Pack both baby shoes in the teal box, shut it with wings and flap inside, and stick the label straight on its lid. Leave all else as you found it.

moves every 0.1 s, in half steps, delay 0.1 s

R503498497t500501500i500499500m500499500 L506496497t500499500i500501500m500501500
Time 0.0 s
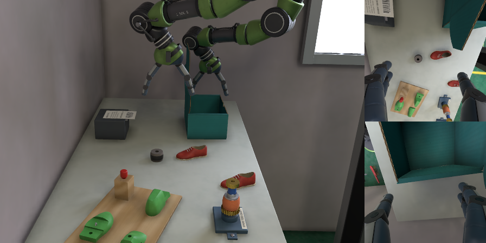C523 R534635641500600500400500501126t500425646i512574647m488574647e589554600 L494603546500600500600500499126t500575645i512426647m488426647e549516508

R501494499504506507500t500509500i500491500m500491500 L501510496498494507500t500491500i500509500m500509500
R503488500510518519500t500512500i500488500m500488500 L499532493497482517500t500488500i500512500m500512500
R506474503515530533500t500511500i500489500m500489500 L496556487494470528500t500489500i500511500m500511500
R511458503519542543500t500510499i500490499m500490499 L497568483492458535500t500489500i500511500m500511500
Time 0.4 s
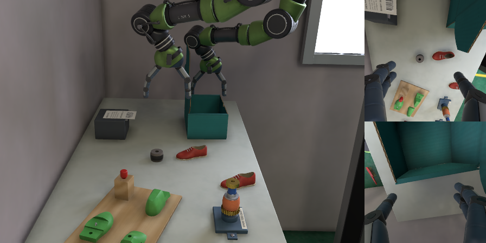C523 R534634641491600504401491509109t500436646i512562647m488562647e594557597 L493608545493600497599508508110t500564646i512437647m488437647e553523507

R517440500519548548500t500511500i500489500m500489500 L502568479494450540500t500489500i500511500m500511500
R523426495519552551500t500511500i500489500m500489500 L509564475496446542500t500489500i500511500m500511500
R527412491515552553500t500512500i500488500m500488500 L517556472501444541500t500489500i500511500m500511500
R529400483512554553500t500511500i500489500m500489500 L526544469505442540500t500489500i500511500m500511500
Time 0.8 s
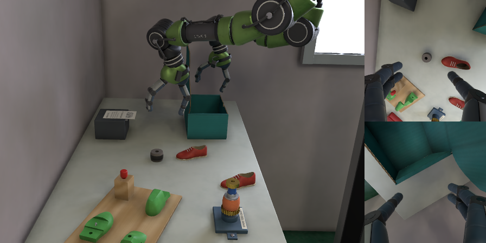C523 R536622641466592521415461534084t500449646i512550647m488550647e612561588 L493619541472595488588531536085t500552646i512450647m488450647e567540501

R522396471505556551500t500511500i500489500m500489500 L534532467511442537500t500499500i500501500m500501500
R508400453498556549500t500511500i500488500m500488500 L543520464515442536500t500490500i500508500m500508500
R490418432485556545500t500512500i500488500m500488500 L550510463518442533500t500497500i500504500m500504500
R469438413472554541500t500501500i500499500m500499500 L557500464521440530500
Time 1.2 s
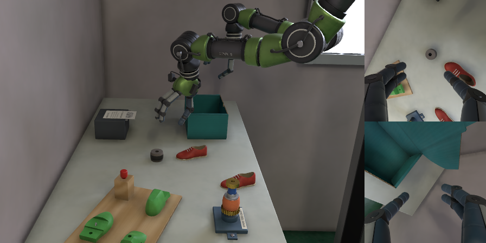C523 R538605635451580536445440559057t500462646i512536647m488536647e627562578 L499623535457589482562543566068t500543646i512457647m488457647e586553491

R459458398460552533500t500511498i500492499m500492499 L560498470524440524500t500492498i500507499m500507499
R457472386451550528500t500504500i500496500m500496500 L558502480527440519500t500480496i500515498m500515498
R464478376445548520500t500511498i500491499m500491499 L551512495529440513500t500501500i500500499m500500499
R474480369439544512500t500521494i500482496m500482496 L545526509530438508500t500506501i500496500m500496500
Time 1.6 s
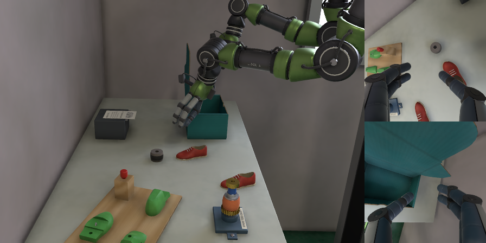C523 R530599616448579531478452585044t500469645i512530647m488530647e632561576 L508624532454586479528537589046t500531644i512467646m488467646e602559483

R484480365435540505500t500506499i500495499m500495499 L541538525532438502500i500492501m500492501
R492478363434536498500t500494502i500504501m500504501 L540548536534440498500
R502476361434534492500 L539552543535442493500t500502500
R512474360434530486500 L539550549537446492500
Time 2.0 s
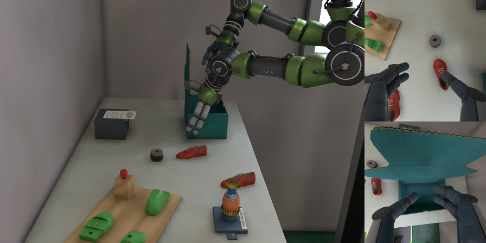C523 R529595589454589508503493600040t500471645i512529646m488529646e635561577 L516633538463591481489516598065t500542645i512459647m488459647e606560481

R518472372438524485500 L536544546536452491500
R520474391447516482500 L533536540531460492500
R517480425462510487500 L525524529523474495500
R511488459
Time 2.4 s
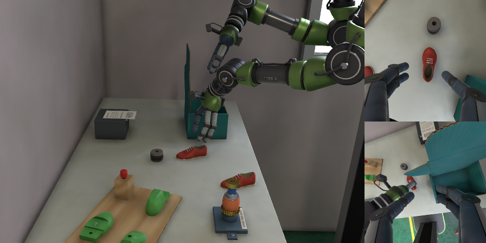C523 R532591573462592487513519597043t500469646i512530647m488530647e638560578 L521639545470595489469502595065t500542645i512459647m488459647e607560482

hold
R501500496497500500500
R501500499
hold
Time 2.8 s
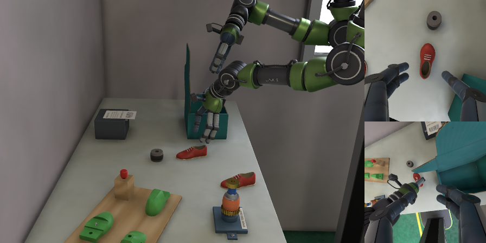C523 R532590571463592484514523596043t500469646i512530647m488530647e638560578 L521639545471595490467500595065t500542645i512459647m488459647e607560482

hold
hold
L503498497500498500500
R504498499
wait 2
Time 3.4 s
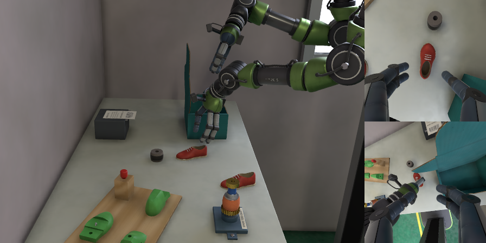C523 R532590571463591484514523596043t500469646i512530647m488530647e638560578 L521639545471595490467500594065t500542645i512459647m488459647e608560482

hold
L493520496500508500500t500495500i500505500m500505500
L483544494500514500500
L477562494500516500500t500495500i500505500m500505500
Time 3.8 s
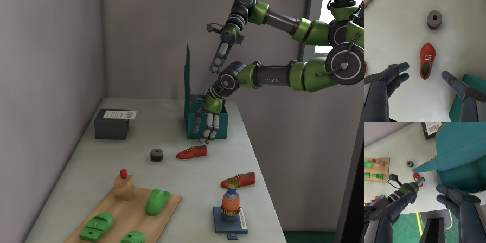C523 R533590571463591484514523596043t500469646i512530647m488530647e638560578 L520642545471595491470500595059t500539645i512462647m488462647e606560483

L475566494500514500500t500495500i500505500m500505500
L480558494t500495500i500505500m500505500
L485546493t500495500i500505500m500505500
L493528496t500495500i500505500m500505500
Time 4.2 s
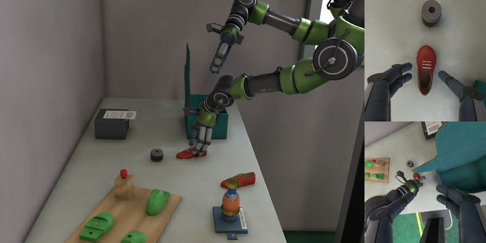C523 R532590571463592484514523596043t500469646i512530647m488530647e638560578 L516653544470595492476500597049t500534646i512467647m488467647e599558487

Lt500495500i500505500m500505500
Lt500495500i500505500m500505500
Lt500495500i500505500m500505500
Lt500495500i500505500m500505500
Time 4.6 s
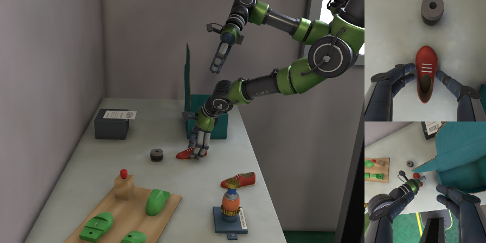C523 R533590571463591484514523596043t500469646i512530647m488530647e638560578 L516654544470595492476500597038t500528646i512473647m488473647e597558488

Lt500495500i500505500m500505500
Lt500500499i500501500m500505500
Lt500498499i500502499m500501499
L501484499500502500500t500494499i500505499m500503499
L503458497t500489497i500507498m500505498
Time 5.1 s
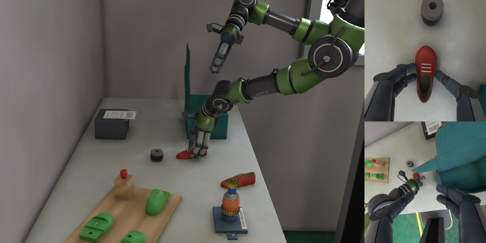C523 R532590571463592484514523596043t500469646i512530647m488530647e638560578 L516654544470595492476500597034t500527645i512475647m488476647e598558487

L511424492501506501500t500488497i500509498m500508498
L526400478500512500500
L540386467500522500500i500510497m500509497
R503498497 L552386456500528500500
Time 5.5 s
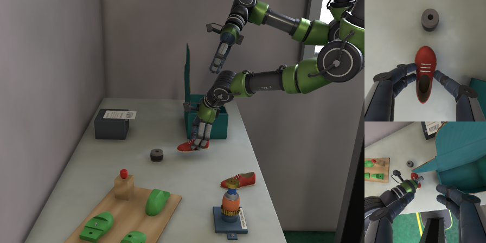C523 R532590571463591484514523596043t500469646i512530647m488530647e638560578 L518642542470595494481500598031t500524645i512475647m488476646e607561480

L553398454500530500500
L549416458500526500500
L534442469500520500500
L520468483
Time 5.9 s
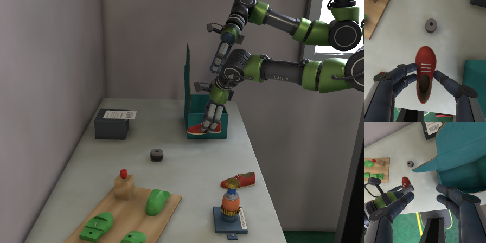C523 R533590571463591484514523596043t500469646i512530647m488530647e638560578 L526625535469595500497499600030t500524645i512476646m488477646e618562473

hold
hold
hold
hold
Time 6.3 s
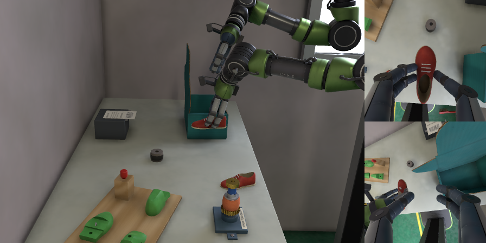C523 R532590571463592484514523596043t500469646i512530647m488530647e638560578 L528622534469595501500500600030t500524645i512476646m488477646e619562472

B499498500
B498490500
B496480501
B493469502
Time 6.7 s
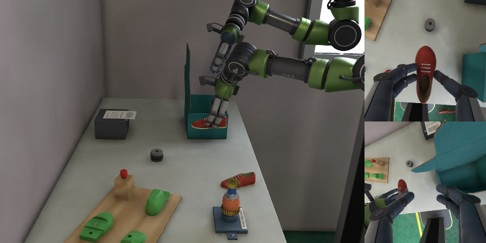C523 R533590574463592485514522597043t500469646i512530647m488530647e639560582 L529622538469595501500499600030t500524645i512476646m488477646e620562476

B491459502
B489451502
B488445503
B487441503
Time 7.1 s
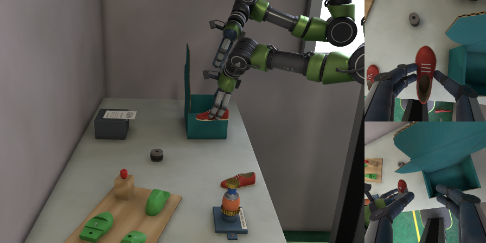C523 R538590594463592484513523596043t500469646i512530647m488530647e643560602 L533622557469595500500500600030t500524645i512476646m488477646e625562496

B487439503
B486439503
B487440504
B488443503
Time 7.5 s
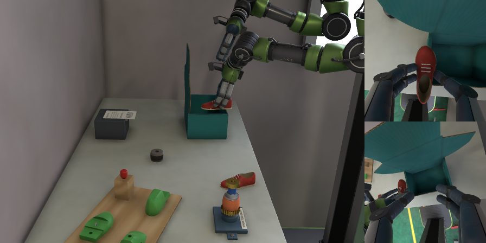C523 R543590619463591483512523597043t500469646i512530647m488530647e649560628 L539622582469595500498500600030t500524645i512476646m488477646e631562522

B489448503
B490455502
B492463502
B494473501
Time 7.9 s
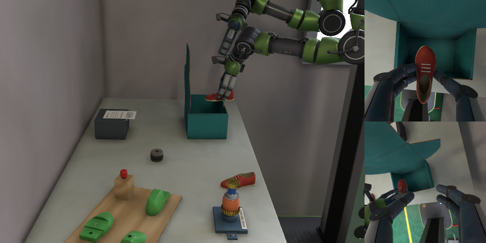C523 R547590640463591483512523597043t500469646i512530647m488530647e652560649 L543622603469595499498500600030t500524645i512476646m488477646e636562542

B496484501
hold
hold
hold
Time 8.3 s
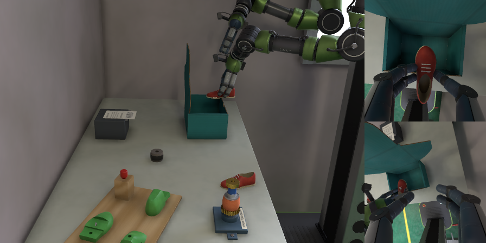C523 R548590643463591483511523597043t500469646i512530647m488530647e653560653 L544622606469595500498500600030t500524645i512476646m488477646e637562546

hold
hold
hold
hold
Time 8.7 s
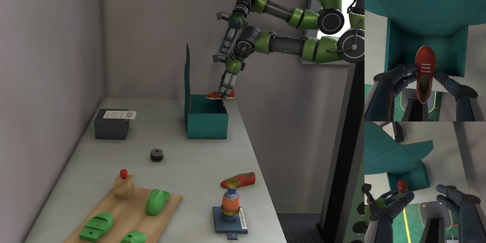C523 R547590642463592483512523597043t500469646i512530647m488530647e653560652 L544622605469595500498500600030t500524645i512476646m488477646e637562546

hold
hold
L497500500
L477502510t500490497m500507499
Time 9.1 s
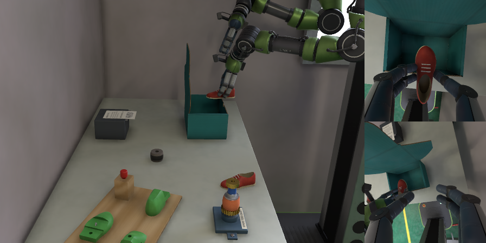C523 R547590642463592483512523597043t500469646i512530647m488530647e653560653 L544622606469595500498500600030t500524645i512476646m488477646e637562546

L454508526
L435524538
L430546539
L449574528
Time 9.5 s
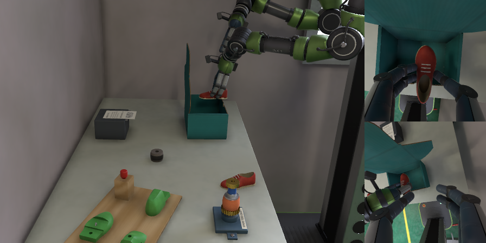C523 R547590643463592483512523597043t500469646i512530647m488530647e653560653 L533628612469595500498500600030t500524645i512476646m488477646e626561552

L474596513
L494608503
L501606499
L503588497
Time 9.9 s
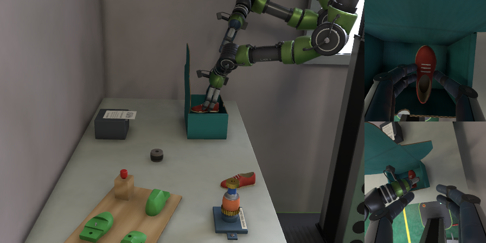C523 R547590642463592483512523597043t500469646i512530647m488530647e653560653 L530644613469595500498500600030t500524645i512476646m488477646e618559557

L503568497
L500540497
hold
L501504499
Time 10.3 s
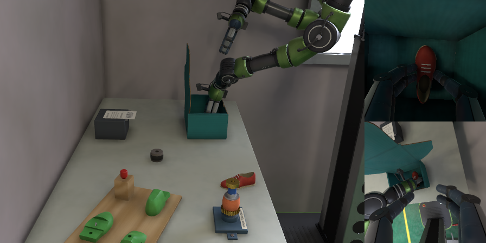C523 R547590643463592483512523597043t500469646i512530647m488530647e653560653 L530653613469595500498500600030t500524645i512476646m488477646e614558559

L504500499500498500500
hold
hold
hold
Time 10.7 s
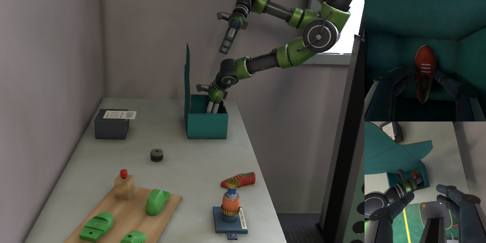C523 R548590642463591483512523597043t500469646i512530647m488530647e653560653 L530653613469595499497500600030t500524645i512476646m488477646e614558559

L500500500t500495499i500504499m500504499
Lt500499500i500501500m500501500
Lt500502500i500498500m500498500
L501490499t500503500i500497500m500497500
L501462499t500504500i500496500m500496500
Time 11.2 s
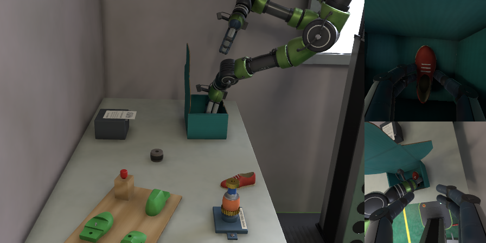C523 R547590643463592483512523597043t500469646i512530647m488530647e653560653 L530654613469595499497500600033t500526645i512474647m488476647e614558559

L504428496t500508500i500493500m500491500
L509394483t500515500i500486500m500485500
L516374467
L527382432
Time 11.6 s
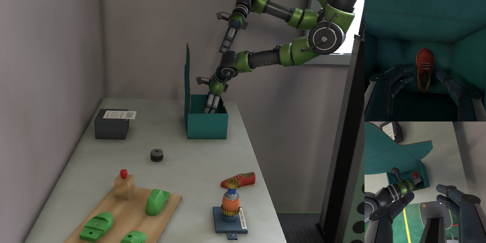C523 R547590643463591483512523597043t500469646i512530647m488530647e653560653 L531641611469595500497499600053t500536645i512465647m488465647e622560554

L538404400
L548440372500498500500m500498500
L551466358
L553484351500496500500
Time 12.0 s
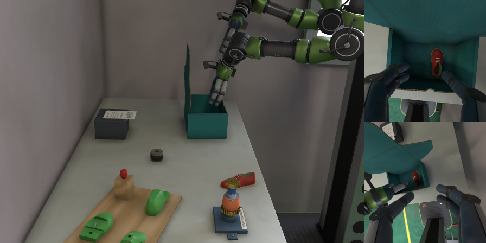C523 R548590642463591483511523597043t500469646i512530647m488530647e653560653 L537626595469595500497499600065t500542645i512460646m488460647e637562546

L552490349497496500500
L550496348497496500500
L548500348
L541508346
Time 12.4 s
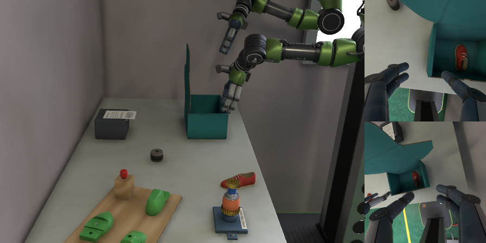C523 R547590642463591483511523597043t500469646i512530647m488530647e653560653 L546624569469595499495499600065t500542645i512459646m488459647e651561545

L532516346500496500500
L521526345
L514536346497496500500
L507540345
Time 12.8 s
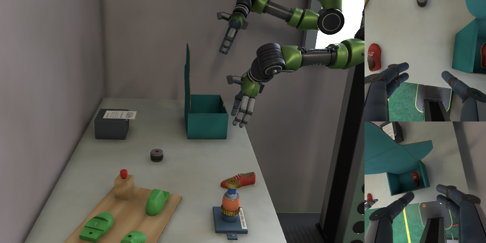C523 R548590642463591483511523597043t500469646i512530647m488530647e653560653 L551627542469595499493499600065t500542645i512459646m488459647e650561550

L507544345497498500500
L505544346499498499500
L505542354
L504536371499498499500
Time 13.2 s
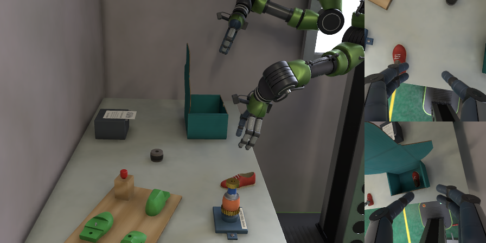C523 R547590642463591483512523597043t500469646i512530647m488530647e653560653 L552634516469595498492499600065t500542645i512459646m488459647e639562546

L503528397
L504518436
L503508470
hold
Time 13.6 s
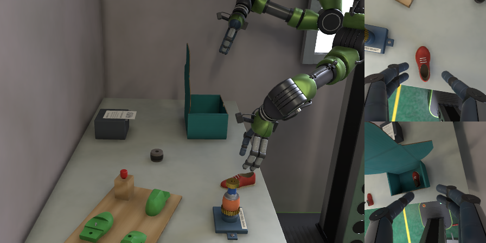C523 R547590642463592483512522597043t500469646i512530647m488530647e653560653 L553639500469595498491499600065t500542645i512459646m488459647e632562540

hold
hold
L501498501
hold
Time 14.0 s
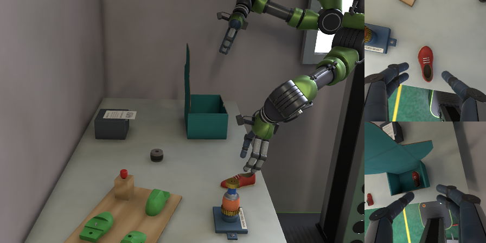C523 R547590642463592483512523597043t500469646i512530647m488530647e653560653 L552639499470595497491500600065t500542645i512459646m488459647e632562540

hold
L503498503
hold
hold
hold
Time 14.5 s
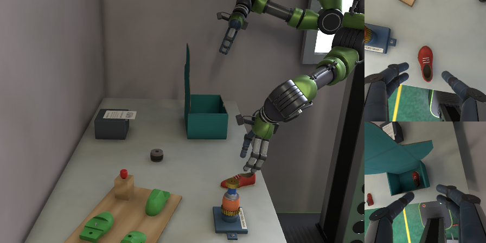C523 R548590642463592483512523597043t500469646i512530647m488530647e653560653 L553639500470595497491500600065t500542645i512459646m488459647e632562540

hold
L498518504500488500500t500495500i500505500m500505500
L495538507500478500500
L493558510500472500500t500495500i500505500m500505500
L490566507499474501500t500495500i500505500m500505500
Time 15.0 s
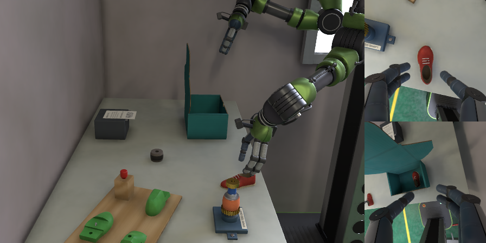C523 R547590642463592483512522597043t500469646i512530647m488530647e653560653 L551646501470595494480500598056t500537645i512464646m488464647e632562540

L489562502499482501500t500495500i500505500m500505500
L489552500t500495500i500505500m500505500
L492532500t500495500i500505500m500505500
Lt500495500i500505500m500505500
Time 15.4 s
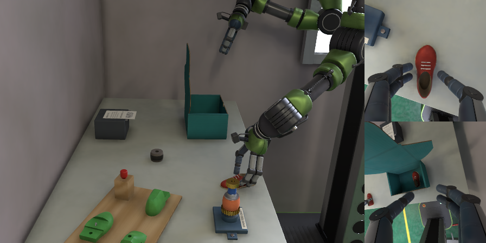C523 R547590642463592483512523597043t500469646i512530647m488530647e653560653 L549654501470595492474500597046t500532645i512469647m488469647e629561538

Lt500495500i500505500m500505500
Lt500495500i500505500m500506500
Lt500495500i500505500m500506500
Lt500496500i500505500m500506500
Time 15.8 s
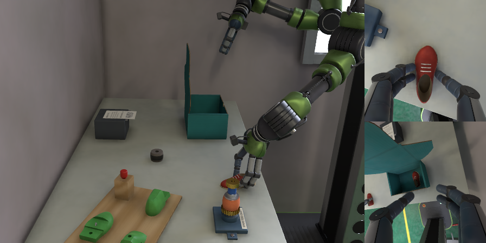C523 R548590642463592483512523597043t500469646i512530647m488530647e653560653 L549655501470595492474500597035t500527645i512473647m488475647e629561537

Lt500501500i500500499m500506500
Lt500497499i500502499m500502499
L503482503t500492498i500505499m500504498
L501450507t500487496i500508498m500506497
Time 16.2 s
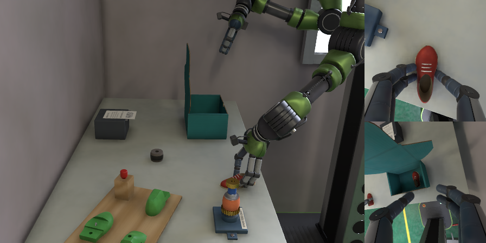C523 R547590642463592483512522597043t500469646i512530647m488530647e653560653 L549654501470595492474500597033t500526645i512475646m488476647e629561538

L501422531500502500500t500489497m500508498
L500406568500506500500t500490497i500509498m500509498
L501410605501510501500
L500418630501512501500
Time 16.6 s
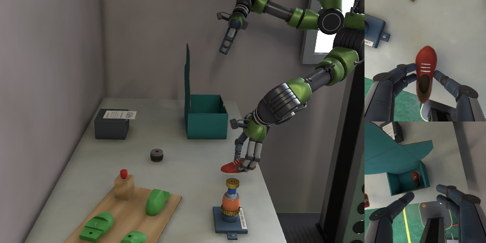C523 R548590642463592483512522597043t500469646i512530647m488530647e653560653 L549640510470595492477500597030t500524645i512476646m488477646e637562545

L500428642501514501500
L498432646500514500500
L494438647501514501500
L491446650501514501500
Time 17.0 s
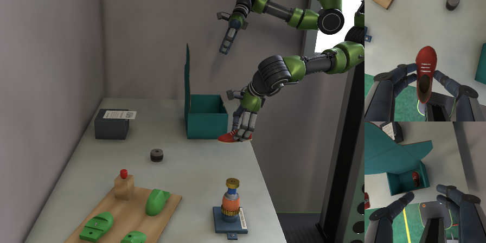C523 R547590642463592483512523597043t500469646i512530647m488530647e653560653 L548628535470595494484501599030t500524645i512476646m488478646e648561549

L484458651503514500500
L475470653503512500500
L465482654503510500500
L458492655501508501500
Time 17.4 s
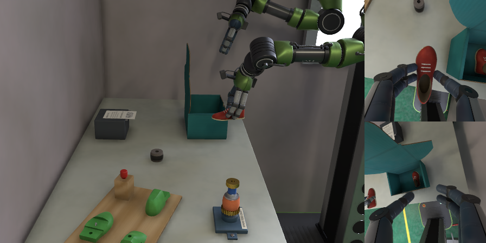C523 R548590642463592483512522597043t500469646i512530647m488530647e653560653 L544622561470595497491501600030t500524645i512476646m488478646e648561546

L455500655501508501500
L455502652501508501500
L459504638
L465502619503506500500
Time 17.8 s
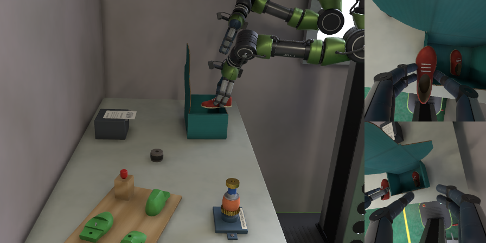C523 R547590642463592483512522597043t500469646i512530647m488530647e653560653 L536622586469595498495501600030t500524645i512476646m488478646e637562546

L474502584
L487500548
hold
hold
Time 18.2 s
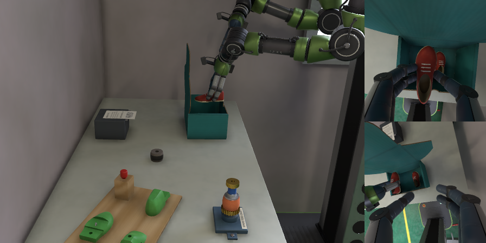C523 R547590643463592483512523597043t500469646i512530647m488530647e653560653 L533623597470595499497500600030t500524645i512476646m488478646e630562549

hold
hold
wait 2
L500500497
hold
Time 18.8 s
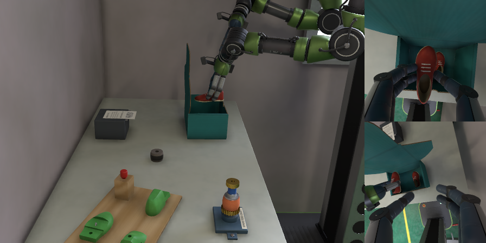C523 R547590642463592483512523597043t500469646i512530647m488530647e653560653 L532623597469595499497500600030t500524645i512476646m488478646e630562549

hold
hold
L496526498
L490554498
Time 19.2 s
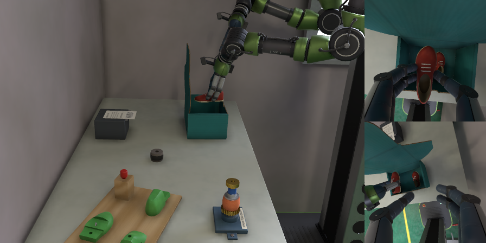C523 R548590642463591483512523597043t500469646i512530647m488530647e653560653 L532624597469595499497500600030t500524645i512476646m488478646e630562549

L490584498
L494600497
L499606499
L501602499
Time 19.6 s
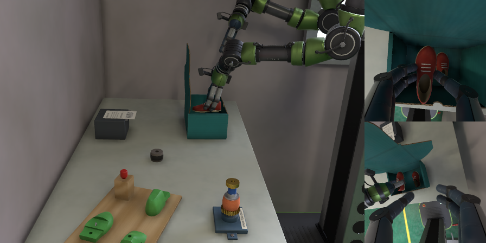C523 R547590642463592483512523597043t500469646i512530647m488530647e653560653 L530638597470595499497500600030t500524645i512476646m488478646e625561550

L503584500
L504564499
L503538500
hold
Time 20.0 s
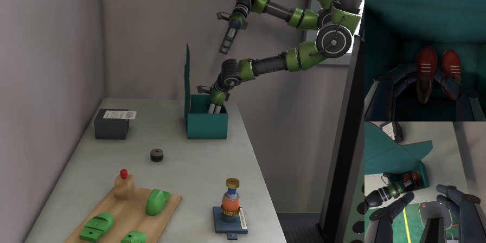C523 R547590642463592483512523597043t500469646i512530647m488530647e653560653 L531653597469595499497500600030t500524645i512476646m488478646e620560552

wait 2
L501498499
hold
R499496499499502499500 Lt500496499i500504499m500504499
R492492494493504495500 L501500499t500501500i500501500m500501500
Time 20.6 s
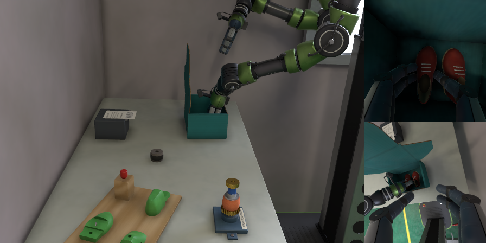C523 R547590642463592483512523597043t500469646i512530647m488530647e653560653 L531653597469595499497500600030t500524645i512476646m488478646e620560553

R486488491488508492500 Lt500502500i500498500m500498500
R479486489482510489500 L503498500t500502500i500497500m500497500
R474482486479514486500 L501480501t500503500i500496500m500496500
R470480485477514483500 L501450501t500503500i500496500m500496500
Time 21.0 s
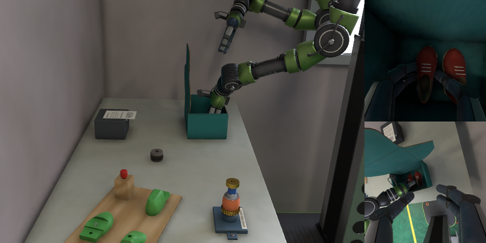C523 R545589641467592478517529594043t500469646i512530647m488530647e648561654 L531653597469595499497500600035t500527645i512474646m488475647e620560552

R468476483477516483500 L505418506m500495500
R467478482474516483500 L509390513t500502500
R467476482474516483500 L512372519504496499500i500499500
R467476482472516482500 L511360515513490493500t500501501i500499500
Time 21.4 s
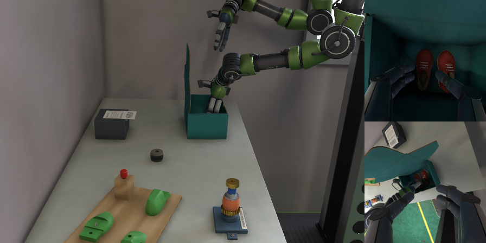C523 R538585637475590466531541586043t500469646i512530647m488530647e640562655 L531636599469595500497499600042t500530645i512471646m488470647e627561550

R467476482472518482500 L508362503525480488500t500501501
R467478482474518483500 L501370486538472482500
R464478479474518483500 L498380474546466479500
R463480477475516482500 L496384469550462478500
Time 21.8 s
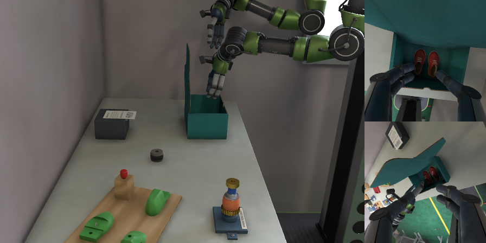C523 R533581635480587455543549576043t500469646i512530647m488530647e633562656 L532616599475596511485485598043t500531646i512470646m488470647e631562548

R456482473475516482500 L496386466552462477500
R449486468474516483500 L496388466552462477500
R445492464475516485500 L492390467552462477500
R444496462478514485500 L484394468552462477500
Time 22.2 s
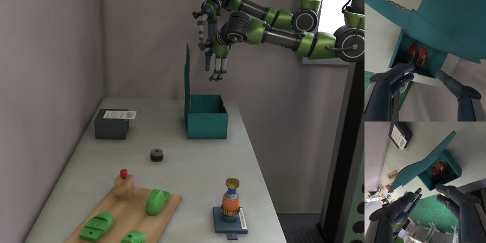C523 R523578628485580442557555561043t500469646i512530647m488530647e625561658 L531594593483591539457458580043t500531646i512470646m488470647e633562546

R446498462481512488500 L463408472549462477500
R452500465485510489500 L432428476548464478500
R459502470488510492500 L412452483540470482500
R467502476490508495500 L410474488532478487500
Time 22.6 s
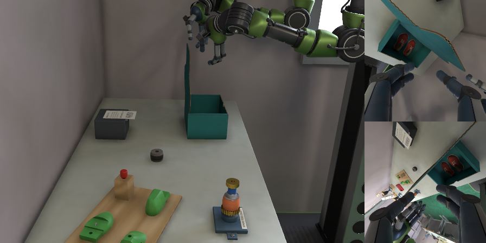C523 R516578623487576436564556553043t500469646i512530647m488530647e618560658 L523581590484580558438446557043t500531646i512470646m488470647e627561546

R478502482494506497500 L431488493520486492500
R491500490496502498500 L462496497510492496500
hold
hold
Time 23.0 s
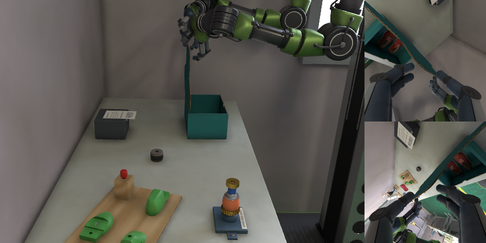C523 R511579620487573433567556549043t500469646i512530647m488530647e616560658 L512579589483573566431444545043t500531646i512470646m488470647e620560545

hold
hold
hold
hold
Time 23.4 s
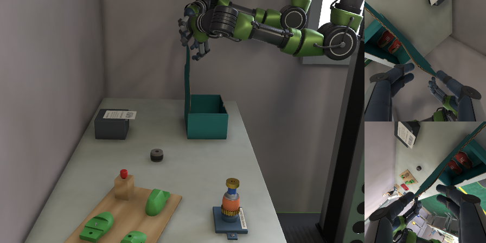C523 R512578620487573433567556549043t500469646i512530647m488530647e616560658 L512579589483573566431443545043t500531646i512470646m488470647e620560545

R500500500 L503498500
hold
R501498501
hold
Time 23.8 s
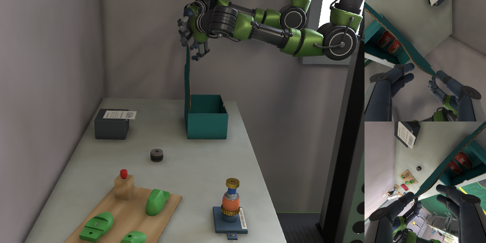C523 R511579620487573433567556549043t500469646i512530647m488530647e616560658 L512579589483573566431443545043t500531646i512470646m488470647e620560545

hold
hold
R504530499501494507500 L504528502498506507500
R510554496502488514500 L508554503497512514500
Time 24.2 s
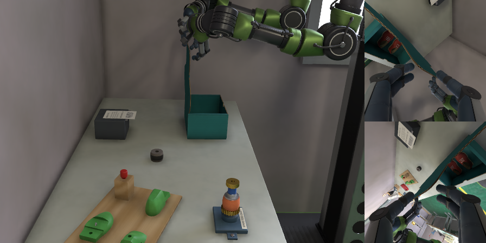C523 R511580620486573433566557549043t500469646i512530647m488530647e616560658 L512579589482573566432443545043t500531646i512470646m488470647e620560545

R524558497504482529500 L524558505494516529500
R537540496505480541500 L537540504494518541500
R548522499506478551500 L549522504492520551500
R554512499506480554500 L554512502492520553500
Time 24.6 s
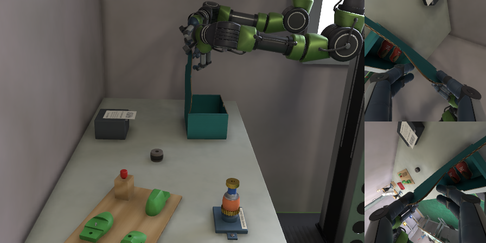C523 R516588620479572434547567557044t500469646i512530647m488530647e622561657 L517588590474571565450433554043t500531646i512470646m488470647e627561545

R554510500506480554500 L554510502492520553500
R550512498505480553500 L548512502492520553500
R543516499506480554500 L542516502489518553500
R536520497508482556500 L535518503489516553500
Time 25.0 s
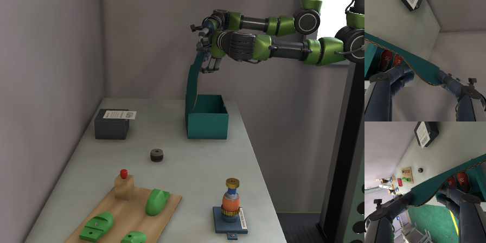C523 R524590620464565433516575564044t500469646i512531647m488530647e632562656 L525590590460564565480424562044t500531646i512469646m488470647e637562546

R531522499508486556500i500499500 L531520501489516556500
R528522498508486556500 L528522501489514556500
R527526497510488556500 L525526501486512556500t500500499
R523530498513488556500t500500499 L521530502485510555500i500502500
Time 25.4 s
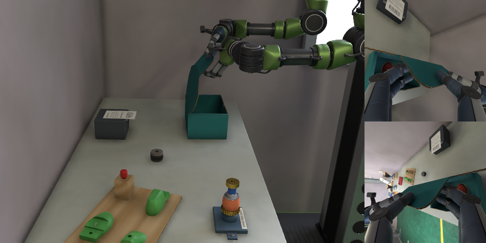C523 R529593620450553432486573567044t500469646i512531647m488530647e638562656 L530593590445553565510427568044t500531646i512469647m488470647e643562546

R520534498516490556500 L520534504482510554500
R517536498516492556500i500498500 L518536502482508554500
R513538496516496556500 L513536502481504556500
R507540496517498555500 L507540502481502553500
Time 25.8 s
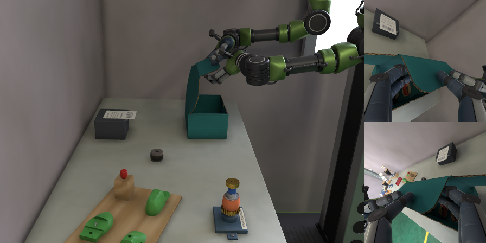C523 R531599620437540433461558572044t500468645i512530647m488530647e641562655 L532599591433540562534442574044t500531645i512470647m488470647e646562546

R497546497516498550500 L497546503482500549500t500500501
R485552498514500542500t500501501 L486552502484500542500
R472552499509500527500i500501500 L472552502489500526500i500499500
R465548497 L465548500
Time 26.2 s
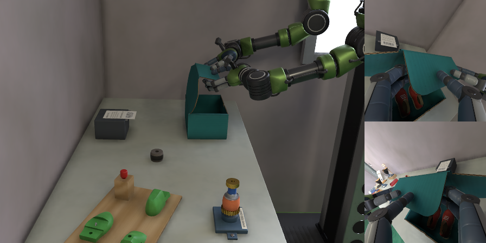C523 R529607619428528436448540575043t500469645i512529647m488530647e637562656 L530607591424527559547460579043t500531646i512471647m488470647e642562546

R472532499 L473534500
L486518499
hold
hold
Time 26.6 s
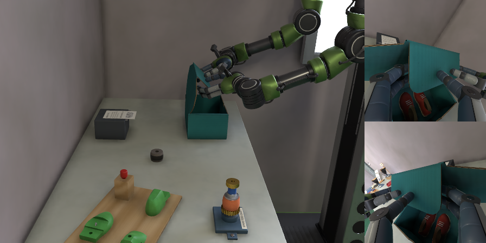C523 R525612619428527436447539576043t500469646i512530647m488530647e631562657 L526612591424527559548461579044t500532646i512470647m488470647e636562545

Rt500499500 Lt500499500
hold
hold
R504466504498500491500 L504464496503500492500
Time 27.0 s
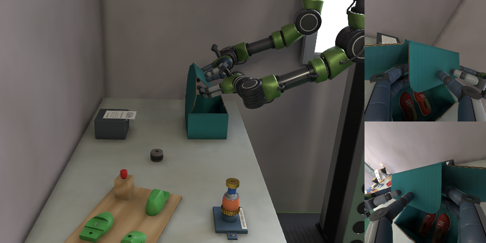C523 R526611619428527436447539576044t500469646i512530647m488530647e632562657 L527611591424527559547461579044t500532646i512470647m488470647e636562545

R509434510494504481500 L510432491508496482500
R511422517490516468500 L511422482511484468500
R506434521489530458500t500501500 L507434478512470459500t500498499
R499448523489540453500 L501448475513460455500
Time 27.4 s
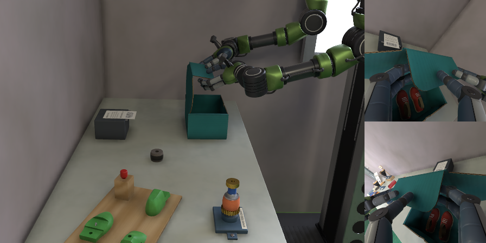C523 R526600622428538442465551578044t500468646i512530647m488530647e640562655 L527600588424539553530449580044t500531645i512470647m488470647e645562546

R493456525489544450500 L495456474513456452500
R489460529494542452500 L491460470509458451500t500501500
R486462532502536452500 L489462467502466452500
R484470536519512461500 L485468463483488461500
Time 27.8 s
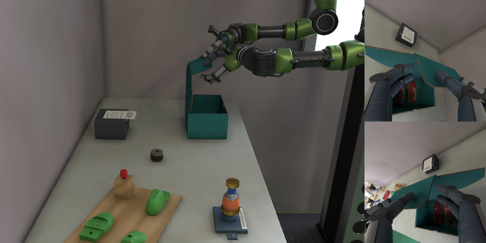C523 R525595627430556456496558581044t500469646i512530647m488530647e648561654 L526594583427556539498441581043t500531645i512470647m488470647e652561545

R484478542535490470500 L483478458466512469500
R481488547548472475500 L484488453453528472500
R479492549552464477500 L482492451450534472500
R481492547553462475500 L484492450449538474500
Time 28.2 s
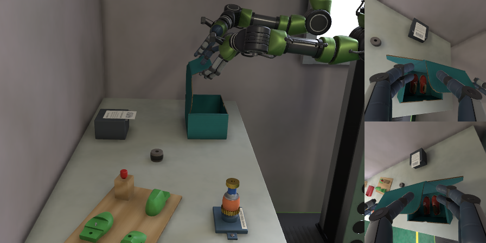C523 R522592634444576466494538592044t500469646i512530647m488530647e637562656 L524592575442575531500462592044t500531645i512470647m488470647e642562546

R484490547553462475500 L485492451449538474500
R484492545553460478500 L485494454449540477500
R481498539550458484500 L483498461450542481500
R476512524541452498500 L477512475458548495500
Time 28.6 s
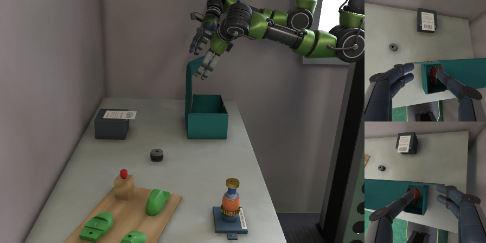C523 R518592642461590481475509596044t500469646i512530647m488530647e620561658 L521592567459590517519490598044t500531645i512470647m488470647e625561545

R470528509531446513500 L474526489467554511500
R468540497523442522500 L470540500476556522500
R471542492516444526500 L470544506482556525500
R475538490512450525500 L471538507486550523500
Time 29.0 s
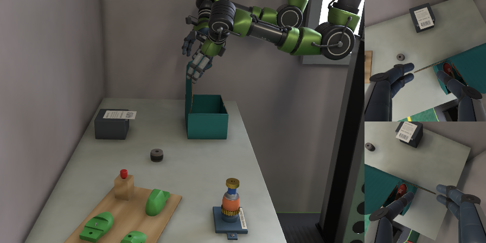C523 R512599643457588481442489581044t500469646i512530647m488530647e612559659 L514599566455588516552511585044t500531645i512470647m488470647e617559545

R479532492510460520500 L479532506489540521500
R486520494507476513500 L487518504494524514500
R494508497
hold
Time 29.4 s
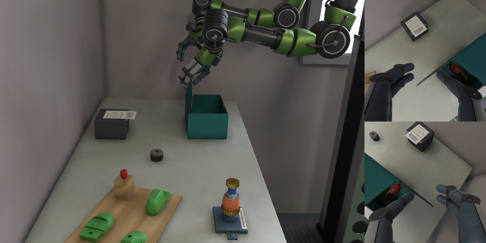C523 R509602642453586478432481571044t500469646i512530647m488530647e610558658 L512602567451585519563518576044t500531645i512470647m488470647e614559545

L503500500
hold
R503498500500500500500
hold
R501500499t500505500i500495500m500496500 L503500500t500496500i500504500m500504500
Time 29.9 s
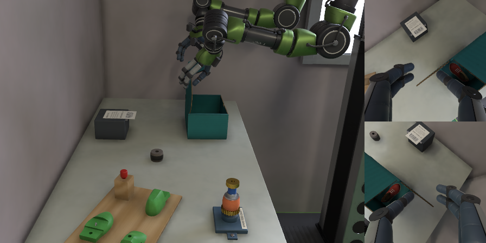C523 R509602642453586478432481571044t500469646i512530647m488530647e610558658 L512602567451585519563518576044t500531645i512470647m488470647e614559545

R503510497t500508500i500492500m500492500 L503510503500500497500t500489500i500511500m500511500
R505522493500500497500t500509498i500493499m500493499 L505520506t500497500i500503500m500503500
R507530490500502494500t500520493i500484496m500484496 L505528509500500494500t500498500i500502500m500502500
R506532489499502493500t500530486i500476491m500476491 L505532509500500494500t500499500i500501500m500501500
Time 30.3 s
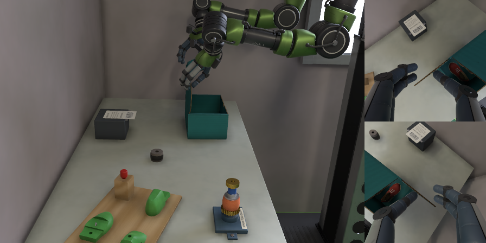C523 R510605641454586478432482571024t500480644i512521646m488521646e610558658 L512605568453586519563517576033t500526645i512475647m488475647e614559545

R507532490499502493500t500528486i500476491m500476491 L504534510500500494500t500494499i500505499m500505499
R507530490497504494500t500518492i500484494m500481493 L505532509503498494500t500497500i500503500m500501500
R512524495492516497500t500506500i500495500m500486496 L510520505509486498500t500499500i500501500m500501500
R516518496485530498500t500498504i500499501m500491498 L514508503516470499500t500497499i500502499m500504499
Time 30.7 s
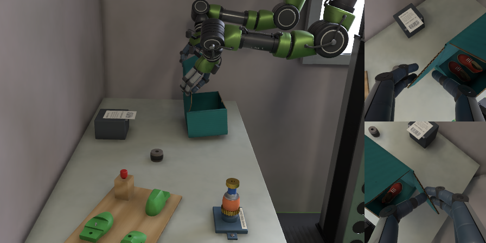C523 R511609640456587478434486574000t500495638i512507641m488515644e610558658 L513610569455587520562514577027t500522645i512478646m488476647e613559545

R520514498479542500500t500492506i500504502m500496500 L517500501520460501500t500493498i500505499m500508498
R521508500476546500500t500488506i500507503m500499501 L520496501524454502500t500492497i500506498m500508497
R521504500473548503500i500509503m500500501 L520496501527454505500t500492498i500507499m500508498
R520498498470546506500t500494502 L521494502529454508500t500495499
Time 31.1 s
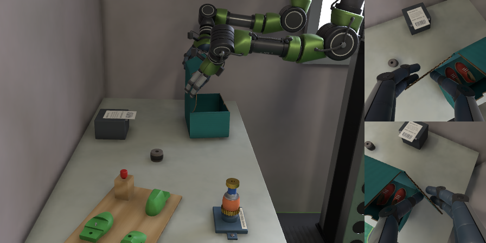C523 R514610640451584478454496589012t500485644i512512644m488517646e619560658 L516610569450584519540503592018t500517643i512484645m488480646e623561545

R521496497470546509500i500505502m500501500 L521494502531456510500t500494498i500504499m500507498
R523496495468544510500t500498501 L521494502531456513500t500496498m500508498
R523496495467544511500i500503501 L521494502532458514500t500496499i500501500
R523496495467542514500t500499500 L521496505533458516500t500497500i500500501
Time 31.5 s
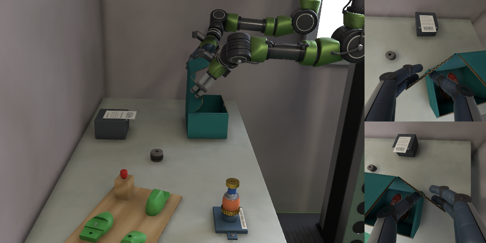C523 R517609639439576478482514597020t500481645i512517646m488520646e631562657 L519609570438576519513486598015t500516643i512487644m488481646e636562545

R520496495468540516500m500499500 L520496507532460517500t500498500i500499501m500507499
R519496494471536516500 L520496507528464515500m500505500
R513498496478524512500 L514496503519474512500t500499500i500498501m500504500
Rt500502499i500499499m500497499 Lt500500501i500497501m500503499
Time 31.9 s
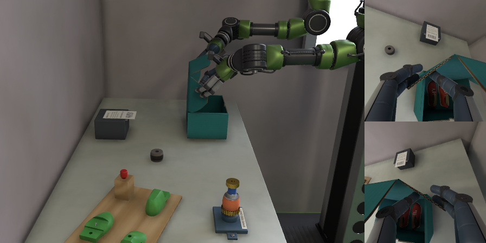C523 R520609638430568479498529596022t500480645i512518646m488521647e642562655 L521609571428568517496472596017t500517644i512486645m488480647e647562546

Rt500503499m500496499 Lt500501501i500497501
Rt500504499i500498500 L500500500m500503499
R501500499500502500500t500506499i500498500m500495499 Li500498500m500502499
Rt500506498i500497499m500494498
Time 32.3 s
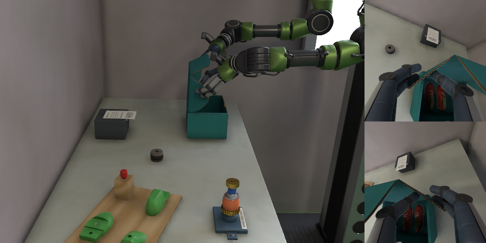C523 R519609638429567479499529596020t500481645i512517646m488520647e643562655 L521609571428567517495471596019t500518645i512484646m488481647e648561546

Ri500498499 Lt500501500
Rt500503499i500501500m500496499 Lm500501500
Rt500502500 Li500499501
Rt500501500m500497500
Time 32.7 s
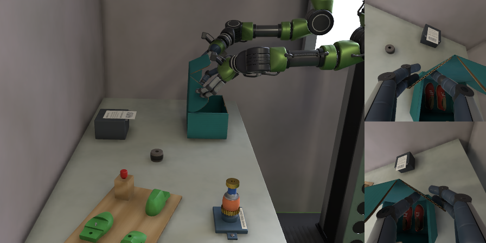C523 R520609638429567479499529596019t500482645i512516645m488520646e643562655 L521609571428567517495471596020t500519645i512482646m488480647e648561546

R509500495501498501500t500506498i500498500m500494499 L510500507500502500500t500496499i500502500m500505499
R521502484504496504500t500512495i500493498m500490497 L521502516497504503500t500490496i500507497m500509497
R528502471507492505500t500515494i500491497m500486496 L527504529493508504500t500485494i500511496m500514495
R530502462508490503500t500511495m500486495 L528502539491510502500m500514495
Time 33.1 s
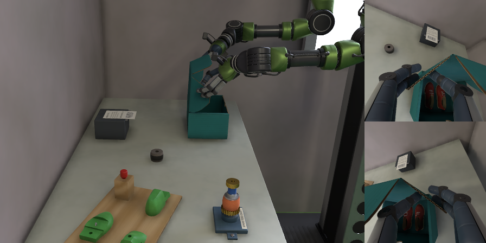C523 R522609636429567479497527596009t500489642i512511644m488518646e646561655 L523609573427567517497473596010t500513643i512487644m488482646e650561545

R522500456507490499500t500508497i500494498m500485495 L521502546492510500500i500507498m500515495
R512502454507490496500i500496499m500486495 L511500547493510495500i500505499m500514496
R504500463504490496500m500488496 L504500537496510496500t500496499m500513496
R502500479503494497500t500505499i500496499 L500498521497506497500t500495499i500505499
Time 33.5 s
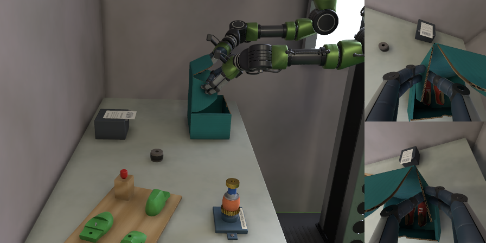C523 R524610629431569478491522597000t500492641i512508643m488511644e647561656 L526610581429568518503477597000t500508641i512492643m488489645e649561544

Ri500495499m500493498 Lt500494498i500506498m500508497
Rt500506498 Lt500492497i500508497m500506498
Rt500507498i500494498m500493498 Li500509497m500506498
Ri500493498
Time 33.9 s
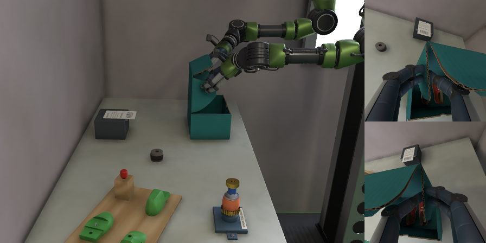C523 R525609628431569478490522597000t500492642i512508643m488510645e647561656 L526610582430569518504478597000t500508642i512491644m488491645e649561544

Ri500492497m500492497 L501500501t500493497
R506504497500500506500t500507497m500491497 L507502505500502506500t500497499i500504499m500503499
R514510495499500514500t500508497 L516506512499502514500t500501500i500499500m500499500
R527518494499498525500i500491497 L529512514500502527500t500502500i500498500m500498500
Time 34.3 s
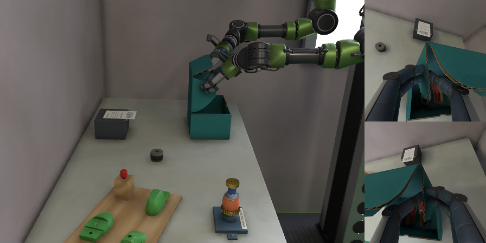C523 R525610627429567478490522597000t500492642i512508644m488510645e648561656 L526610582428567519505478597001t500509643i512490644m488490645e650561544

R537524496498498537500 L538518514500500538500t500503500i500498500m500497500
R541530498498498542500m500492497 L542526510500500544500t500504500i500498500m500496500
R540534499498500545500 L542532507498500545500t500507501i500495500m500493501
R535538500498500545500 L541534503500500544500t500508502i500494501m500493501
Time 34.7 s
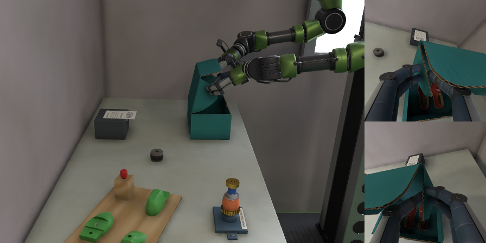C523 R531613627416549476484520597000t500492643i512508644m488509645e656560655 L533613585414548519510480597011t500513643i512484645m488486645e658560542

R533540500498500545500 L541536500500500544500t500507502i500494501m500494501
R530542500498500545500 L543536496500500544500t500505502i500495501m500496501
R527544500498500545500 L551536491498500545500t500504501m500497501
R524544502500502544500 L559538481498500545500i500498500
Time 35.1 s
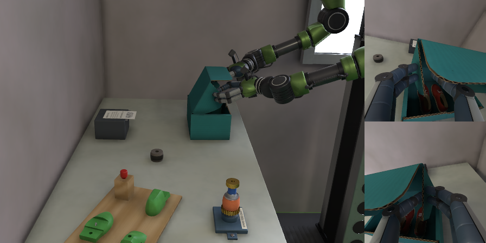C523 R536619627406524475479516596000t500492643i512508644m488510645e656560655 L540619585405525519515484598026t500521645i512476647m488478647e660559540

R521542502501502543500 L565538467498498542500i500501500
R517534504500502535500 L556526446499498528500i500502500
R513524502499500525500 L543510428498500510500i500503500m500502499
R507514502499500514500 L522488420499504487500
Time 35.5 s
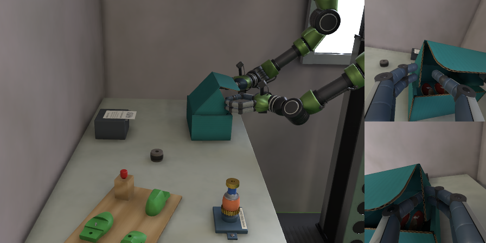C523 R539625627403503476477512597000t500492643i512507644m488510645e647561656 L550624577402508518517488598027t500522646i512478647m488478647e660559543

Rt500510495i500491496m500491496 L505470422500506467500
L487454433499508455500
L477444445498506448500
L466434463497506443500
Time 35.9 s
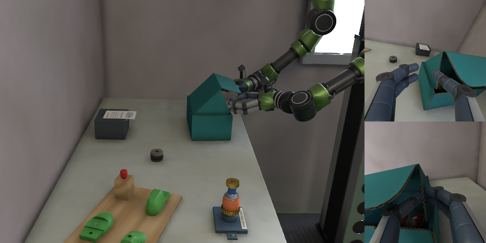C523 R539626627403501476476511597000t500492643i512506644m488510645e645562656 L549618565407529523519484597026t500522646i512479647m488479646e667557553

L457424480498506442500
L449418492498508439500
L446414500500508438500
L445420526499506436500
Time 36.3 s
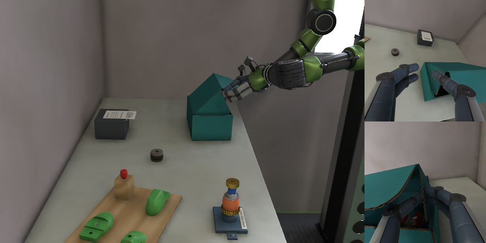C523 R539626627403501476476511597000t500492643i512506644m488510645e645561656 L541605563424559527517478596026t500522646i512479647m488479646e662559552

L445432561499506436500
L452454601500506441500
L460476629501506448500
L470492644500506456500
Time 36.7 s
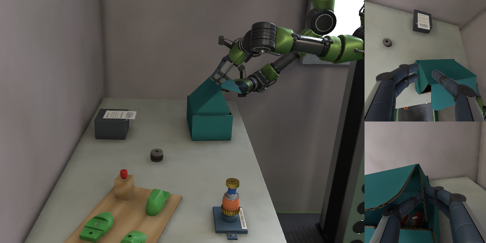C523 R539626627403501476476511597000t500492643i512507644m488510645e645561656 L533596577451582529512474596026t500522646i512479647m488479646e644562546

L475498650500506459500
L483518635500506465500
L492542613501504472500
L505560574502502482500
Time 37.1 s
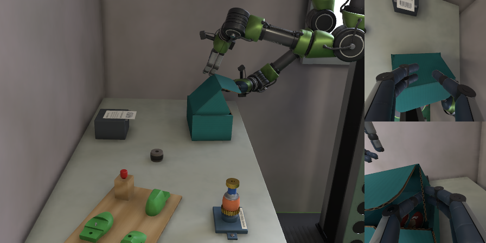C523 R539626627403501476476511597000t500492643i512506644m488510645e645561656 L529599600470591529509472596026t500522646i512479647m488479646e628561548

R503500500 L513564537
R503500500 L514548512
hold
L506510497
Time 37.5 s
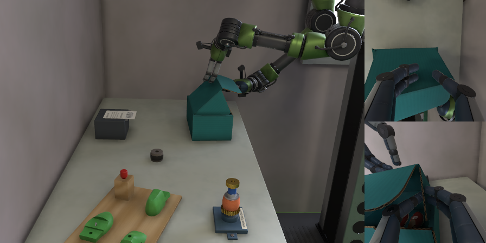C523 R539626627403501476476511597000t500492643i512506644m488510645e645561656 L530608605474592530508471595026t500522646i512479647m488479646e627561549

hold
L501500499
Rt500509496i500490495m500491497
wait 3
L503498500
hold
hold
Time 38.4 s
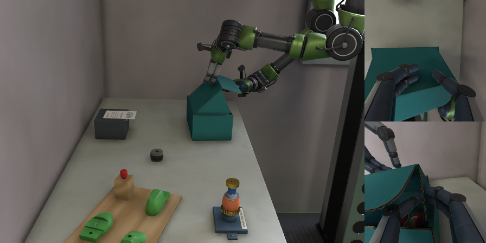C523 R539626627403501476476511597000t500492643i512506644m488510646e645561656 L531608605474592530508471595026t500522646i512479647m488479646e627561549

hold
R503498500t500506498i500493497m500494498
R503496500t500501499i500498499m500499499
R503494500t500499500i500501500m500501500
R503494500t500498500i500503500m500502500
R506492500t500497500i500504500m500504500
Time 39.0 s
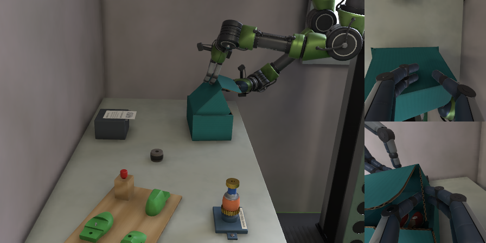C523 R539625628403501476476511597002t500490644i512508644m488511646e646561656 L531608605474592530508471595026t500522646i512479647m488479646e627561549

R514492501t500494500i500506500m500506500
R538492509t500492501i500507501m500506500
R570496514500498497500i500507502m500505500
R602496499499492484500t500495501i500506502 L503498500
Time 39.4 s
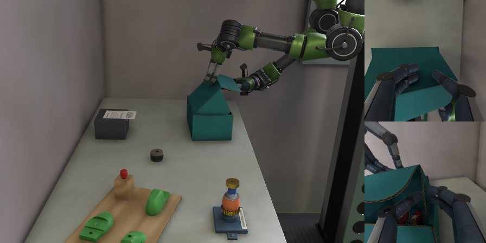C523 R547624629403502475476511596017t500482644i512516645m488517646e652561655 L531608605474592530508471595026t500522646i512479647m488479646e627561549

R622494473497486467500t500497501
R610474448496480455500m500501501 Lm500500501
R583448437495478447500
R548420434495476445500
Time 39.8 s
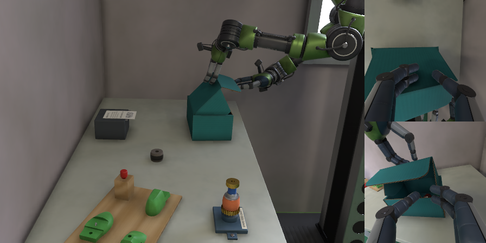C523 R563621622409523466470519593021t500480645i512518646m488519647e673554654 L531608605474592530508471595026t500522646i512479647m488479647e627561549

R518408434495476445500
R482412427495478447500
R452426421496480452500
R435452426497484462500 Lm500499500
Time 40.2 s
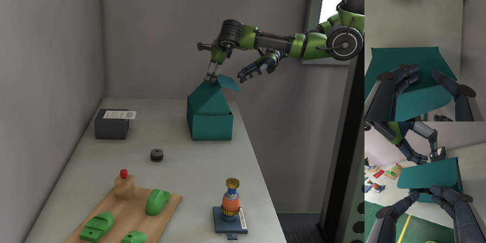C523 R563607609426549454466531589021t500480645i512518646m488519647e677552662 L531608605474592530508471595026t500522646i512479647m488479647e627561549

R435474438497488473500
R455490460
hold
Lm500499499
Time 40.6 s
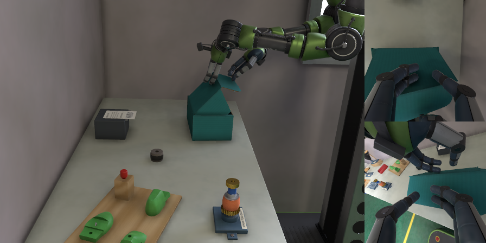C523 R554605601435557450465537586021t500480645i512518646m488519647e666557663 L530608605474592530508471595026t500522646i512479647m488479647e627561549

hold
R503500500500500500500
hold
R500500500
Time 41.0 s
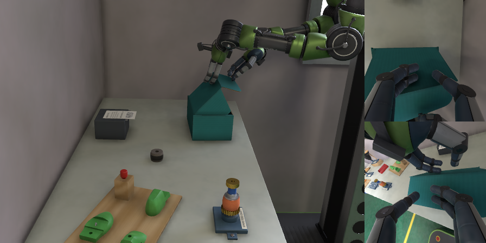C523 R554605601435557450465537586021t500480645i512518646m488519647e666557663 L531608605474592530508471595026t500522646i512479647m488478646e627561549

Lm500500501
R499502499
R494508500500500497500
R492518500499500501500
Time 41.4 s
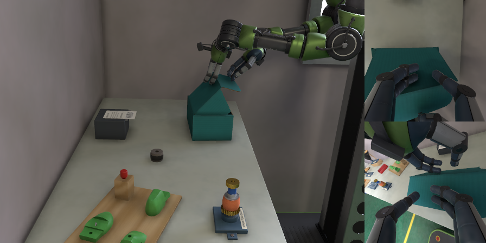C523 R553605601435557450465537586021t500480645i512518646m488519647e665557662 L531608605474592530508471595026t500522646i512479647m488479647e627561549

R494528500500500511500
R497536500498500521500
R499540499499500528500m500501500
R494538500497500530500
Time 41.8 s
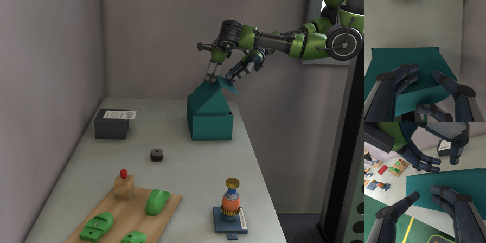C523 R552611601430550449462534586021t500480645i512518646m488518647e663558662 L531608605474592530508471595026t500522646i512479647m488479647e627561549

R490536498499500531500 Lm500501500
R485534498499500531500m500502500
R480534496497500532500
R485532498499500531500m500503500 L503502500
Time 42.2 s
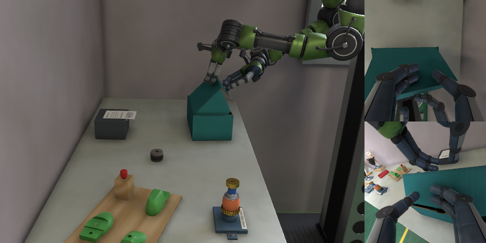C523 R549616601422536448456528585020t500480645i512518646m488517646e658559661 L531608605474592530508471595026t500522646i512479647m488479647e627561549

R493530498497500527500m500504501 L508508500
R504530502498500521500 L517514501
R513532502499500517500i500502501m500504502 L523520501
R515532502501500513500 L523522501m500499500
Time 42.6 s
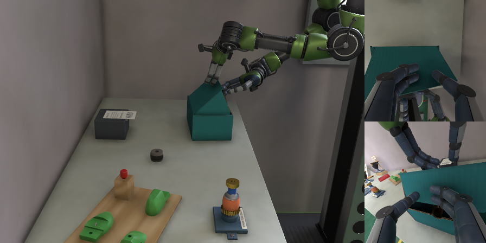C523 R549622601418523448453522585020t500480645i512517646m488518646e654560660 L532610605474592530508471595025t500522646i512479647m488480647e628561548

R517530501500500508500 L523524501
R516528499498500507500i500503501m500503501 L520522501
R514526501500500506500i500504501m500503501 L517522501
R510520499i500504502 L514516501
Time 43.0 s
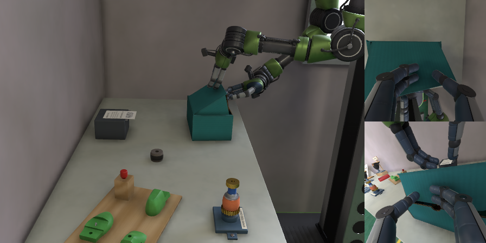C523 R552627601417519448452520585021t500480645i512517646m488519647e651561660 L535614605474592530508471595025t500522646i512479647m488480646e631562548

hold
Ri500505502 Lm500498500
hold
Rm500501500
Ri500505502 Lm500498501
R503498500i500506502m500500499 L503502500
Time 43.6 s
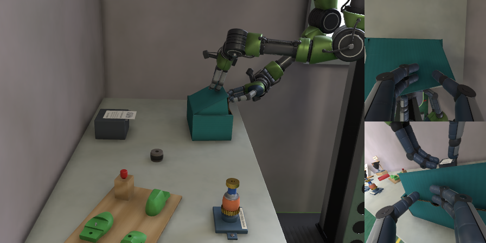C523 R553628601416519448452519585022t500480645i512518646m488521647e650561659 L536615606474592530508471595026t500522646i512479647m488480646e631562548

R515494505m500499500 L507508499500496500500
R526490511 L513518499500492500500
R536482519500500494500i500506501m500498500 L519532497500492500500m500497501
R539478524502500490500i500500499 L523542495
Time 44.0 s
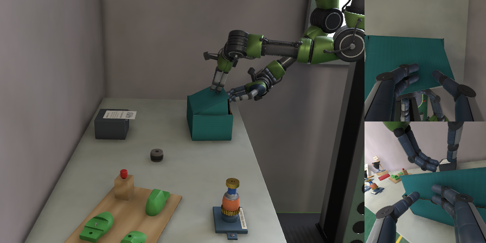C523 R556627603417520448452520585024t500480645i512523648m488520647e655560660 L537618605473592529505471596025t500522646i512479647m488480646e633562547

R533472530504500483500i500497499 L521548494
R525470534507500478500i500496499 L517550492m500496502
R520468536507502475500 L512548492
R517468536508502473500 L506542492m500496502
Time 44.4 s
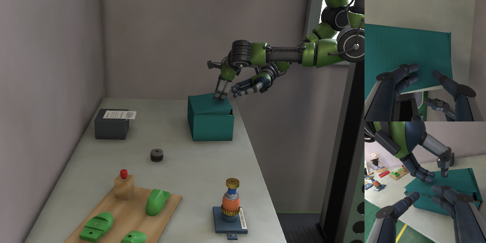C523 R561623608420531449454523586022t500480645i512520647m488519647e666557659 L540626605473592529505471596025t500522646i512479647m488480647e635562546

R517468533507502475500 L503534494
R516470532507502478500 L502526496m500496501
R512480522505502485500
Lm500494502
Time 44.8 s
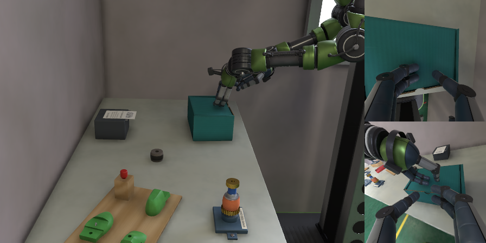C523 R563618614424544452458525587022t500480645i512519647m488519647e673554656 L540630603473592529505471596024t500522646i512479647m488482645e635562547

R503496503500500497500
Lm500492503
R500500500 Lm500491503
Lm500490504
R498498504502500496500 L503490503
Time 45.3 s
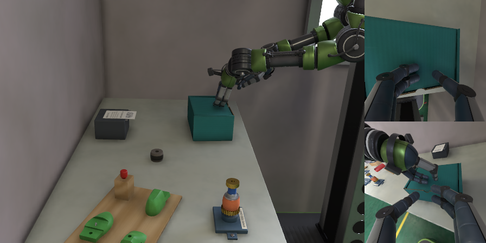C523 R564618614425545452459526587022t500480645i512519647m488519647e673554655 L540630603473592529505471596024t500522646i512479647m488482645e634562547

R497494508505500487500 L503458503m500489504
R495488515508498476500 L497422497494504503500m500489503
R495486518510498466500 L488390487485512511500m500498500
R495484524512498459500 L476398476472524517500m500505498
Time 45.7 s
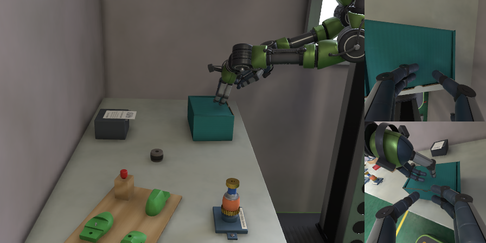C523 R563617616431555453461527588022t500480645i512519647m488519647e673555654 L540620603472592527507474596029t500522646i512479647m488472649e636562546

R493482528513500455500 L467432467462534524500m500507498
R490482531516500453500 L459468461455540528500
R490482531516498453500 L456490458451542529500
R490482531516498453500 L455498460449544530500
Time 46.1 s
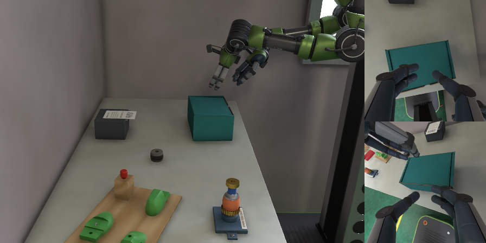C523 R562614620446573457467529590022t500480645i512519647m488519647e668556653 L534611597464592513527497596026t500522646i512479647m488478647e631562548

R490482531516498453500 L456500458449544530500
R492482529516498453500 L458500457449544530500
R492482529515498451500 L461498457449544530500
R492482527516498453500 L461498457448544532500
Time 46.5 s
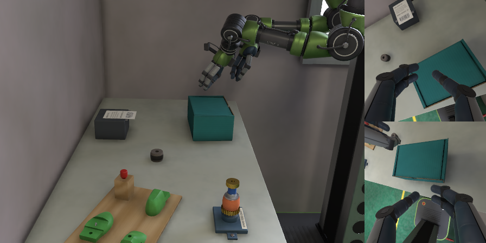C523 R560612626470588464474529592022t500480645i512519647m488519647e657560654 L526611590449586498549532581026t500522646i512479647m488479647e628561549

R492484527516498455500 L458498457449544533500
R493486522513500461500 L457500456450542532500
R495488518510500469500 L457502456449542530500
R498492513507500478500 L459502456449542530500
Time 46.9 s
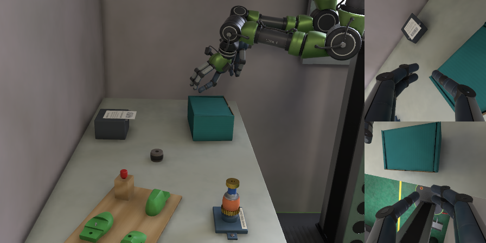C523 R559610630494596472480527594022t500480645i512519647m488519647e644562655 L518611582432572489558562553026t500522646i512479647m488479647e627561549

L461500457449542530500
L466500460455538528500
L470500465462534524500
L480500475472524517500
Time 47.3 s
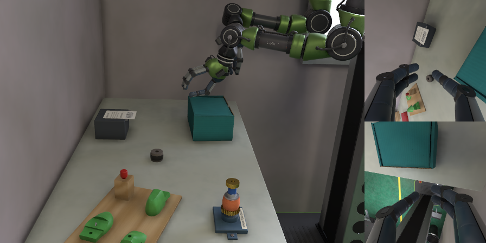C523 R559609632501597474482526595022t500480645i512519647m488519647e642562655 L510611574417554490553584514026t500522646i512479647m488479647e629561549

L489500485
hold
hold
hold
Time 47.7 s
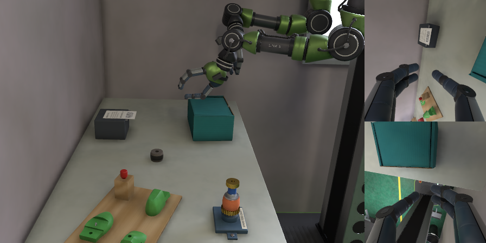C523 R559609632501597474482526595022t500480645i512519647m488519647e641562655 L508611572414550491550586505026t500522646i512479647m488479647e629561549

L503498500
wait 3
R504500499
hold
hold
R501498499
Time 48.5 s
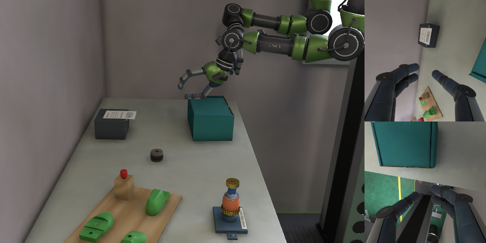C523 R559609632501597474482526595022t500480645i512519647m488519647e642562655 L508611572414550491550586506026t500522646i512479647m488479647e629561549

hold
hold
B504500498
B514500493
B527500485
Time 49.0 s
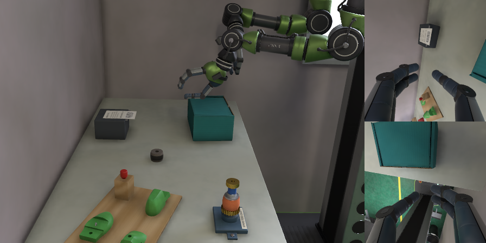C523 R558609632500597474483526595022t500480645i512519647m488519647e640562656 L507611573414550492550587505026t500522646i512479647m488479647e626561549

B538500479
B545500476
B545500477
B538500480
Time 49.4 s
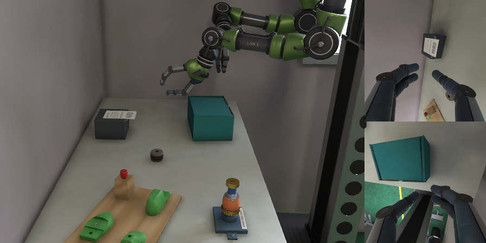C523 R539609640499597474490526596022t500480645i512519647m488519647e625562656 L483612585414551498551586501026t500522646i512479647m488479647e605561551

B526500486
B511500494
hold
hold
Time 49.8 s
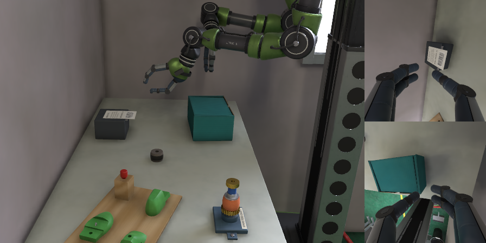C523 R535609642499596474492526596022t500480645i512519647m488519647e621562657 L479611588414551499551586500026t500522646i512479647m488479647e598562552

hold
L492504500500500500500
hold
hold
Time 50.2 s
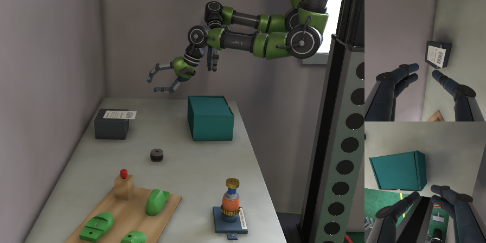C523 R536609642498597474492526596022t500480645i512519647m488519647e620562657 L479611588414550499550586500026t500522646i512479647m488479647e597561552

hold
hold
hold
hold
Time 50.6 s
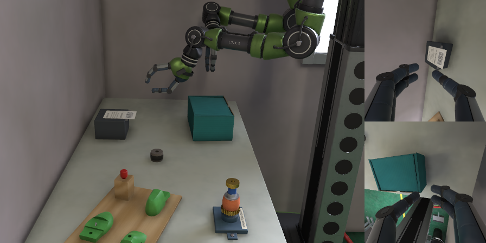C523 R536609641498596474492526596022t500480645i512519647m488519647e621562657 L479611588413550499550587500026t500522646i512479647m488479647e597561552

hold
hold
R500500500 L494528500500500506500
L491554498501500511500
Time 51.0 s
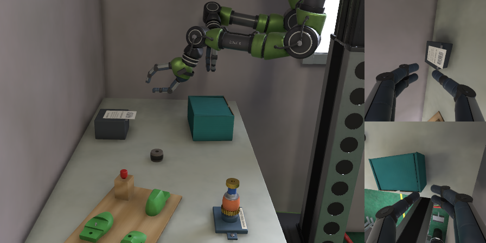C523 R536609642498596474492526596022t500480645i512519647m488519647e620562657 L478613588413549499549587500026t500522646i512479647m488479647e597561552

L487584496500500518500
L483596495500502521500
L477604498500502521500
L467602498500502521500
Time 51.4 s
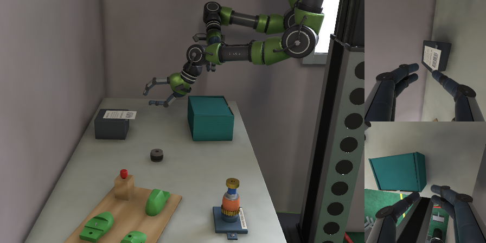C523 R536609641498597474492526596022t500480645i512519647m488519647e621562657 L475628587408539500539592500026t500522646i512479647m488479647e594561554

L450586499501502517500
L436564499501502511500
L435536501500500506500
L446518500
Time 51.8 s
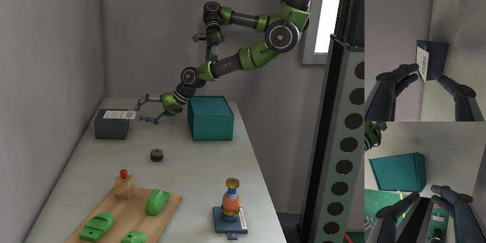C523 R536609642498597474492526596022t500480645i512519647m488519647e620562657 L465640587405531500531595500026t500522646i512479647m488479647e579557559

L469506499500500500500
L487500499
hold
hold
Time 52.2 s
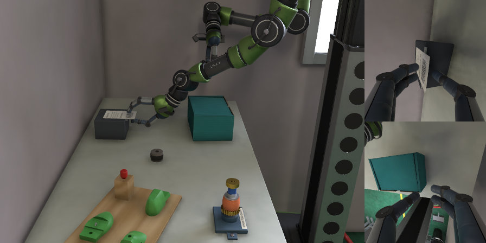C523 R536609642498596474492526596022t500480645i512519647m488519647e621562657 L461641587405531500531595500026t500522646i512479647m488479647e573555561

hold
hold
L503500500t500495500i500505500m500506500
L506498500
L506498500t500495500i500505500
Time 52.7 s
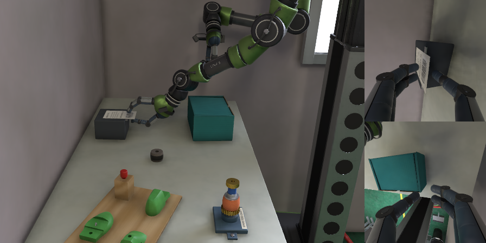C523 R536609642498596474492526596022t500480645i512519647m488519647e621562657 L461641587405531500531595500022t500520646i512481647m488481647e573555561

Lt500495500i500505500m500506500
Lt500495500i500505500m500506500
Lt500495500i500505500m500506500
Lt500495500i500505500m500506500
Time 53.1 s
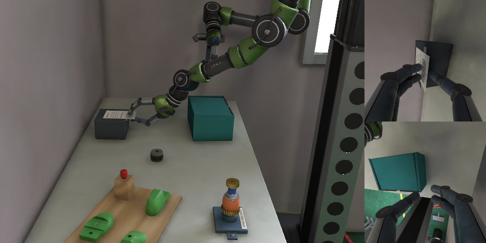C523 R536609642498596474492526596022t500480645i512519647m488519647e621562657 L462641587405531500531595500010t500514646i512487647m488488647e574555561

Lt500495500i500505500m500506500
Lt500495500i500505500m500506500
Lt500495500i500505500m500501499
Lt500497499i500502499m500504498
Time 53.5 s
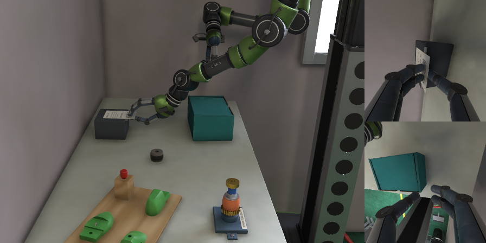C523 R536609642498596474492526596022t500480645i512519647m488519647e621562657 L462641587405531500531595500000t500509646i512492647m488492648e574555561

Lt500492496i500506497m500508496
Lt500487492i500511494m500513494
Lt500485492i500512494m500514494
Lm500515494
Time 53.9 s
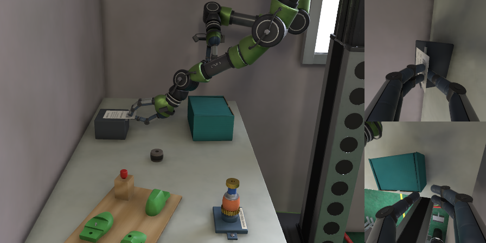C523 R536609642498596474492526596022t500480645i512519647m488519647e621562657 L461641587405531500531595500000t500507645i512492646m488492647e573555561

Li500512495m500514494
L510490498
L518468498
L531438498
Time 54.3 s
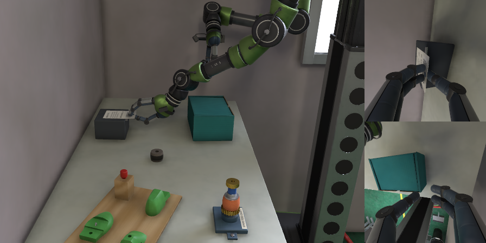C523 R536609642498596474492526596022t500480645i512519647m488519647e621562657 L461640587405531500531595500000t500506644i512493646m488493647e576556560

L547404499t500488494m500513494
L555378501
L565368502
L580378504500498503500
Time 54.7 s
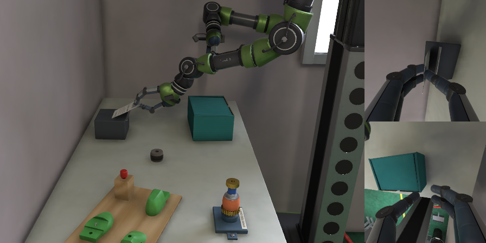C523 R536609641498596474492526596022t500480645i512519647m488519647e621562657 L471621587405532500532595500000t500505644i512493646m488494647e593561554

L601396510500496503500
L623424513500494503500
L640450515501494501500
L650470516500492500500
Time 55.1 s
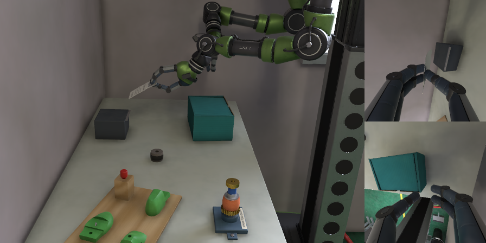C523 R536609642498596474492526596022t500480645i512519647m488519647e620562657 L487607589405531498531595500000t500505644i512493646m488494647e610562545

L651480517499492501500
R494492486 L653488521
R480482466 L650492524500494503500
R460470437 L648494530
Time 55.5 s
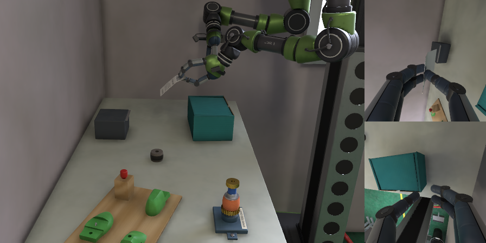C523 R536608640498597474492526596022t500480645i512519647m488519647e619562657 L513604593405532495531595501000t500505644i512493646m488494647e620560532

R441456413 L644496537501496501500t500489495m500514494
R430448395 L628498539
R425442382 L608500538
R432450375 L577500528
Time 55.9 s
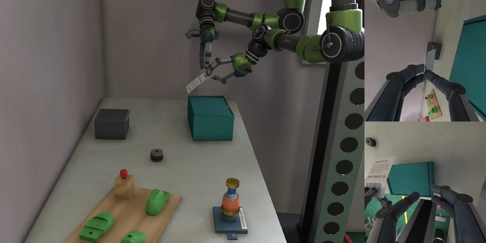C523 R526601626499597474492525596022t500480645i512519647m488519647e609562658 L536603599405531493531595502000t500506644i512493646m488494647e615558523

R447464367 L543500517
R469482373
R488498387
R501506418
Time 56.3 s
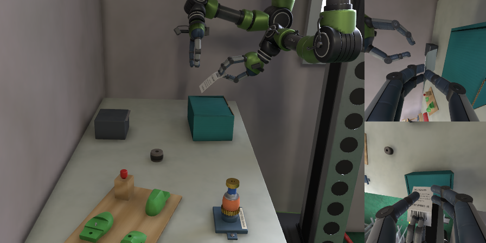C523 R517596603499597474492525596022t500480645i512519647m488519647e598560654 L543603602405531493531595503000t500506644i512493646m488494647e612558523

R505506456
hold
hold
hold
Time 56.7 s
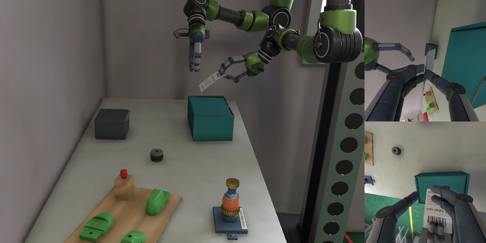C523 R517597595499597474492526596022t500480645i512519647m488519647e598560653 L544603602405531493531595503000t500506644i512493646m488494647e612558523

hold
hold
hold
R506514500 L501524501499500499500
R511532499 L501552501500498497500
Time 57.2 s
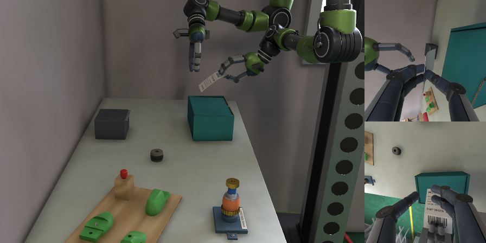C523 R517597596498597474492526596022t500480645i512519647m488519647e598560653 L544603602405531493531595503000t500506644i512493646m488494647e612558523

R517552502 L500574503500498494500
R521564503 L499580504501498490500
R523574504 L497570503503498476500
R524576503 L496556502505498461500t500490495i500512494m500514492
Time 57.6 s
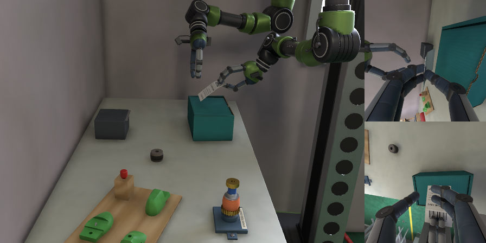C523 R519606596499597474492526596022t500480645i512519647m488519647e601561654 L543616602407535491535594503000t500506644i512493646m488494647e612559527

R523570502500500500500 L496540499504498450500
R520564502 L494530500505500446500
R520560502 L497526500504500445500
R517560502 L497526500505502446500
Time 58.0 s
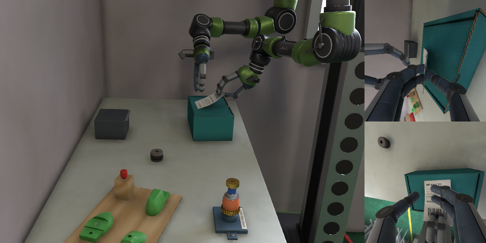C523 R523618596499597474492526596022t500480645i512519647m488519647e604561655 L542624602420560492560580506000t500506644i512493646m488495646e615560531

R517558502 L499526501506500452500
R516554501 L500524503505500459500
R513544501 L501516501503500473500
R510534501
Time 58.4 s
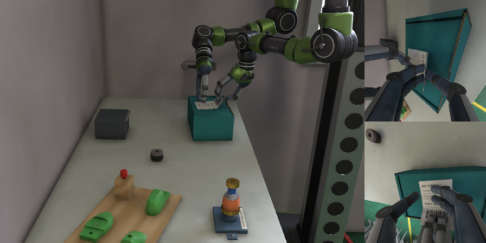C523 R525628596499597474492526596022t500480645i512519647m488519647e605561655 L542629602440580494580560508000t500506644i512493646m488495646e614561538

R507520501
hold
Ri500502501m500502501
Ri500503501m500503501
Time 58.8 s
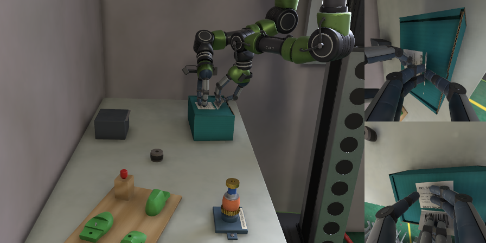C523 R526631597498597474492526596019t500480645i512517645m488516645e605561655 L543629603443582495582557508000t500506644i512493646m488495646e614561538

Ri500504502m500504502
Rm500505502
Ri500505502 Lt500495498i500506497m500507497
Ri500505503m500506503 L504498498t500499500i500501500m500501500
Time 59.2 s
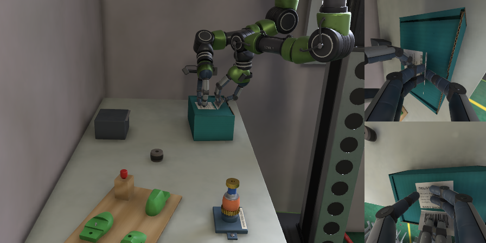C523 R526631597498597474492526596019t500480645i512517645m488517645e605561655 L543629603443582495582557508000t500506644i512493646m488495646e614561538

Ri500506503 L504496498t500502500i500498500m500498500
Rm500506503 L504494498t500503500i500497500m500497500
Ri500506503m500507503 L504494498t500504500i500496500m500496500
Ri500507503 L504492498t500508500i500492500m500491500
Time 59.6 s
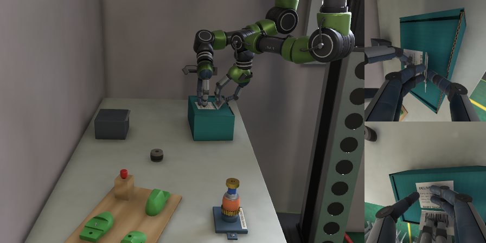C523 R526630597498597474492526596020t500480645i512517646m488517646e605561655 L543629603443582495582557508002t500511645i512491646m488492646e614561538

L507492498t500513499i500489500m500488500
Rm500508503 L507492498t500514499i500490500m500489500
Ri500508503 L508492500t500511499
Rm500509503 L510490501t500507499
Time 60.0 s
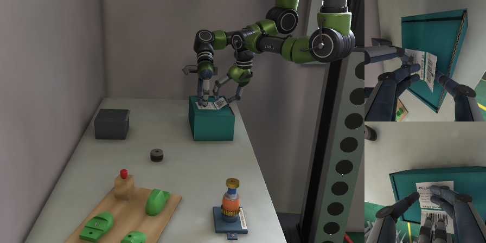C523 R526630597499597474492526596020t500480645i512517646m488517646e605561655 L543628602443582495581558508027t500524645i512480646m488480646e614561538

Ri500509503
Rm500510503 L514492502
L514494502t500501500
L517494502
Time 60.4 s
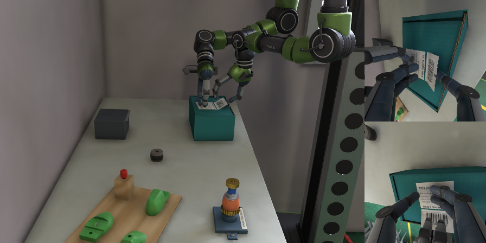C523 R526630596499597474492526596020t500480645i512517646m488517646e605561655 L543628602442582494581558508030t500527645i512479646m488479646e615561537

Ri500510504m500511504 L517494502t500499500
L517494502t500499500
Ri500511504 L516494501t500499500
Rm500511503 L510496501t500497500
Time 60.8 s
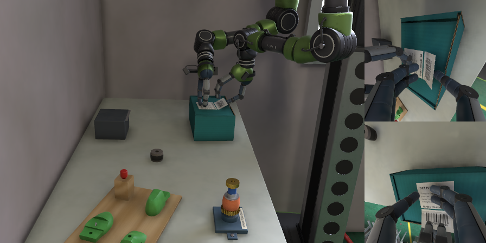C523 R526630596498597474492526596021t500480645i512518647m488518647e605561655 L546627602443582495581558508029t500525645i512479646m488479646e615561536

Rm500511503 L507500501
Rm500511503
Ri500511503 L506500503
Rm500512503 L507500501
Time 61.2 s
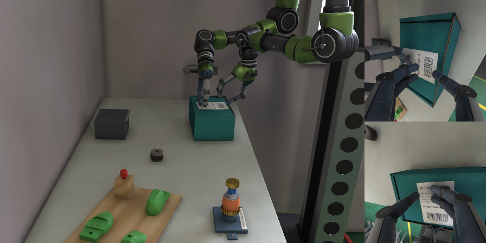C523 R526630596498597474492526596021t500480645i512518647m488518647e605561655 L547627603443582495582557508026t500523645i512479646m488479646e615561536

L507500501
L506500500
L504500501
Ri500512503
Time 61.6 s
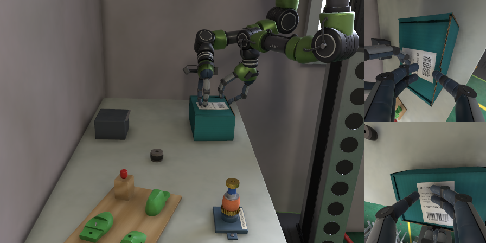C523 R526630596498597474492526596021t500480645i512518647m488518647e605561655 L548627603443582495582557508026t500523645i512479646m488479646e615561535

hold
Rm500513502 L500500500
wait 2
Ri500512503
hold
Rm500511503 L497502500
hold
Ri500512503
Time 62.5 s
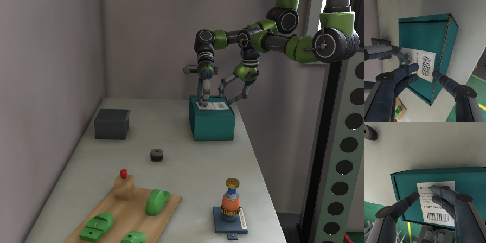C523 R526630596498597474492526596022t500480645i512519646m488520646e605561655 L549627603443582495582557508026t500523645i512479646m488479646e615561535

hold
hold
L520494496
R500510503m500510504 L543488490
R504500501i500513503 L565480475
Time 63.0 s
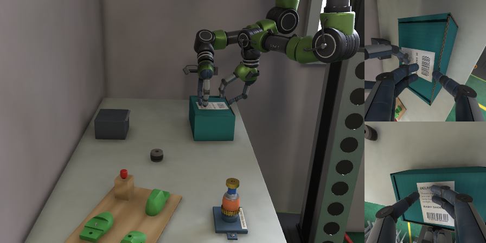C523 R526630596498597474492526596022t500480645i512519647m488520646e605561655 L553626602443582495582557508026t500522645i512479646m488479646e616560533

R511488502 L576474460
R531482504500502500500 L575468443
R553484504i500506501 L570464434
R568494505i500497499m500498499 L561464431
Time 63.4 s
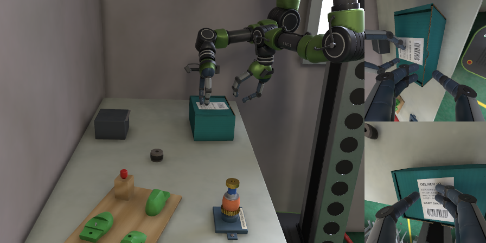C523 R530628597498597474493526596032t500480645i512530649m488529650e610562656 L564622594443582495582557508026t500522645i512479646m488479646e621556519

R571508504i500491498m500492497 L553470437
R553520504i500490498m500491497 L534480458
R530524503i500492498
R511520502 L504498496
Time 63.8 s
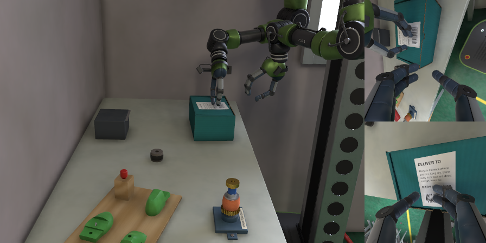C523 R540630597498597474493526596024t500480645i512521647m488521647e618562659 L571617585443582495582557508026t500522645i512479646m488479646e624552509

R503514503
R501512501
R503510500m500501501
Ri500501501
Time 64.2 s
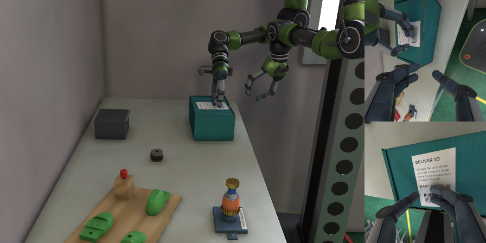C523 R540631598498597474493526596020t500480645i512518645m488517645e618562659 L571617586443582495582557508026t500522645i512479646m488479646e624552509

Rm500503502
Ri500502502
Rm500504502
R503498500t500491500i500513502m500514502 L500496497t500509500i500491500m500491500
R503476503t500483500i500523501m500525501 L501492493t500514500i500485500m500485500
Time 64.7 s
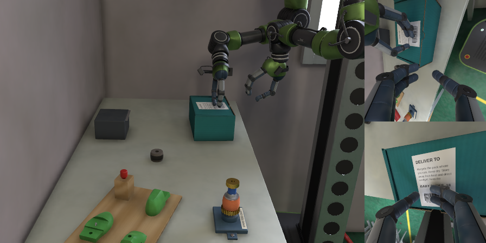C523 R540631597498597474493525596022t500479645i512518646m488518646e618562659 L571617586443582495582557508029t500524645i512478646m488478646e624552509

R506452514i500526500m500528500 L504486487
R510430531m500521499 L503484484
R515420549i500503499m500503499 L503482484
R520420561i500496500m500494500 L503482484i500499500m500499500
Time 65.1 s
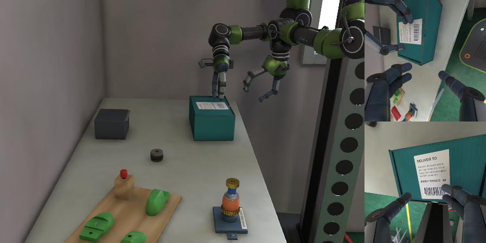C523 R541621601498597474493526596062t500464645i512542646m488544646e622562661 L571615583443582495582557508054t500536645i512465646m488465646e625551507

R522424568i500494500 L503484484
R522426571 L502486486
R522432568 L501486487
R519440560 L502488489
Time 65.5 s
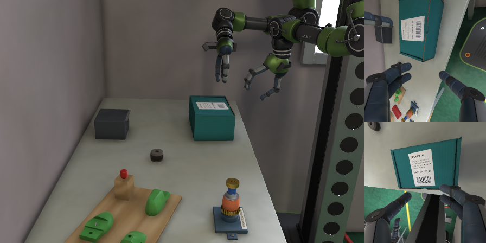C523 R545608613498596474493526596056t500463645i512536646m488537646e630561661 L571612580443582495582557508054t500536645i512465646m488465646e628549506

R515456543m500499500 L502492491
R510474525
R505490510
hold
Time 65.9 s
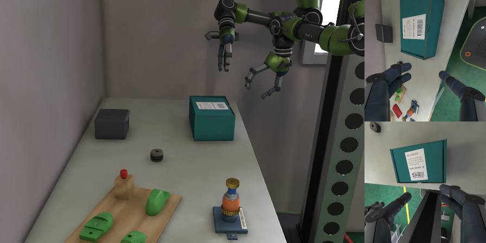C523 R547602619498596474493526596056t500463645i512536646m488536647e632560660 L571611579443582495582557508054t500536645i512465646m488465646e628548505

hold
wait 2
R499500501
hold
hold
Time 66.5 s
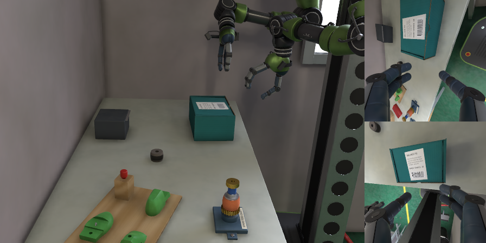C523 R547602619498597474493526596056t500463645i512536646m488536647e632560660 L571611579443582495582557508054t500536645i512465646m488465646e628548505

hold
hold
hold
hold
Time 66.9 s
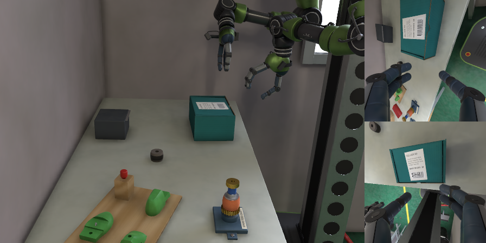C523 R546602619498597474493526596056t500463645i512536646m488536647e632560660 L571611579443582495582557508054t500536645i512465646m488465646e628548505

hold
hold
hold
hold
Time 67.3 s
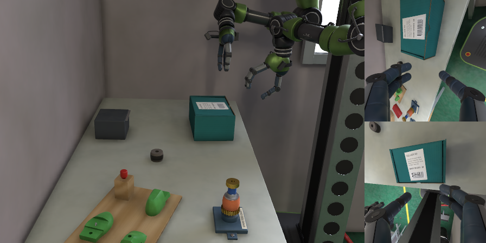C523 R546602619498597474493526596056t500463645i512536646m488536647e632560660 L571611579443582495582557508054t500536645i512465646m488465646e628548505

done
